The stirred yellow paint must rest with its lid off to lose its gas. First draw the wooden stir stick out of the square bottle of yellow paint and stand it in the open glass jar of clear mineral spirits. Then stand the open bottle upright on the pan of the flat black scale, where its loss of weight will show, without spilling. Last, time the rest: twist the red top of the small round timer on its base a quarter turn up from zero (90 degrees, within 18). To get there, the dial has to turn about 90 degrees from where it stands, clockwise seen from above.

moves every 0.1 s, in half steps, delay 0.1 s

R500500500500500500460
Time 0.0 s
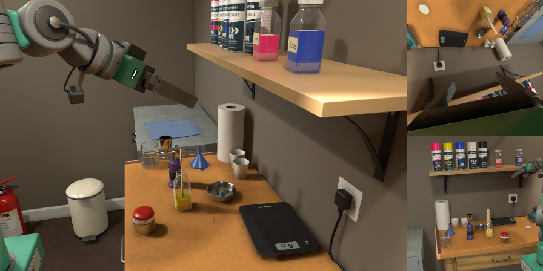C521 R487540407564550559437490577110e369533382

R501500502505504505460
R503502505515512514460
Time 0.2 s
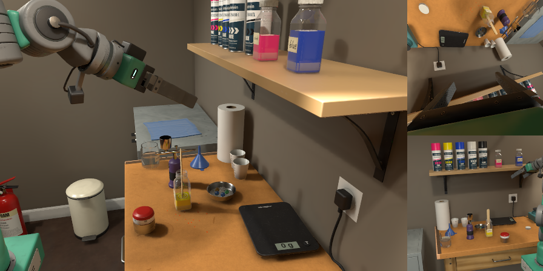C521 R487540407564550559437490577110e369533382

R505502512527520527500
R506504518535526535500
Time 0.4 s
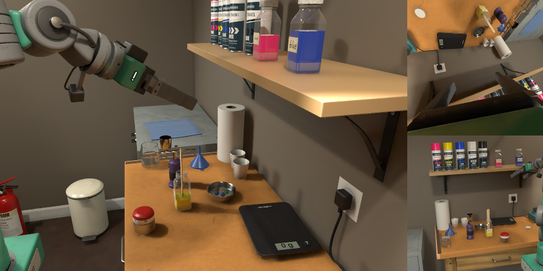C521 R488540408564550559442481579108e368532382

R508504527540530540460
R511508533541532545460
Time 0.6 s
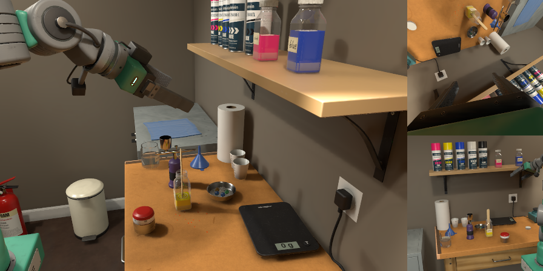C521 R488541410563551559454463581090e369532382

R510510537540534547465
R509512539540534547500
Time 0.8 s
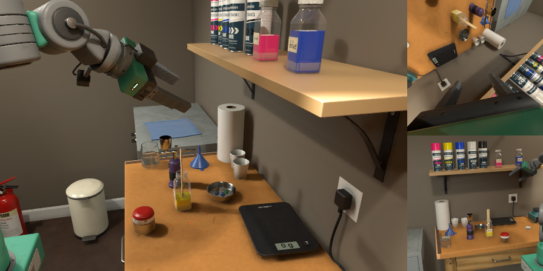C521 R489542413561552559471445578072e369531382

R506514545540534547500
R505516548538534546500
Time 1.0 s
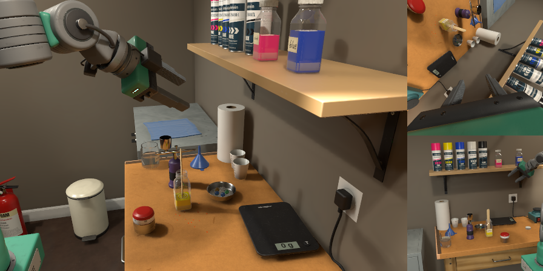C521 R490543418560553560490431572054e369530381

R506518553536536548500
R504522554536538548500
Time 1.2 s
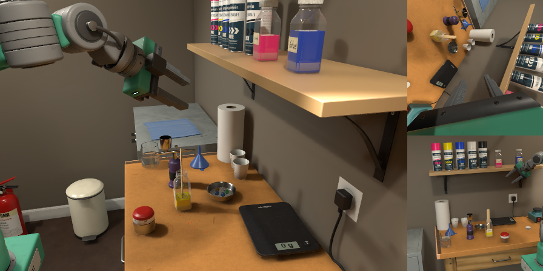C521 R491545423558555560511422562050e370529381

R499524557534538549500
R496528559532538549500
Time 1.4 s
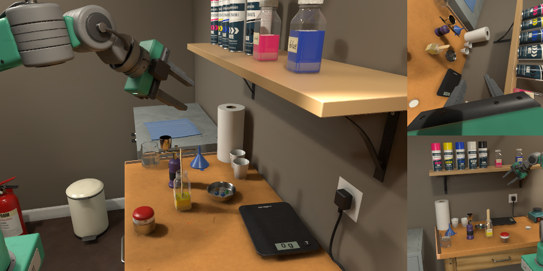C521 R491547428556558559532419549050e370528381

R496528561530540548500
R496530561530542548500
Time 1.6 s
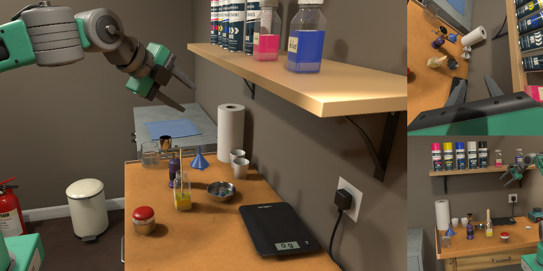C521 R491550435554561558552422534050e370528381

R492534562528544548500
R490538561525544549500
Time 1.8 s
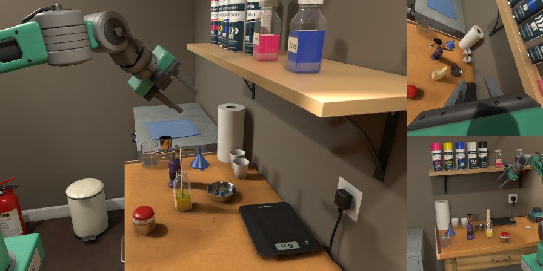C521 R491553441552564557569430517050e371527380

R484538558522546546500
R485538554520548546500
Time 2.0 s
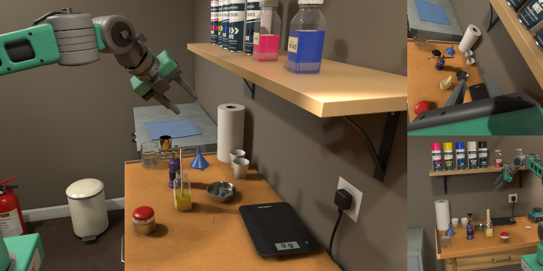C521 R489557447549568554581442500050e372527381

R480540551518550545500
R477542544517552543500
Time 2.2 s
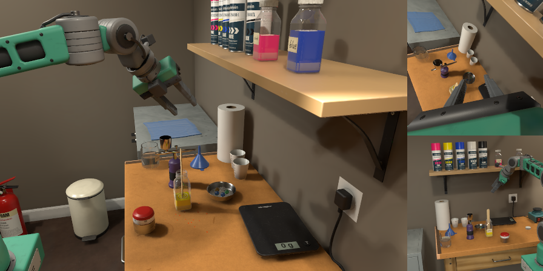C521 R488561453547572551588456481050e374526381

R475544537513556540500
R473544528512558538500
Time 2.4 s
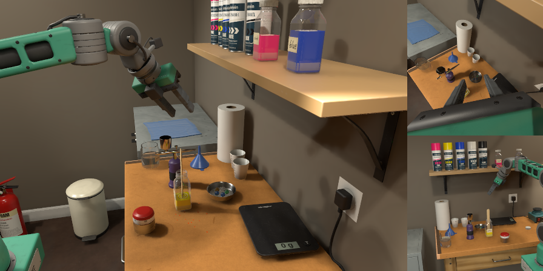C521 R486565456545576548589468467050e375526382

R473544520510560535500
R471542510507562530500
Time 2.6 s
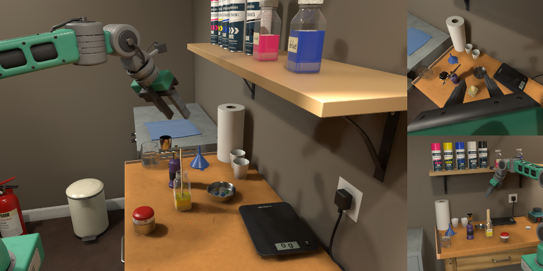C521 R483571460543581540581485443050e376526383

R473540502504562526500
R474542496503564521500
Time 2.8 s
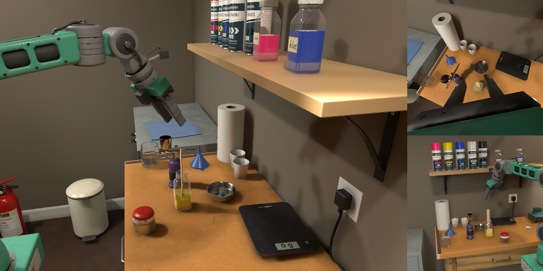C521 R480575460543584533567495426050e376526383

R481542491501560515500
R487540487500554508500
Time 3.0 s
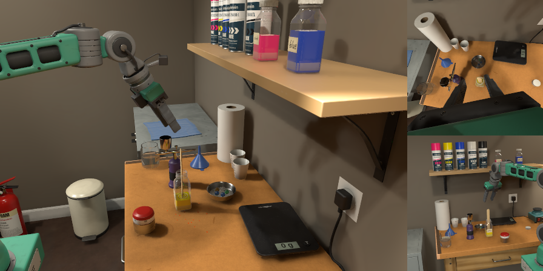C521 R477579460543587524549500413050e376526384

R493536486499540504500
R500532490498526501500
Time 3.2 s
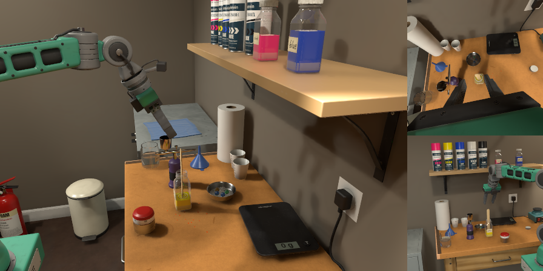C521 R476583459544588517533501406050e377526386

R503522495498514500500
hold
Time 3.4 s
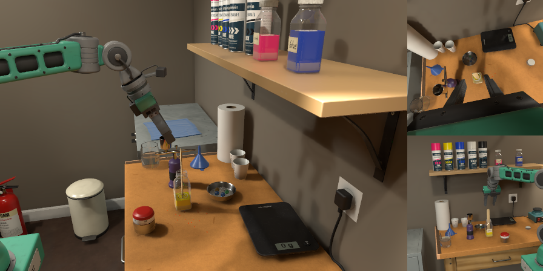C521 R476586458545588513526501403050e378527387

hold
R500498500498500500500
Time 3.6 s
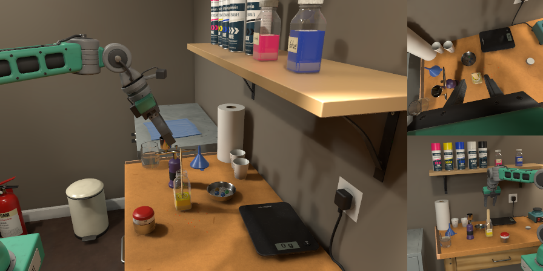C521 R476587457545588512524501403050e378527388

hold
hold
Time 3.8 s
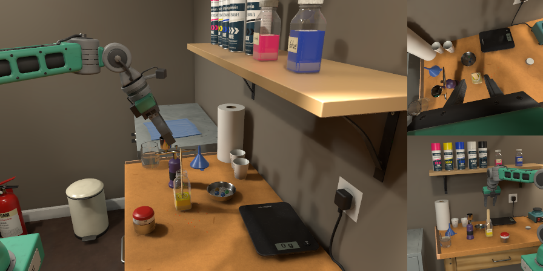C521 R476587458546588511524500403050e378527388

R510518502
R519540507
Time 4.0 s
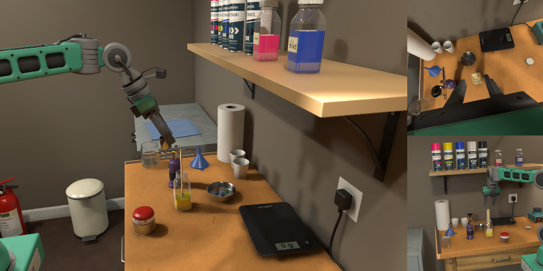C521 R476587458546588511524500403050e378527388

R531560509
R534568512
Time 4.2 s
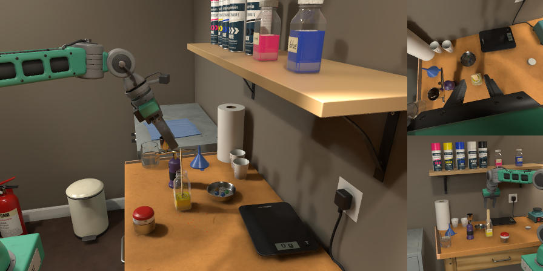C521 R479592458545588511524500403050e380527389

R533568510
R529560509
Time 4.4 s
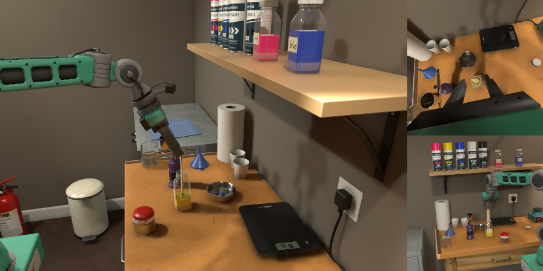C521 R483599459545588511524499403050e382529392

R523544507502500499500
R515532506
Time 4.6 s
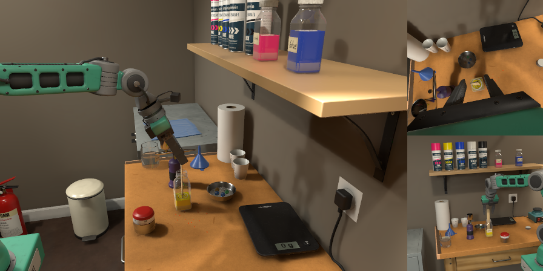C521 R485605460545589511524499403050e385530394

R508516502
hold
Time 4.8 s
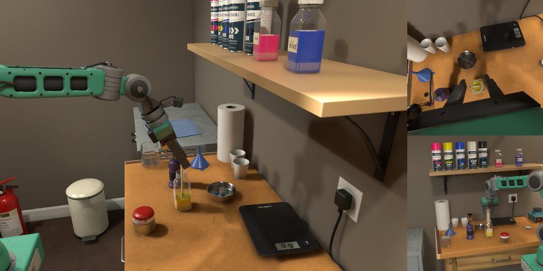C521 R487608461545588511524500403050e386531395

R500500500
R500500500500500500460
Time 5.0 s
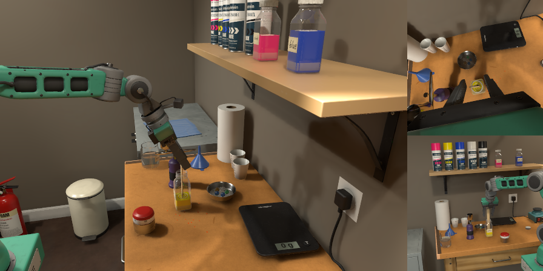C521 R487608461546588512524500403050e386531395

R500500502500500500460
R500500500500500500460
R500500500
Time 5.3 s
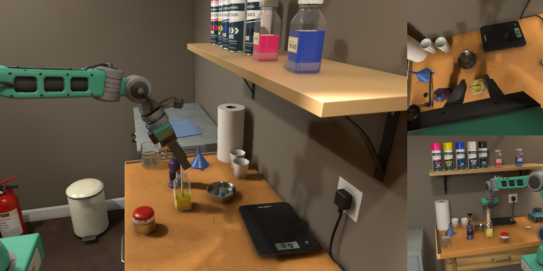C521 R487608461546588512524500403050e386531395

hold
R500500500500500500460
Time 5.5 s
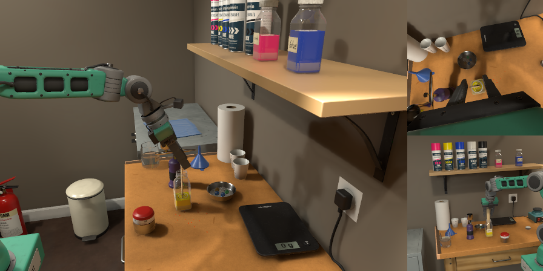C521 R487608461546588512524500403043e386531395

R500500500500500500466
hold
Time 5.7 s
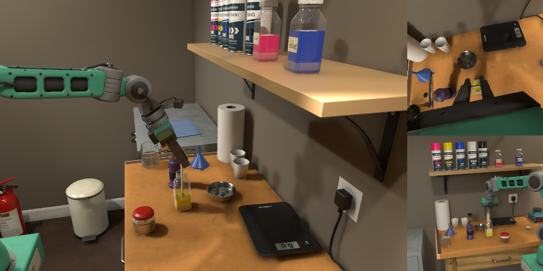C521 R487608461546588512524500403021e386531395

hold
hold
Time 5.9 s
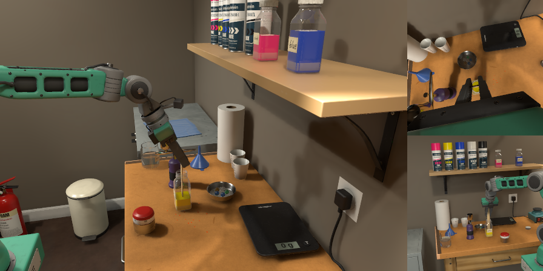C521 R487608461546588512524500403018e386531395

hold
hold
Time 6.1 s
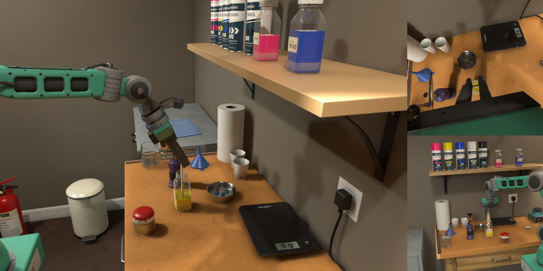C521 R487608461546588512524500403018e386531395

R500476502500494500500
R500448502500488500500
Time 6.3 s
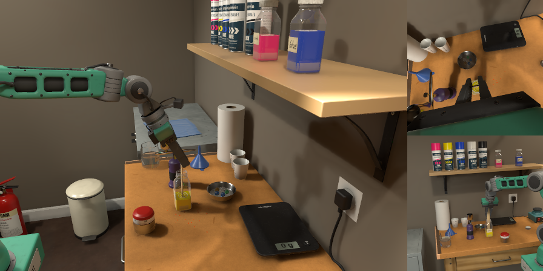C521 R487608461546588512525500403018e386531395

R500418502500482500500
R500402502500478500500
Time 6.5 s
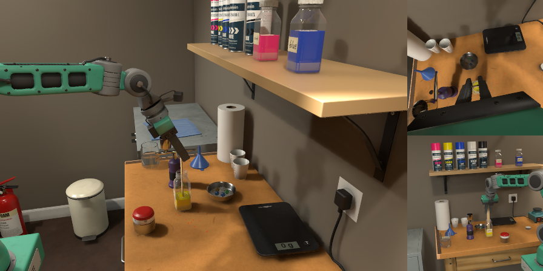C521 R487601461545588514530500404018e386530394

R499388504500474500500
R499386504500472502500
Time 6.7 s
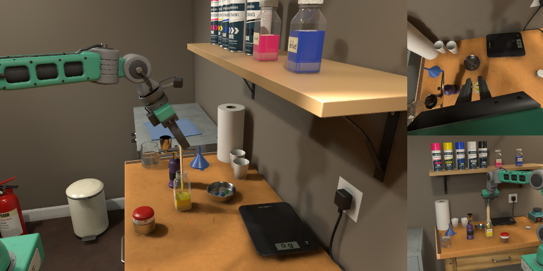C521 R487591461544588518538500407018e384528392

R497386505500472502500
R495390511500474500500
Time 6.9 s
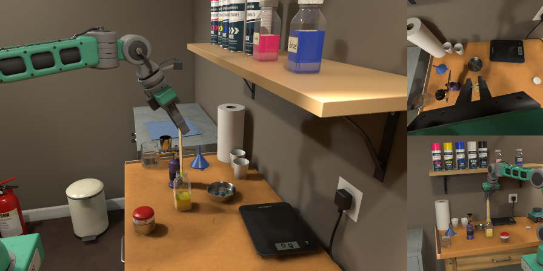C521 R486579462542588522547500412018e384527391

R485394527500472500500e517502508
R472408547500470500500
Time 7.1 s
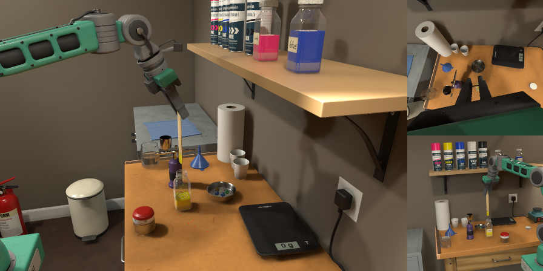C521 R486567463540588526555500416018e385526391

R461434571500470500500
R450456589502474499500
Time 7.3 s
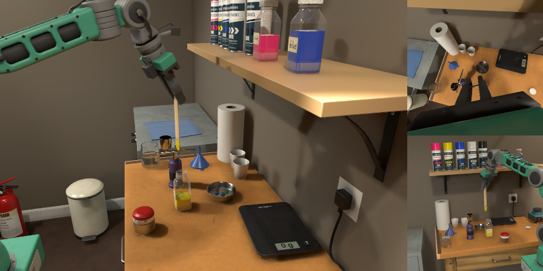C521 R483558468537588529563499423018e387526393

R443480602504478499500
R440494605504480499500
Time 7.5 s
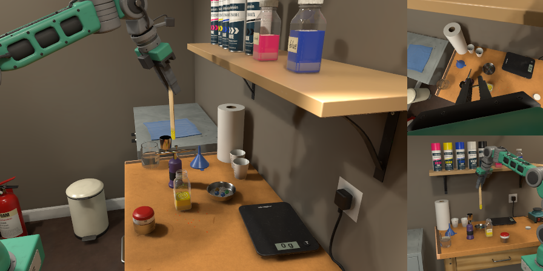C521 R477554478535588533570499428018e389526396

R441502603502482499500
R441508603502482499500
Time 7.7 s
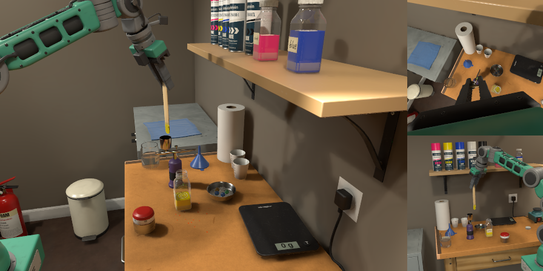C521 R471554488533587536575500433018e390527399

R441516601502482499500
R442526599504482499500
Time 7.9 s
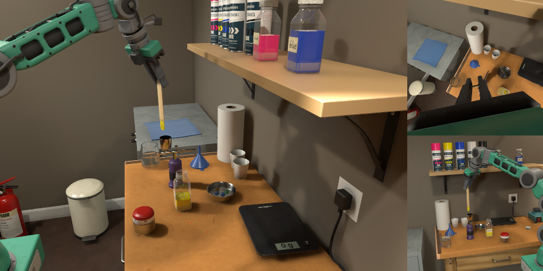C521 R465555499531587538578499438018e390528403

R445540594504482499500
R448550588504482499500
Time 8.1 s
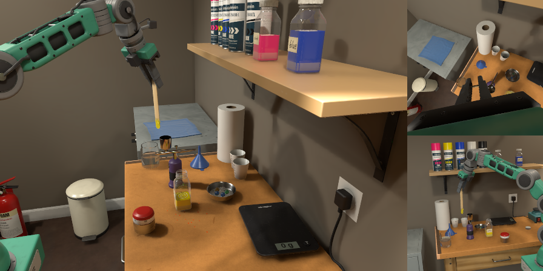C521 R460558509529587541582500443018e391529408

R452562583504484499500
R455568576504486499500
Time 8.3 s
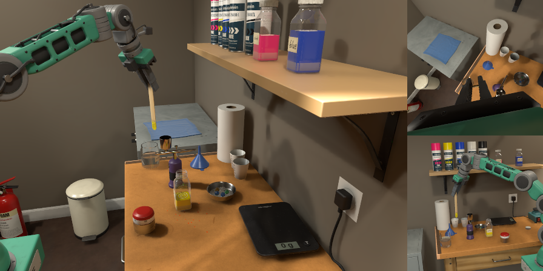C521 R455563518526586543586500448018e391531411

R462564563504488499500
R467554552504490499500
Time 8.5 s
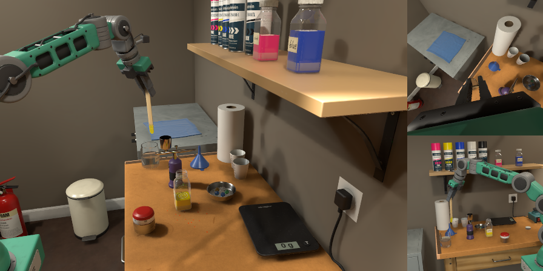C521 R450570525525586545588500452018e390533414

R477540538502494499500
R483528527502496499500
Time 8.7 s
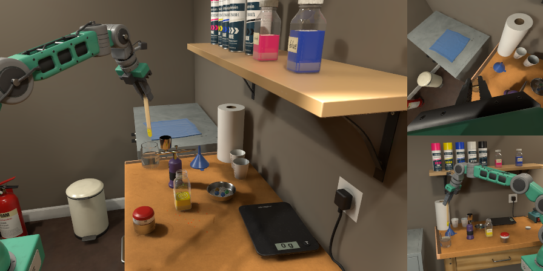C521 R448574529524585547589500454018e390534416

R492514515
R497504505500498500500
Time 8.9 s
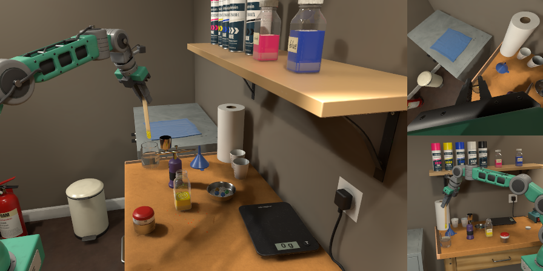C521 R446578533524585548590500456018e390535417

hold
hold
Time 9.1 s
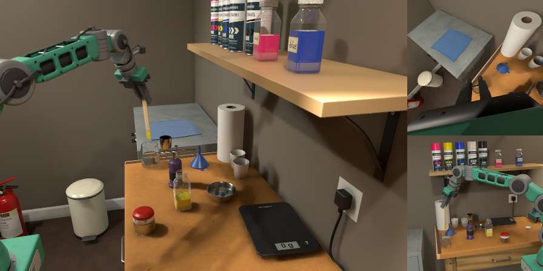C521 R446578533523585548590500456018e390535418

hold
R499518496502500500500
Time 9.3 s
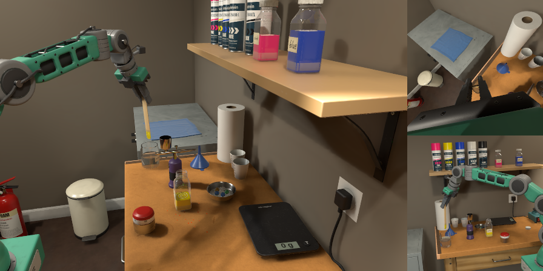C521 R445578533523585548590500457018e390535418

R497540495504500499500
R494562490507500497500
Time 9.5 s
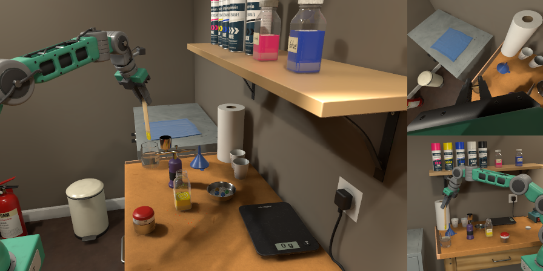C521 R445581532523585548590500456018e390535417

R492572490507500496500
R491578488507500496500
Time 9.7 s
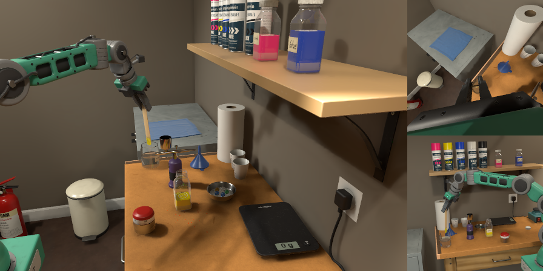C521 R445587532524583550590500457018e388535414

R490576489507500497500
R492568490507500497500
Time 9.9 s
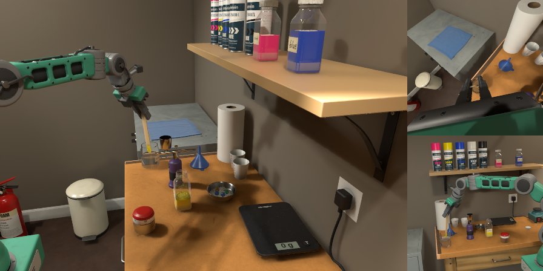C521 R444595531526581552590500457018e387534412

R494558492507500497500
R496544493
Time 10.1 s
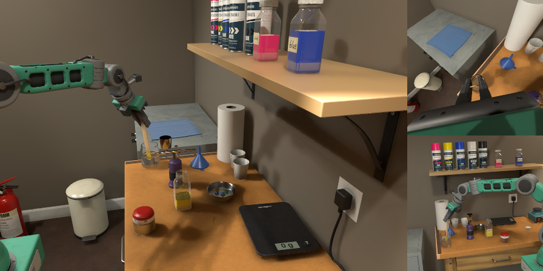C521 R443602530526580554590500456018e386535410

R497530495502500499500
R499514498
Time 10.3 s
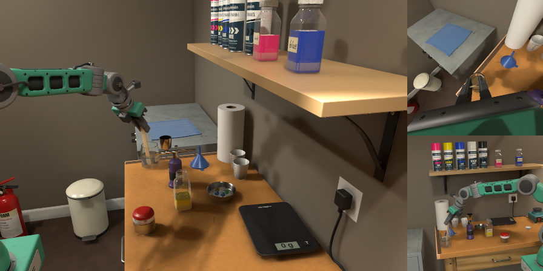C521 R443606529527579555590500456018e385535409

hold
hold
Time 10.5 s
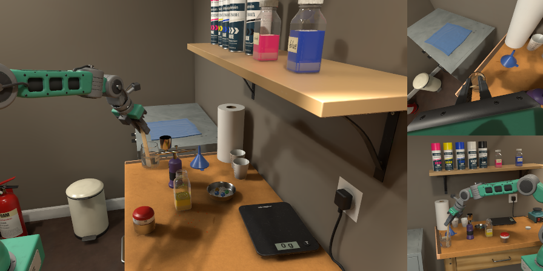C521 R442607529527579556590500456018e385535408

hold
hold
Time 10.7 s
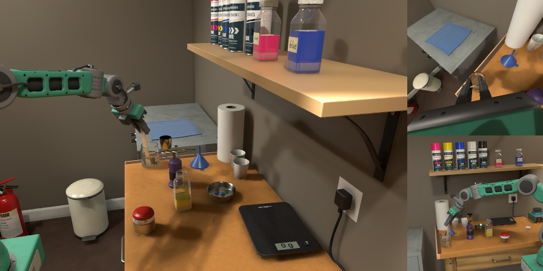C521 R442607529527579556590500456018e385535408

hold
hold
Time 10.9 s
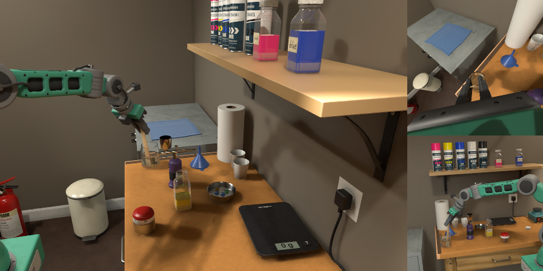C521 R442607529527579556590500456018e385535408

R500500500500500500516
hold
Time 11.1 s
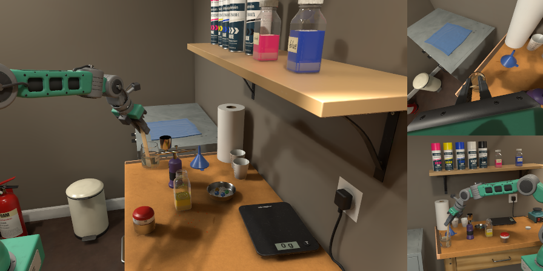C521 R442607529527579556590500456018e385535408

hold
hold
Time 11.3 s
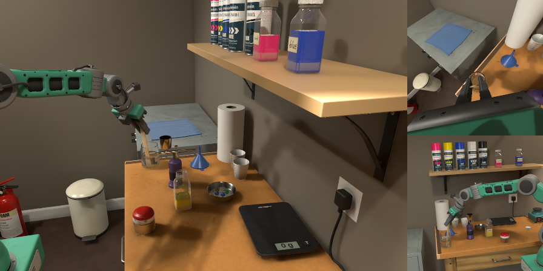C521 R442607529527579556590500456018e385535408

hold
hold
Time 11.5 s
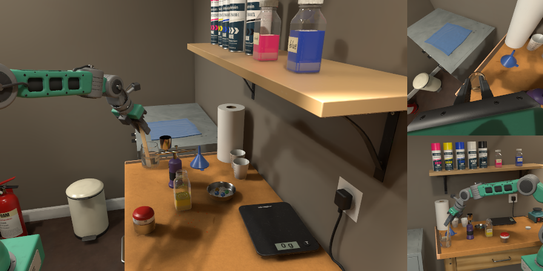C521 R442607529527579556590500456028e385535408

hold
hold
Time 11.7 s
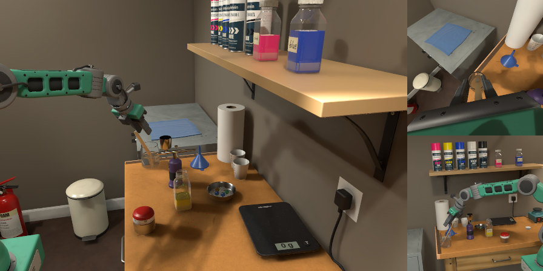C521 R442607529527579556590500456034e385535408

hold
hold
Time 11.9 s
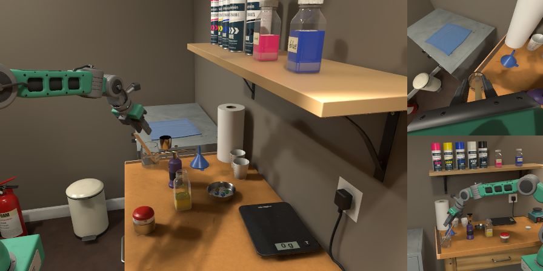C521 R442607529527579556590500456034e385535408

hold
hold
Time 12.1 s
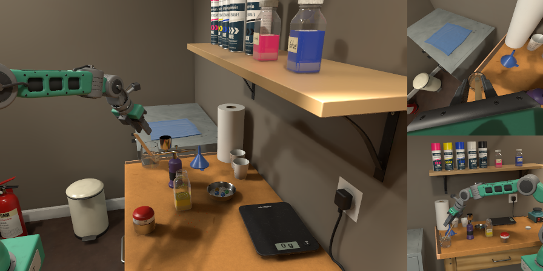C521 R442607529527579556590500456034e385535408

hold
hold
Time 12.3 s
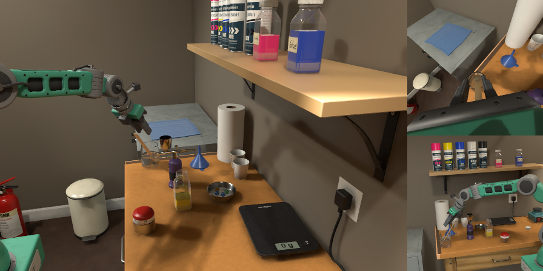C521 R442607529527579556590500456034e385535408

hold
hold
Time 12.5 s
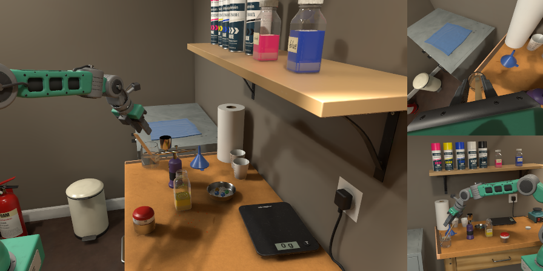C521 R442607529527579556590500456034e385535408

hold
hold
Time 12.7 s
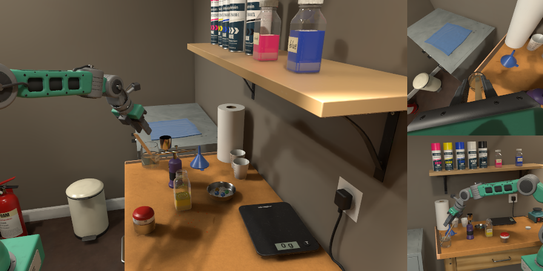C521 R442607529527579556590500456034e385535408

hold
R495482486498500501511
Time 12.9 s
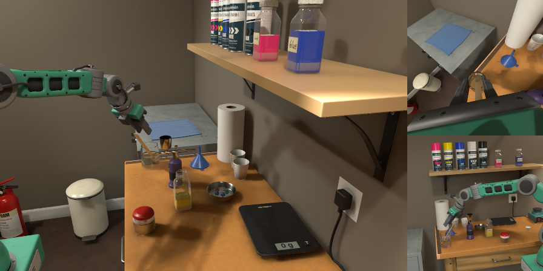C521 R442607529527579556590500456034e385535408

R487462470498502501500
R481438450495506503500
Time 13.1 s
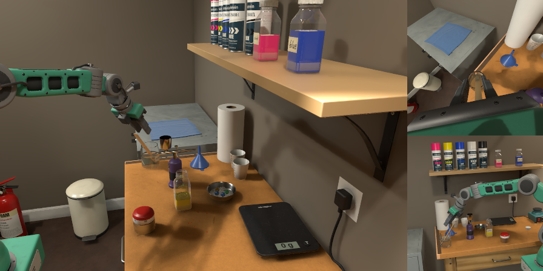C521 R442605527527579555590500456034e385535408

R478428437493508503540
R490430420493516504540
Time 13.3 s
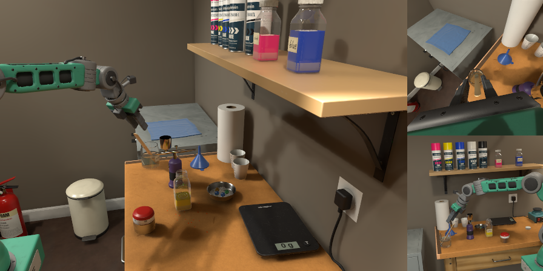C521 R440599522527580553589500454036e382532403

R506446405493524504538
R526472397493532504500
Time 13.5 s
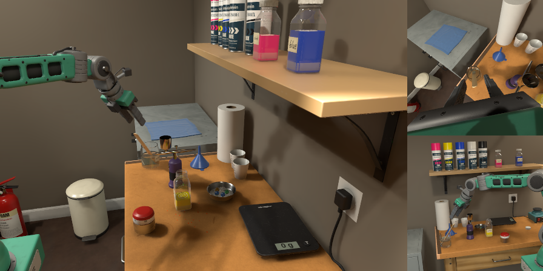C521 R439592513529581550586501449054e379529397

R542498399493536504500
R554516402493540503500
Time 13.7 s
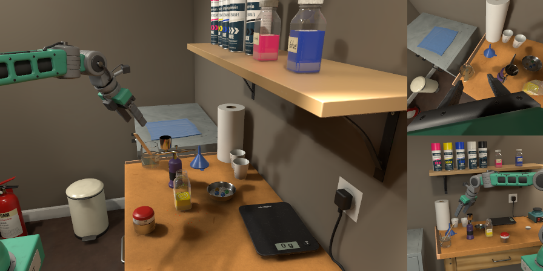C521 R442590503534583545580501440072e377528391

R555522406495540503500
R557524407495540503500
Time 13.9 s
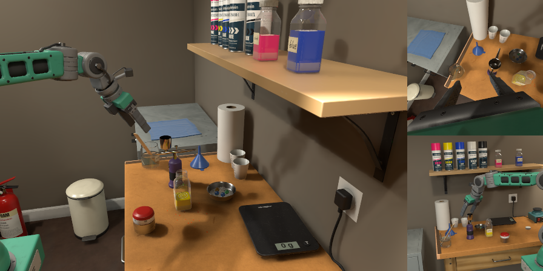C521 R447591493538584539571500429078e375527387

R557524407497540503500
R558526405498540501500
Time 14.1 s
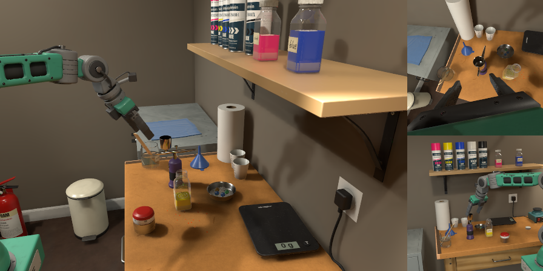C521 R453594484542585533561501421078e374527385

R556526404498540501500
R557530409496540501500
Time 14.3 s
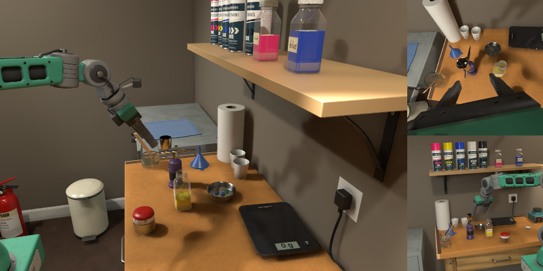C521 R458596474546585527549501413078e373527383

R557536415495538503500
R555546433498530501500
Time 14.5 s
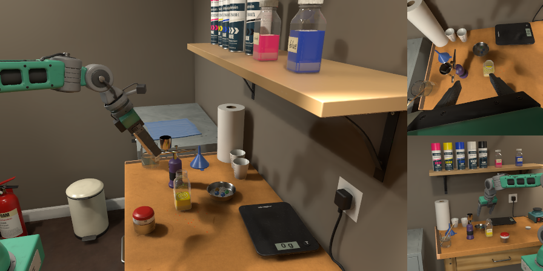C521 R464599465548585520537501407078e373527382

R547548456500520502500
R536542480498512500500
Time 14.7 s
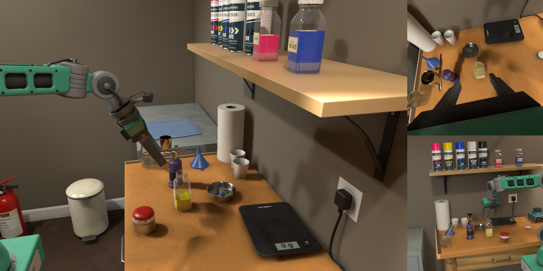C521 R469604459549586515528501404078e374528383

R524532495
R512518501
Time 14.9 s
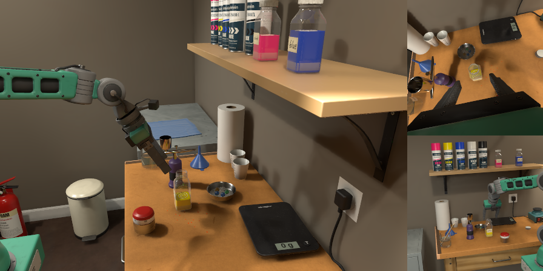C521 R472607457549586513525500403078e376528385

hold
hold
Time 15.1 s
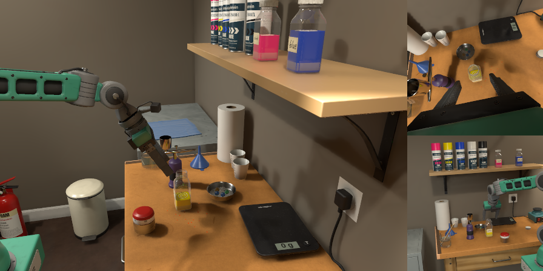C521 R474610457549586512524500403078e377529386

hold
R511520505
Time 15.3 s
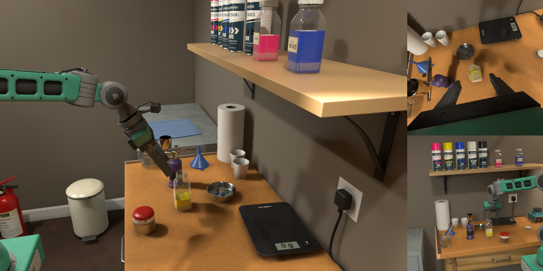C521 R474610457549586512524500403078e377529386

R525544508
R537566511
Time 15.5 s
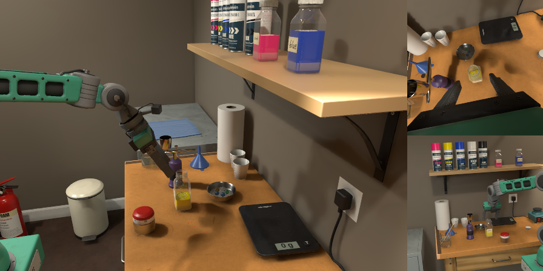C521 R475612458549586512525500403078e377529387

R540574512
R540574512
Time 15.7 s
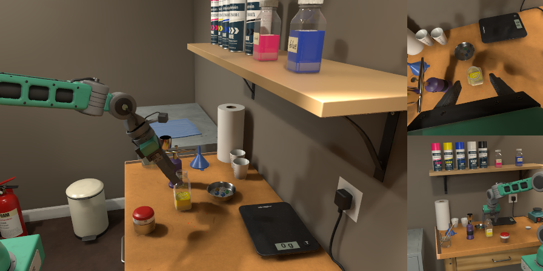C521 R479619459549586512524500403078e381530390

R537568511502500500500
R529552507
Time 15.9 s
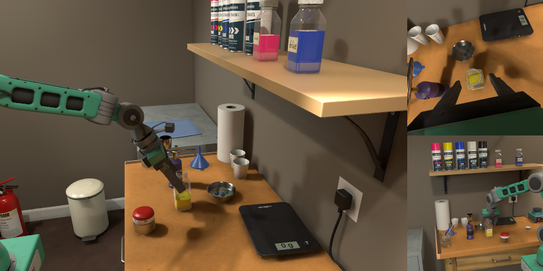C521 R483627460549586512524499403078e385532394

R521536505
R512518503
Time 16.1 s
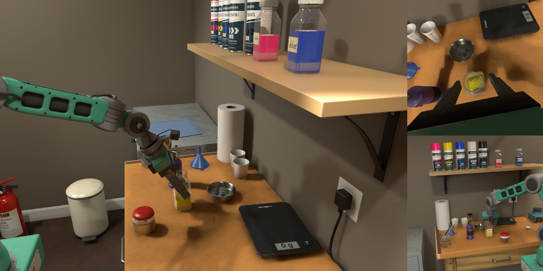C521 R486632461549587512524500403078e388534397

hold
R500500500500500498500
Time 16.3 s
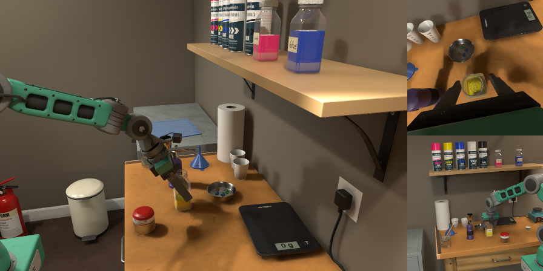C521 R487634461549586512524500403078e390535398

R500500500500500498460
hold
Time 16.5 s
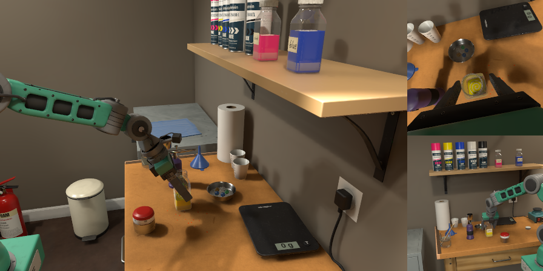C521 R487634461549586512524500403078e390535398

hold
hold
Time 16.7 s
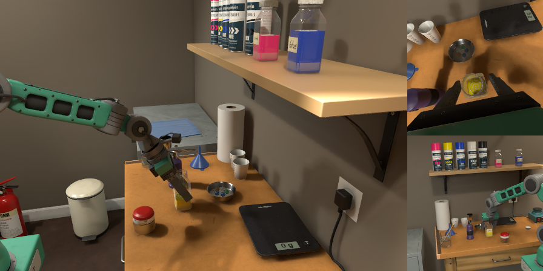C521 R487634461550586513524500403078e390535398

hold
hold
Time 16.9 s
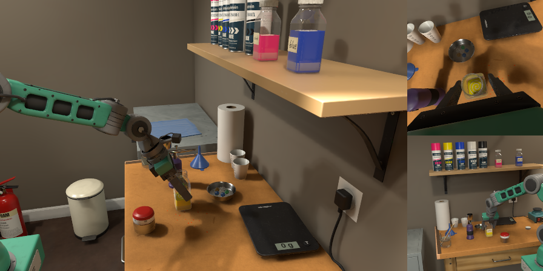C521 R487634461550586513524500403068e390535398

hold
hold
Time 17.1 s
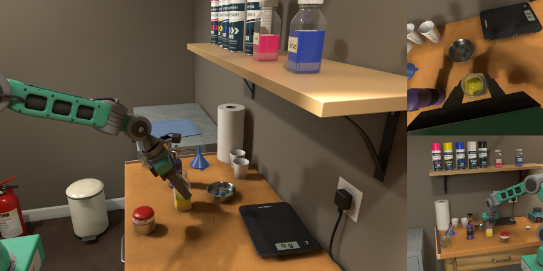C521 R487634461550586513524500403050e390535398

hold
hold
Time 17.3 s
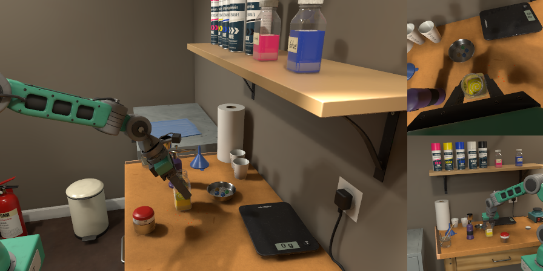C521 R487634461550586513524500403050e390535398

hold
hold
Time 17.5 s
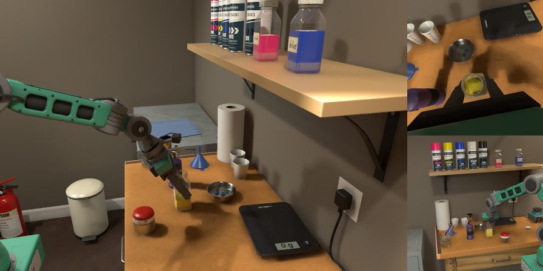C521 R487634461550586513524500403050e390535398

R500478500
R502454500
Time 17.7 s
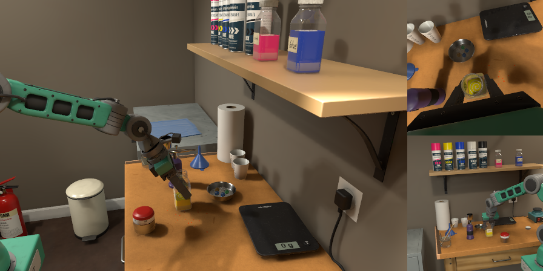C521 R487633461550586512524500403050e390535398

R511428496
R527420490
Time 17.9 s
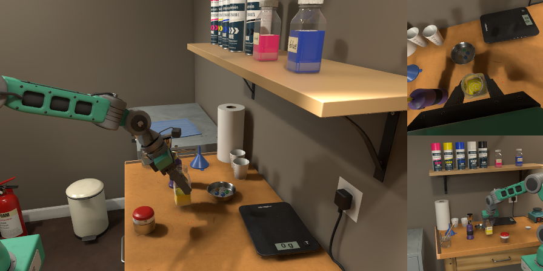C521 R487628461550586513524500403050e389534397

R558434479
R587462469
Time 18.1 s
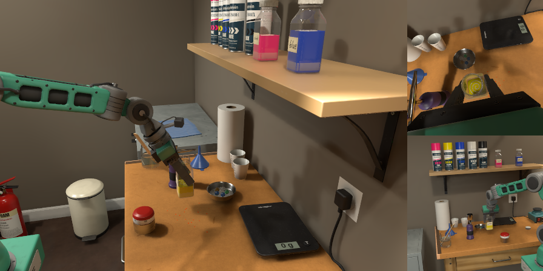C521 R489621460550586513524500403050e388533396

R605486465
R608494462
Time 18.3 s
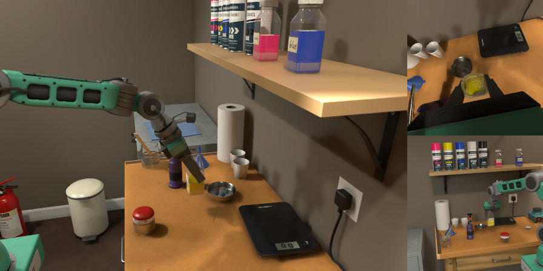C521 R500616456549586512524500403050e392533397

R608498462
R610500462
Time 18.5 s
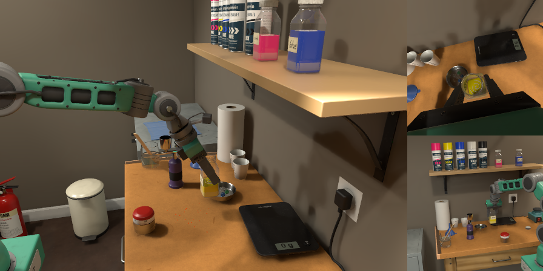C521 R511616452549586512524500403050e398535398

R610500462
R610500462
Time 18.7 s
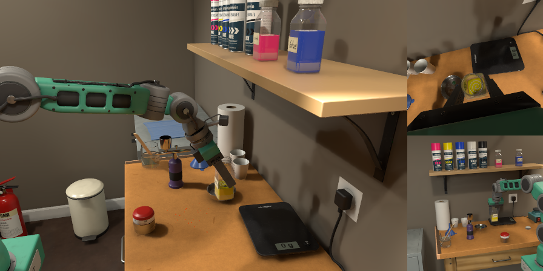C521 R522616448549586512524500403050e406538400

R608498462
R607502464
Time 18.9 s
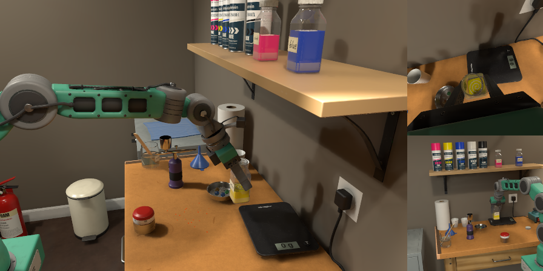C521 R533616444549586512524500403050e414542400

R599510466
R585522471
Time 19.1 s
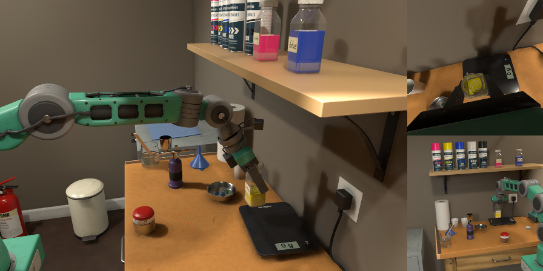C521 R544617441549587512524500403050e422547401

R560536481
R535546490
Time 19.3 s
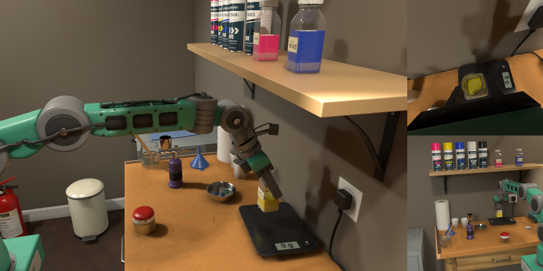C521 R552619437549586512524500403050e429554400

R515544497
R504534499
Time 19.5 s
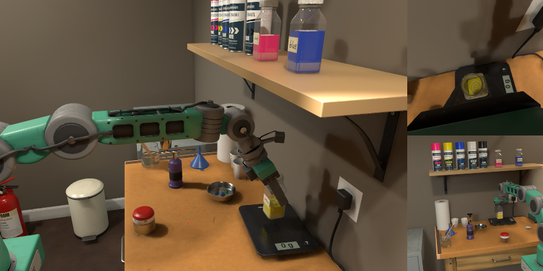C521 R555624437549586512524500403050e433558400

R498518501
Re500512502
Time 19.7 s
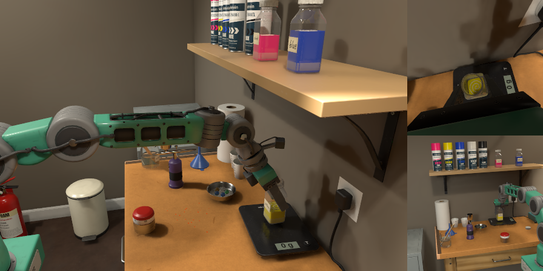C521 R555628437549586512524500403050e433559400

R500498502
hold
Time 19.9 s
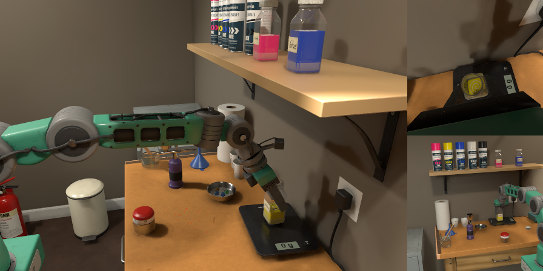C521 R555628437550586513524500403050e433560400

hold
R498500500
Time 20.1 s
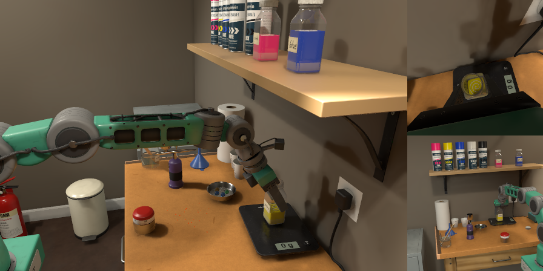C521 R555628437550586513524500403050e433560401

R498504500
R500510500
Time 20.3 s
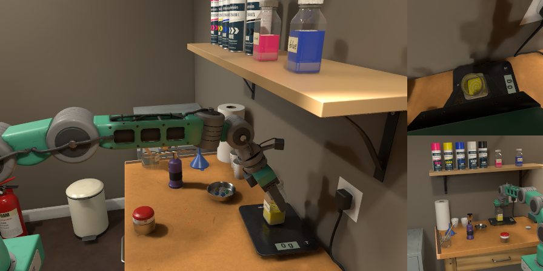C521 R555628437550586513524500403050e433560400

R500512500
R500510500
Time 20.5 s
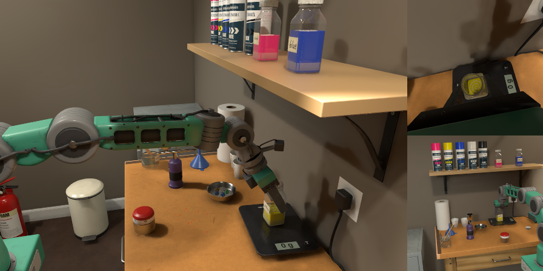C521 R555629437550586513524500403050e433560401

R500500500
hold
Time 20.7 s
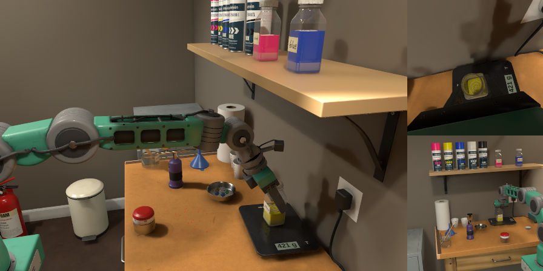C521 R555629437550586513524500403050e433560401

hold
hold
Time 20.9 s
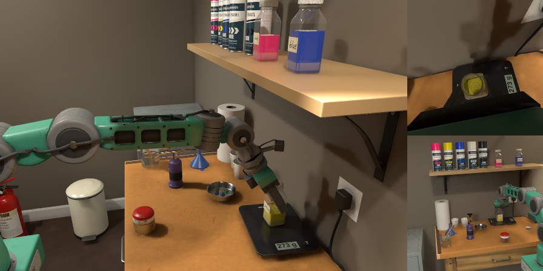C521 R555629437550586513524500403050e433561401

hold
hold
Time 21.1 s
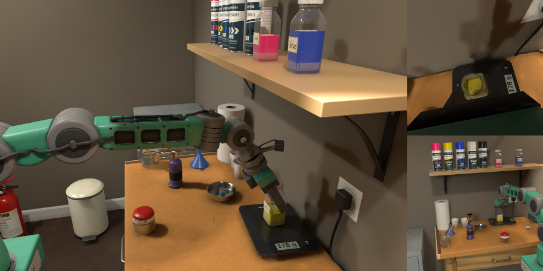C521 R555629437550586513524500403050e433561401

R500500500500500500518
hold
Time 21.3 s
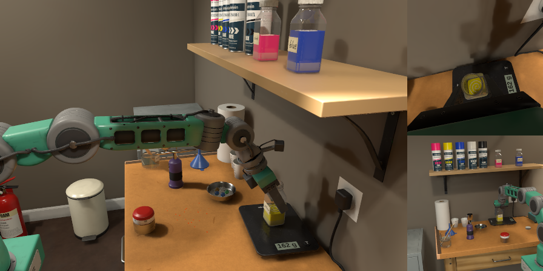C521 R555629437550586513524500403050e433561401

hold
hold
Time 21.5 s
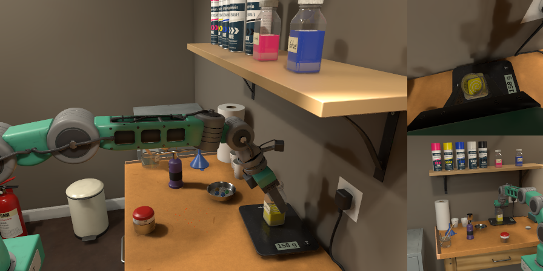C521 R555629437550586513524500403050e433561401

hold
hold
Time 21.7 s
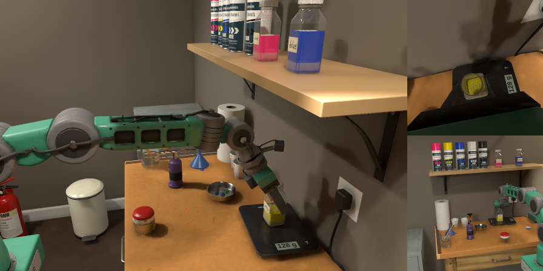C521 R555629437550586513524500403062e433561401

hold
hold
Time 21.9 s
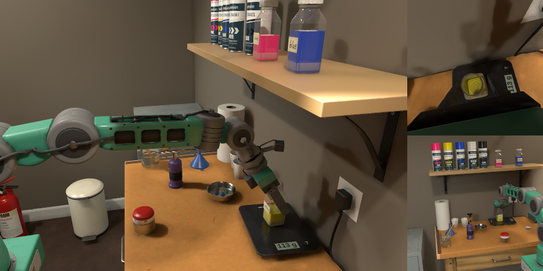C521 R555629437550586513524500403068e433561401

hold
hold
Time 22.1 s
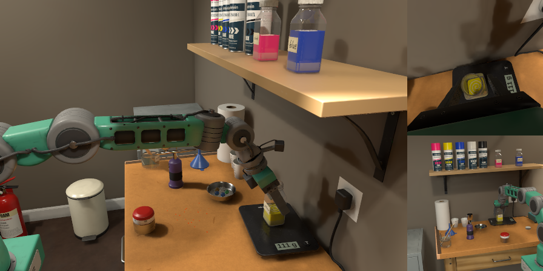C521 R555629437550586513524500403068e433561401

R481486495500500500512
R461472491
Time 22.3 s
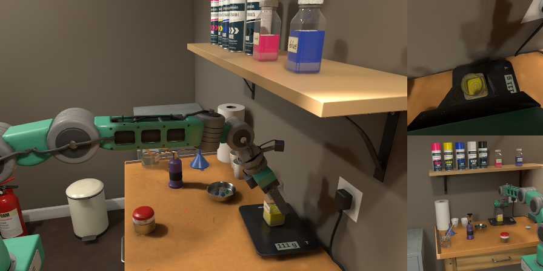C521 R555629437550586513524500403068e433561401

R438452485
R422444482500498502522
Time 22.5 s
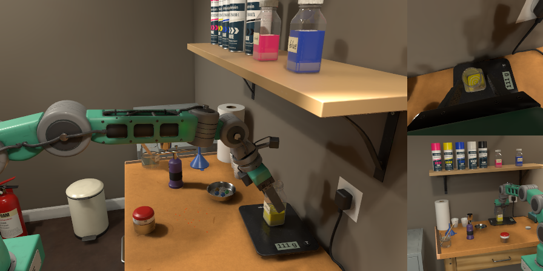C521 R550625436550586513524500403068e430556399

R410442481499494504500
R401448483496488507500
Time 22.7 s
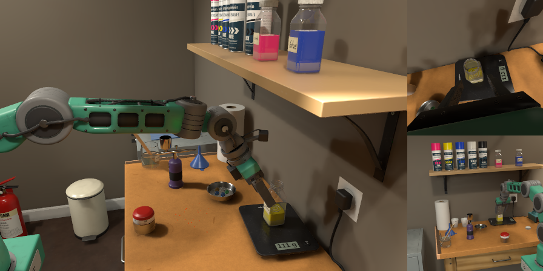C521 R542619434550586513525500403068e422548397

R398462488495478511500
R399474492495470513500
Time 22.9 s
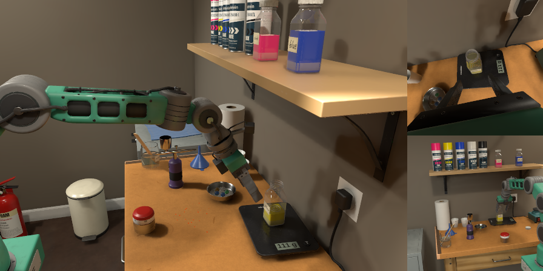C521 R532614432548587515530500405076e414541395

R404484496494466515500
R410490499492464515500
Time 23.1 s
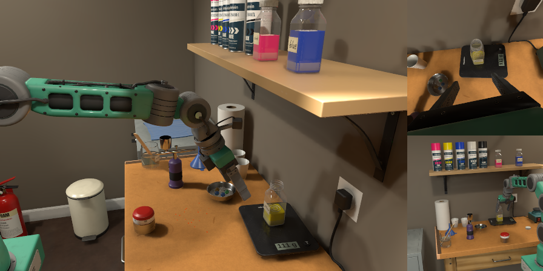C521 R522612432543589518540499408090e407537392

R414494500492464515500
R416494499492464515500
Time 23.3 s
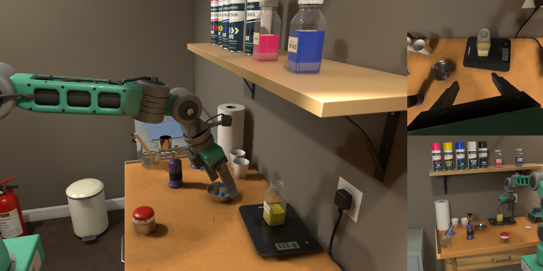C521 R513611432536591521551499414090e402534390

R414492498492464515500
R416492499491464512500
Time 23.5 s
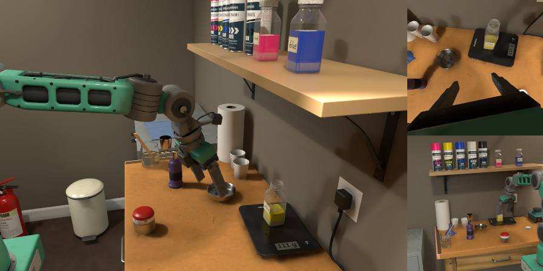C521 R504610432530593522562499421090e398532388

R414494498489464512500
R414494498489464512500
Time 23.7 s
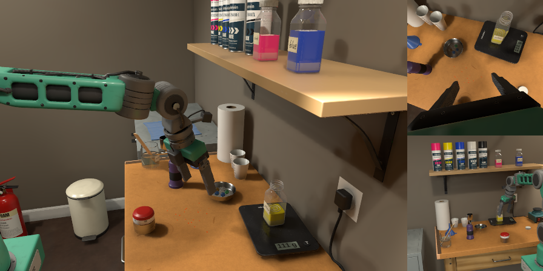C521 R496610432524594523571499429090e394530387

R414494498489464512500
R417492497487464511500
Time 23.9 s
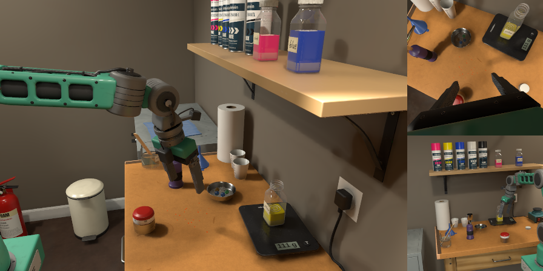C521 R487609431518596522579499439090e390529386

R417492497488464509500
R417492497488464509500
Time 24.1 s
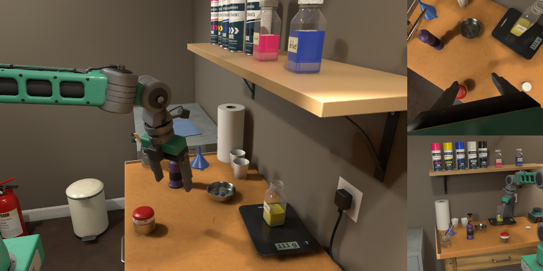C521 R479608431512597519586499449090e387528385

R417496497488464507500
R423502496486466507500
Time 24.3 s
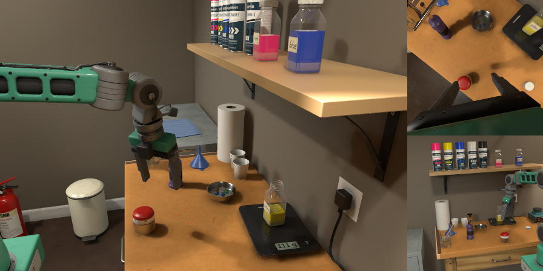C521 R470608431508598517592500460090e382527384

R433518498488470505500
R449530500491476504500
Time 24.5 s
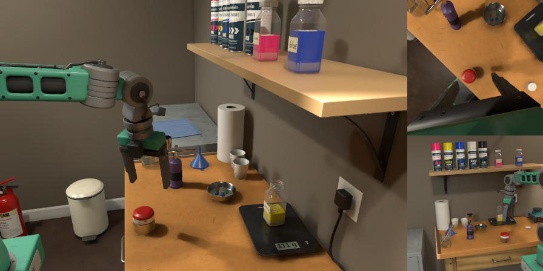C521 R463608431505599513596499471090e378527383

R469534501495486503500
R487532503
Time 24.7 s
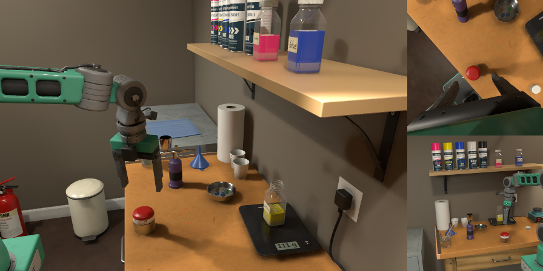C521 R458612431503599511598500478090e375527382

R497520503498498501500
hold
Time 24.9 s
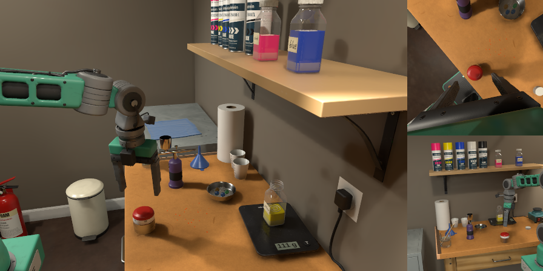C521 R457615431502599510598500479090e375528382

R500500500500500500500
hold
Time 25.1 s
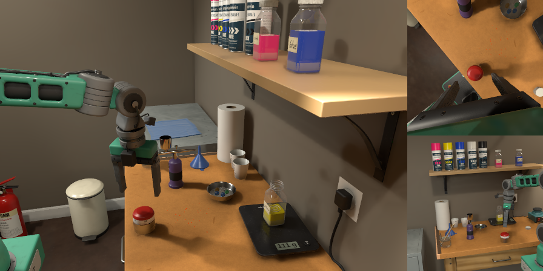C521 R457615431502600510598500480090e376528382

hold
R500518502
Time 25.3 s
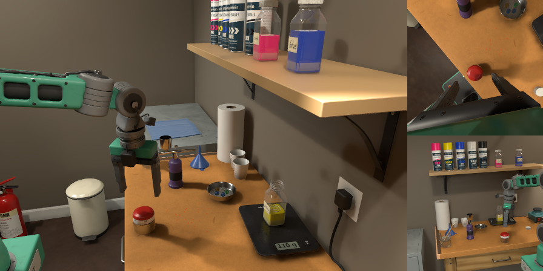C521 R457615431502599510598500480090e376528382

R499538504
R499556504
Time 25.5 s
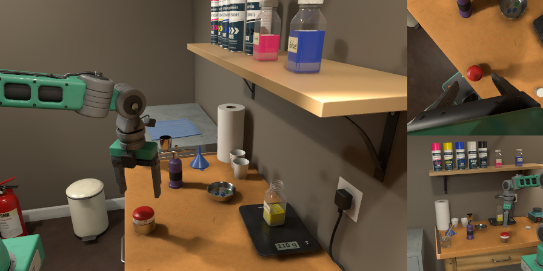C521 R457617431502599510598500480090e376528382

R501562506
R501562504
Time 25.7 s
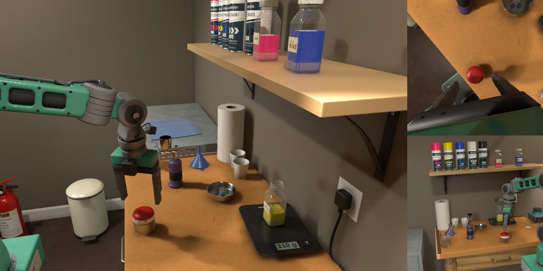C521 R457623432502599510598500480090e377529383

R501558504
R501542504
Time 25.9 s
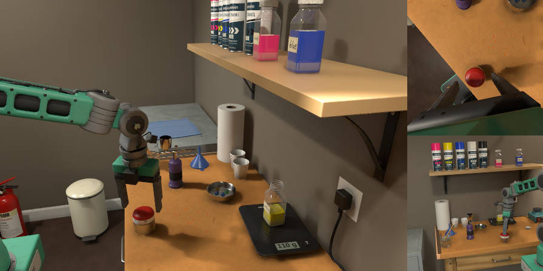C521 R457630432501600510598501480090e379530384

R499530504
R501514502
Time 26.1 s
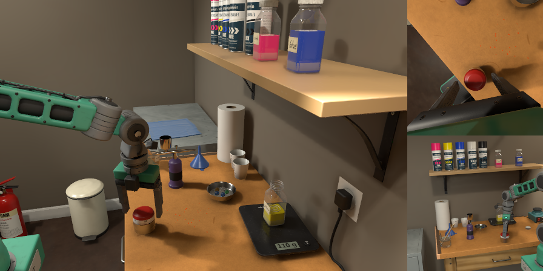C521 R457634433501600510598501480090e381530385

R500506500
hold
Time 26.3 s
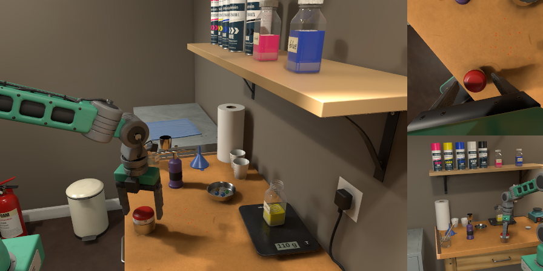C521 R457635433502599510598500480090e381531385

R500500500500500500460
hold
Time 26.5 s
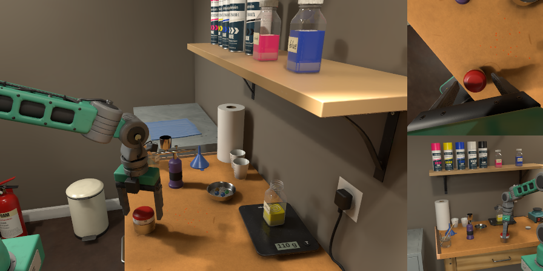C521 R457635433502599510598500480090e381531385

hold
Re493510496
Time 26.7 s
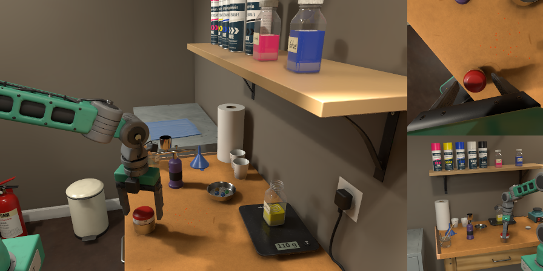C521 R457635433502599510598500480090e381531385

hold
hold
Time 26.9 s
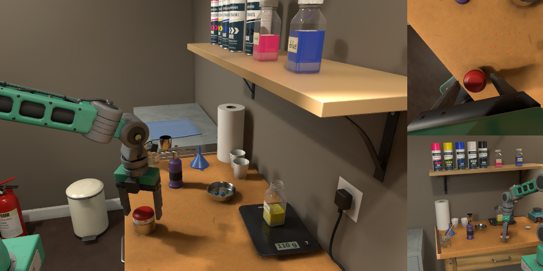C521 R457635433502599510598500480080e381531385

hold
hold
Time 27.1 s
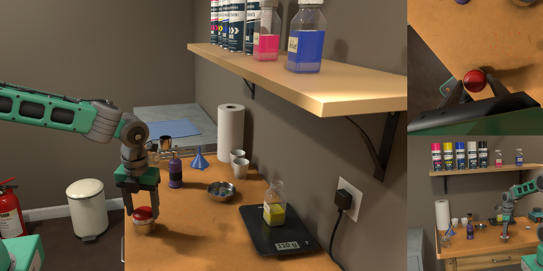C521 R457635433502599510598500480063e381531385

hold
hold
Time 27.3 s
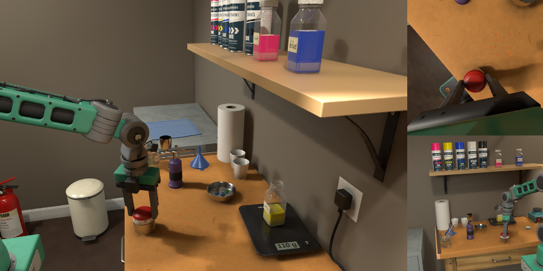C521 R457635433502599510598500480061e381531385

hold
hold
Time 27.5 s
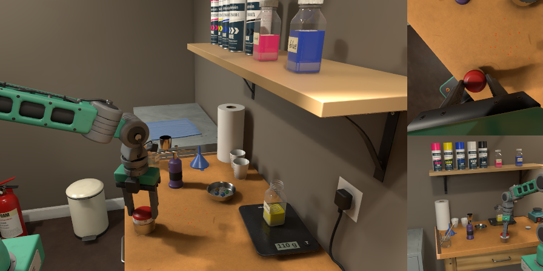C521 R457635433502599510598500480061e381531385

R500506500
R500512500
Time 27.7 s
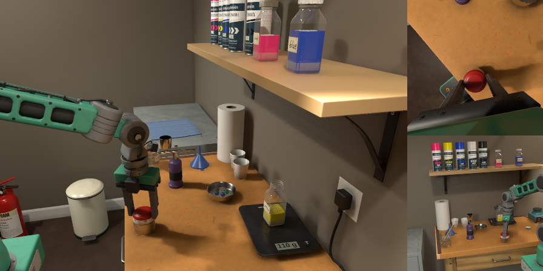C521 R457635433502599510598500480061e381531385

R500514500500508500500
R500514500500518500500
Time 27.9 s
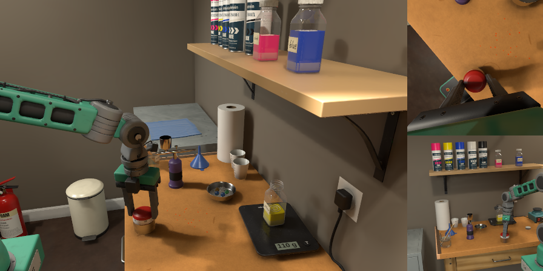C521 R457635433502599510598500479061e381531385

R500514500500528500500
R500514500500534500500
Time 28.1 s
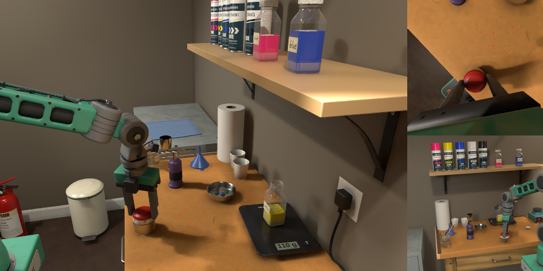C521 R457635433503599510596500472061e381531385

R500514500500538500500
R500514500500538500500
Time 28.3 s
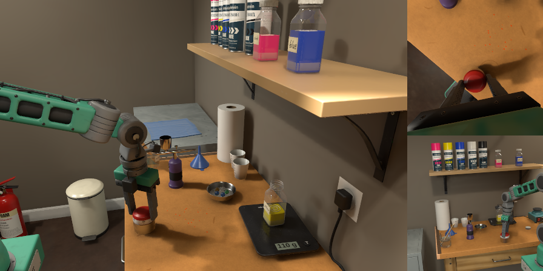C521 R457635433504599510592500460061e380531385

R500514500498538500500
R500514500498540500500
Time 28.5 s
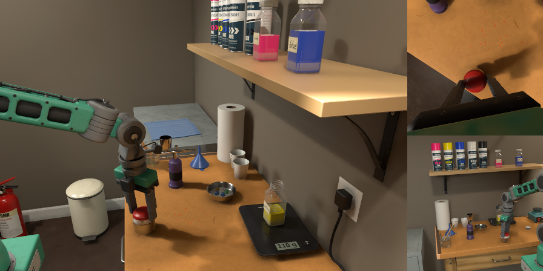C521 R457635433505599509586500448061e380531385

R500514498500540500500e496508499
R500514498500540500500
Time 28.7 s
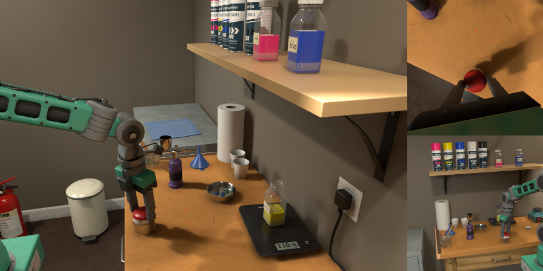C521 R457635433506599508578500437061e379531385

R500514498498538500500
R500514498498538500500
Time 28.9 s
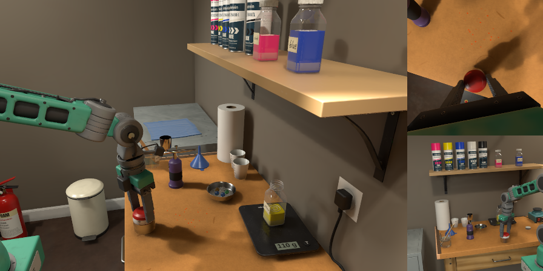C521 R457635433508599508568500427061e378532384

R500514498498538500500
R500514498498540500500
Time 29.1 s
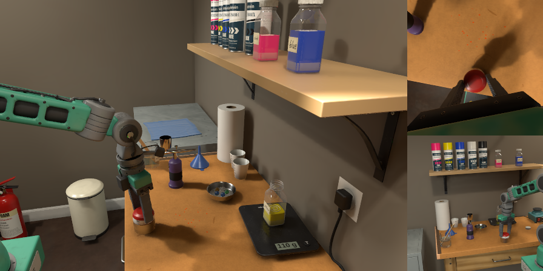C521 R457635433509599507559500419061e378531384

R500514498500540500500
R500514498500540500500
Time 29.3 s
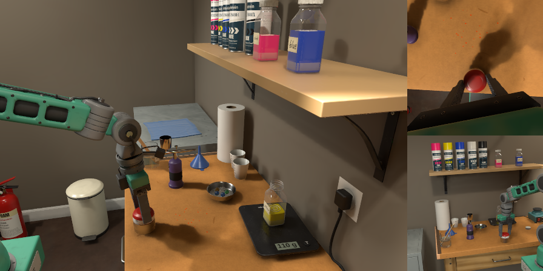C521 R457635433509599506550500413061e378531384

R500514498498540501500
R500514498500538502500
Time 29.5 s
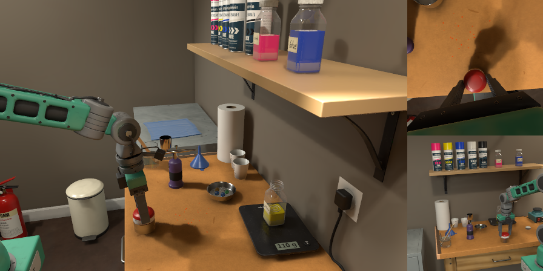C521 R457635433510599504534500406061e378531384

R500514498500538502500
R499514498498540500500
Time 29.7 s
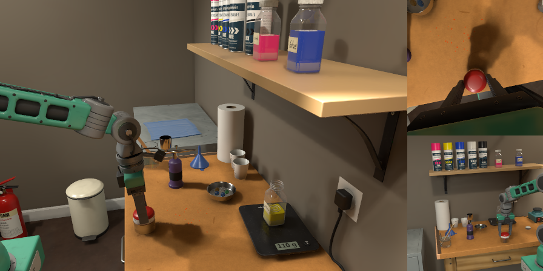C521 R458635433511599503521500402061e378531385

R499514498500540500500
R499514498500538502500
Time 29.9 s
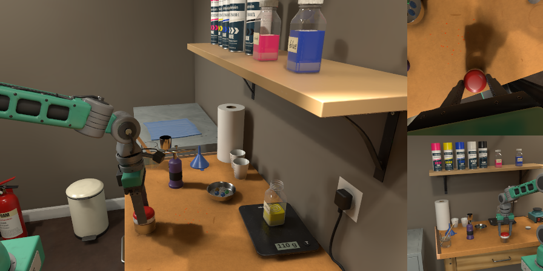C521 R458635433511599501507500400061e378531385

R499514498500538502500
R499514498500538502500
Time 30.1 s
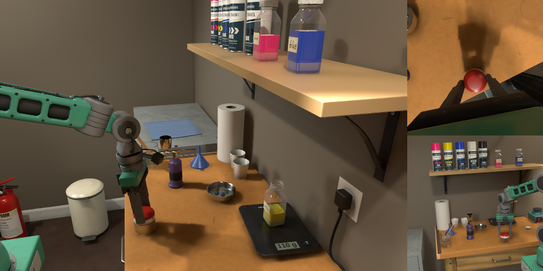C521 R458635433511599500494500400061e379531385

R499514498500532502500
R499514498500524502500
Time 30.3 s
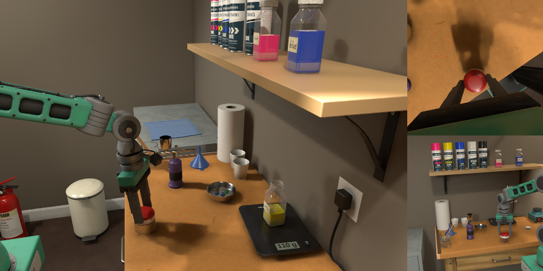C521 R458635433511599498481500402061e379531386

R499514498500514502500
hold
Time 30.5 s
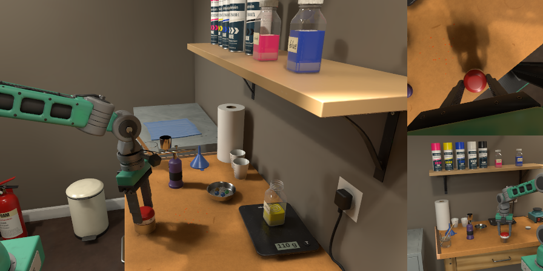C521 R458635433511599498474500403061e380531386

hold
R500500500500500500500
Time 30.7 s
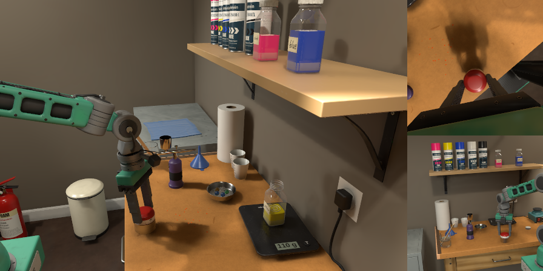C521 R458635433511599497473500404061e380531386

hold
hold
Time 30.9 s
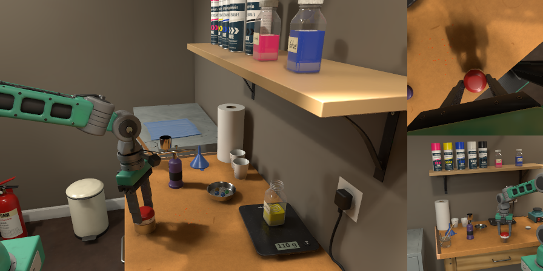C521 R458635433511599497474500404061e380531386

hold
R502500500500500500514
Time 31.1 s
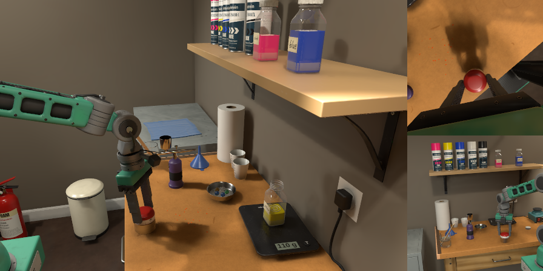C521 R458635433511599497474500404061e380531386

hold
hold
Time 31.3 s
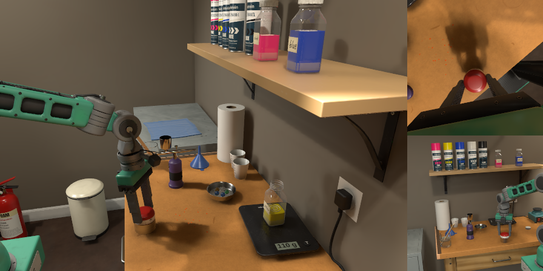C521 R458635433511599497474500404061e380531386

R500500500
hold
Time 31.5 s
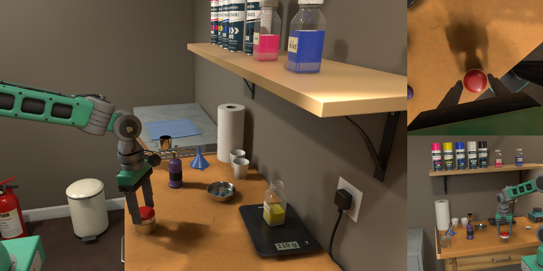C521 R458635433511599497474500404074e380531386

hold
R500500500500500500510
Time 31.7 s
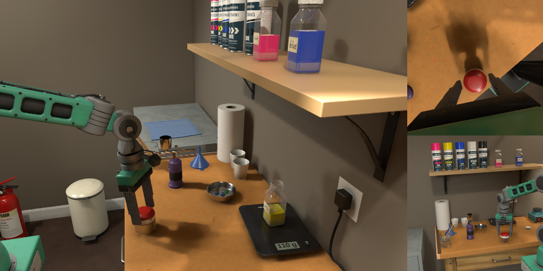C521 R458635433511599497474500404075e380531386

R496488499
R495468497500502502500
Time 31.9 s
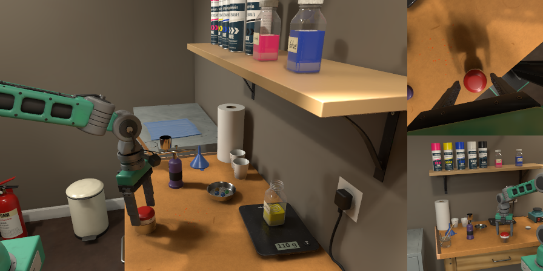C521 R458635433511599497474500404085e380531386

R492440498
R494416501
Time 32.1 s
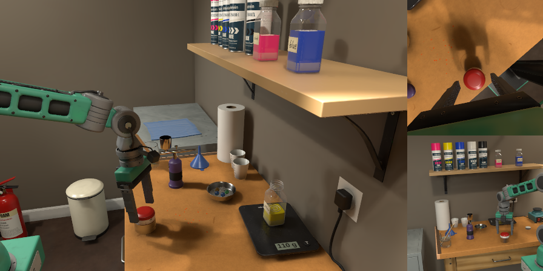C521 R457631433510599497473500404085e379531386

R493410503
R493418503
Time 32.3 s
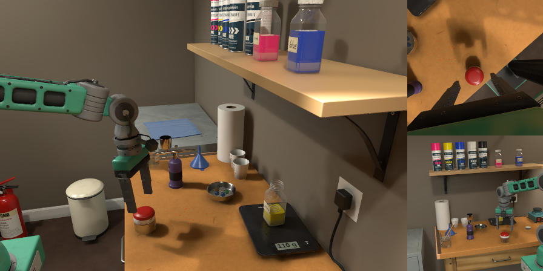C521 R456622433511599497473500404085e376530384

R495438503
R498456501
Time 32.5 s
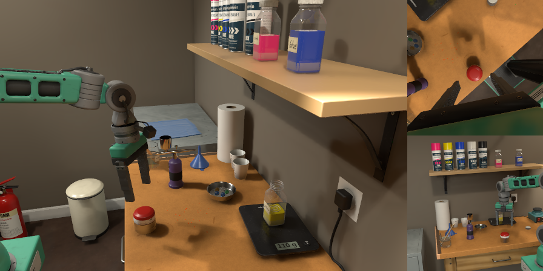C521 R456614433511599498473501404085e374528383

R498476500
R500490500
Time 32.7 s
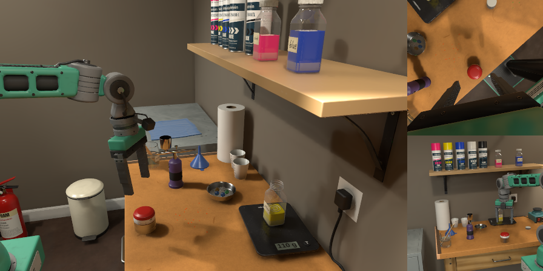C521 R455610433510599497473500404085e374528382

hold
hold
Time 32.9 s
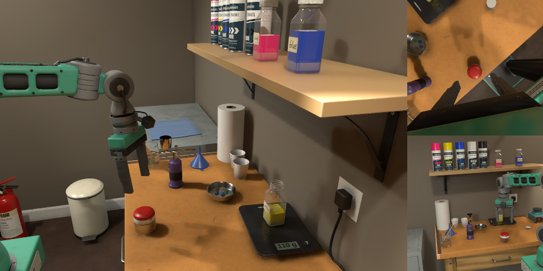C521 R455609433510599497473500404085e374527382

hold
hold
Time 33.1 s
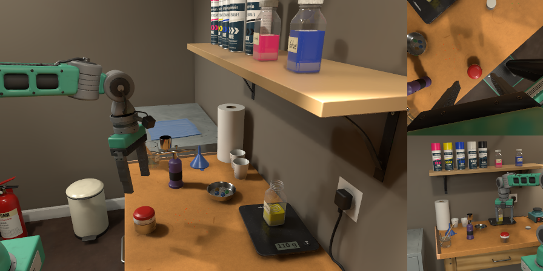C521 R455609433510599497473500404085e374527382

hold
hold
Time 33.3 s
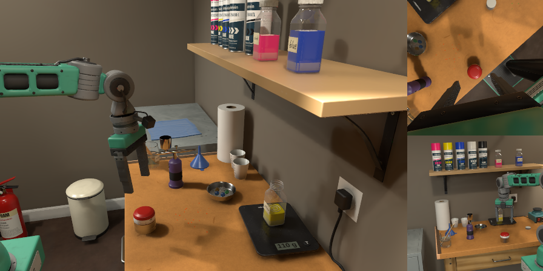C521 R455609433510599497473500404085e374527382

hold
hold
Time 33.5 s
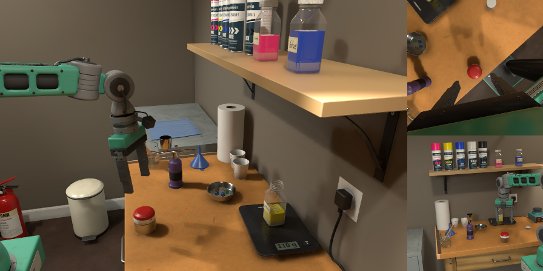C521 R455609433510599497473500404085e374527382

hold
hold
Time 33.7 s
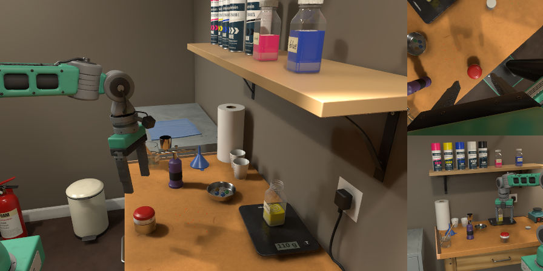C521 R455609433510599497473500404085e374527382

hold
hold
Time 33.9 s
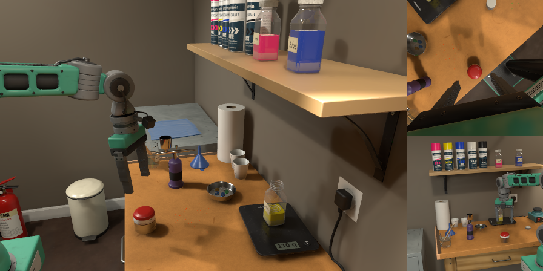C521 R455609433510599497473500404085e374527382

hold
hold
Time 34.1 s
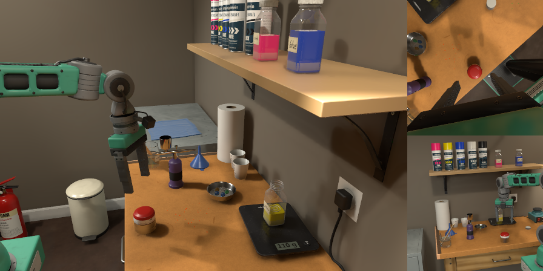C521 R455609433510599497473500404085e374527382

hold
hold
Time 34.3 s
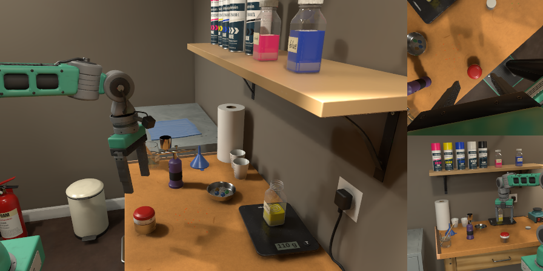C521 R455609433510599497473500404085e374527382

done
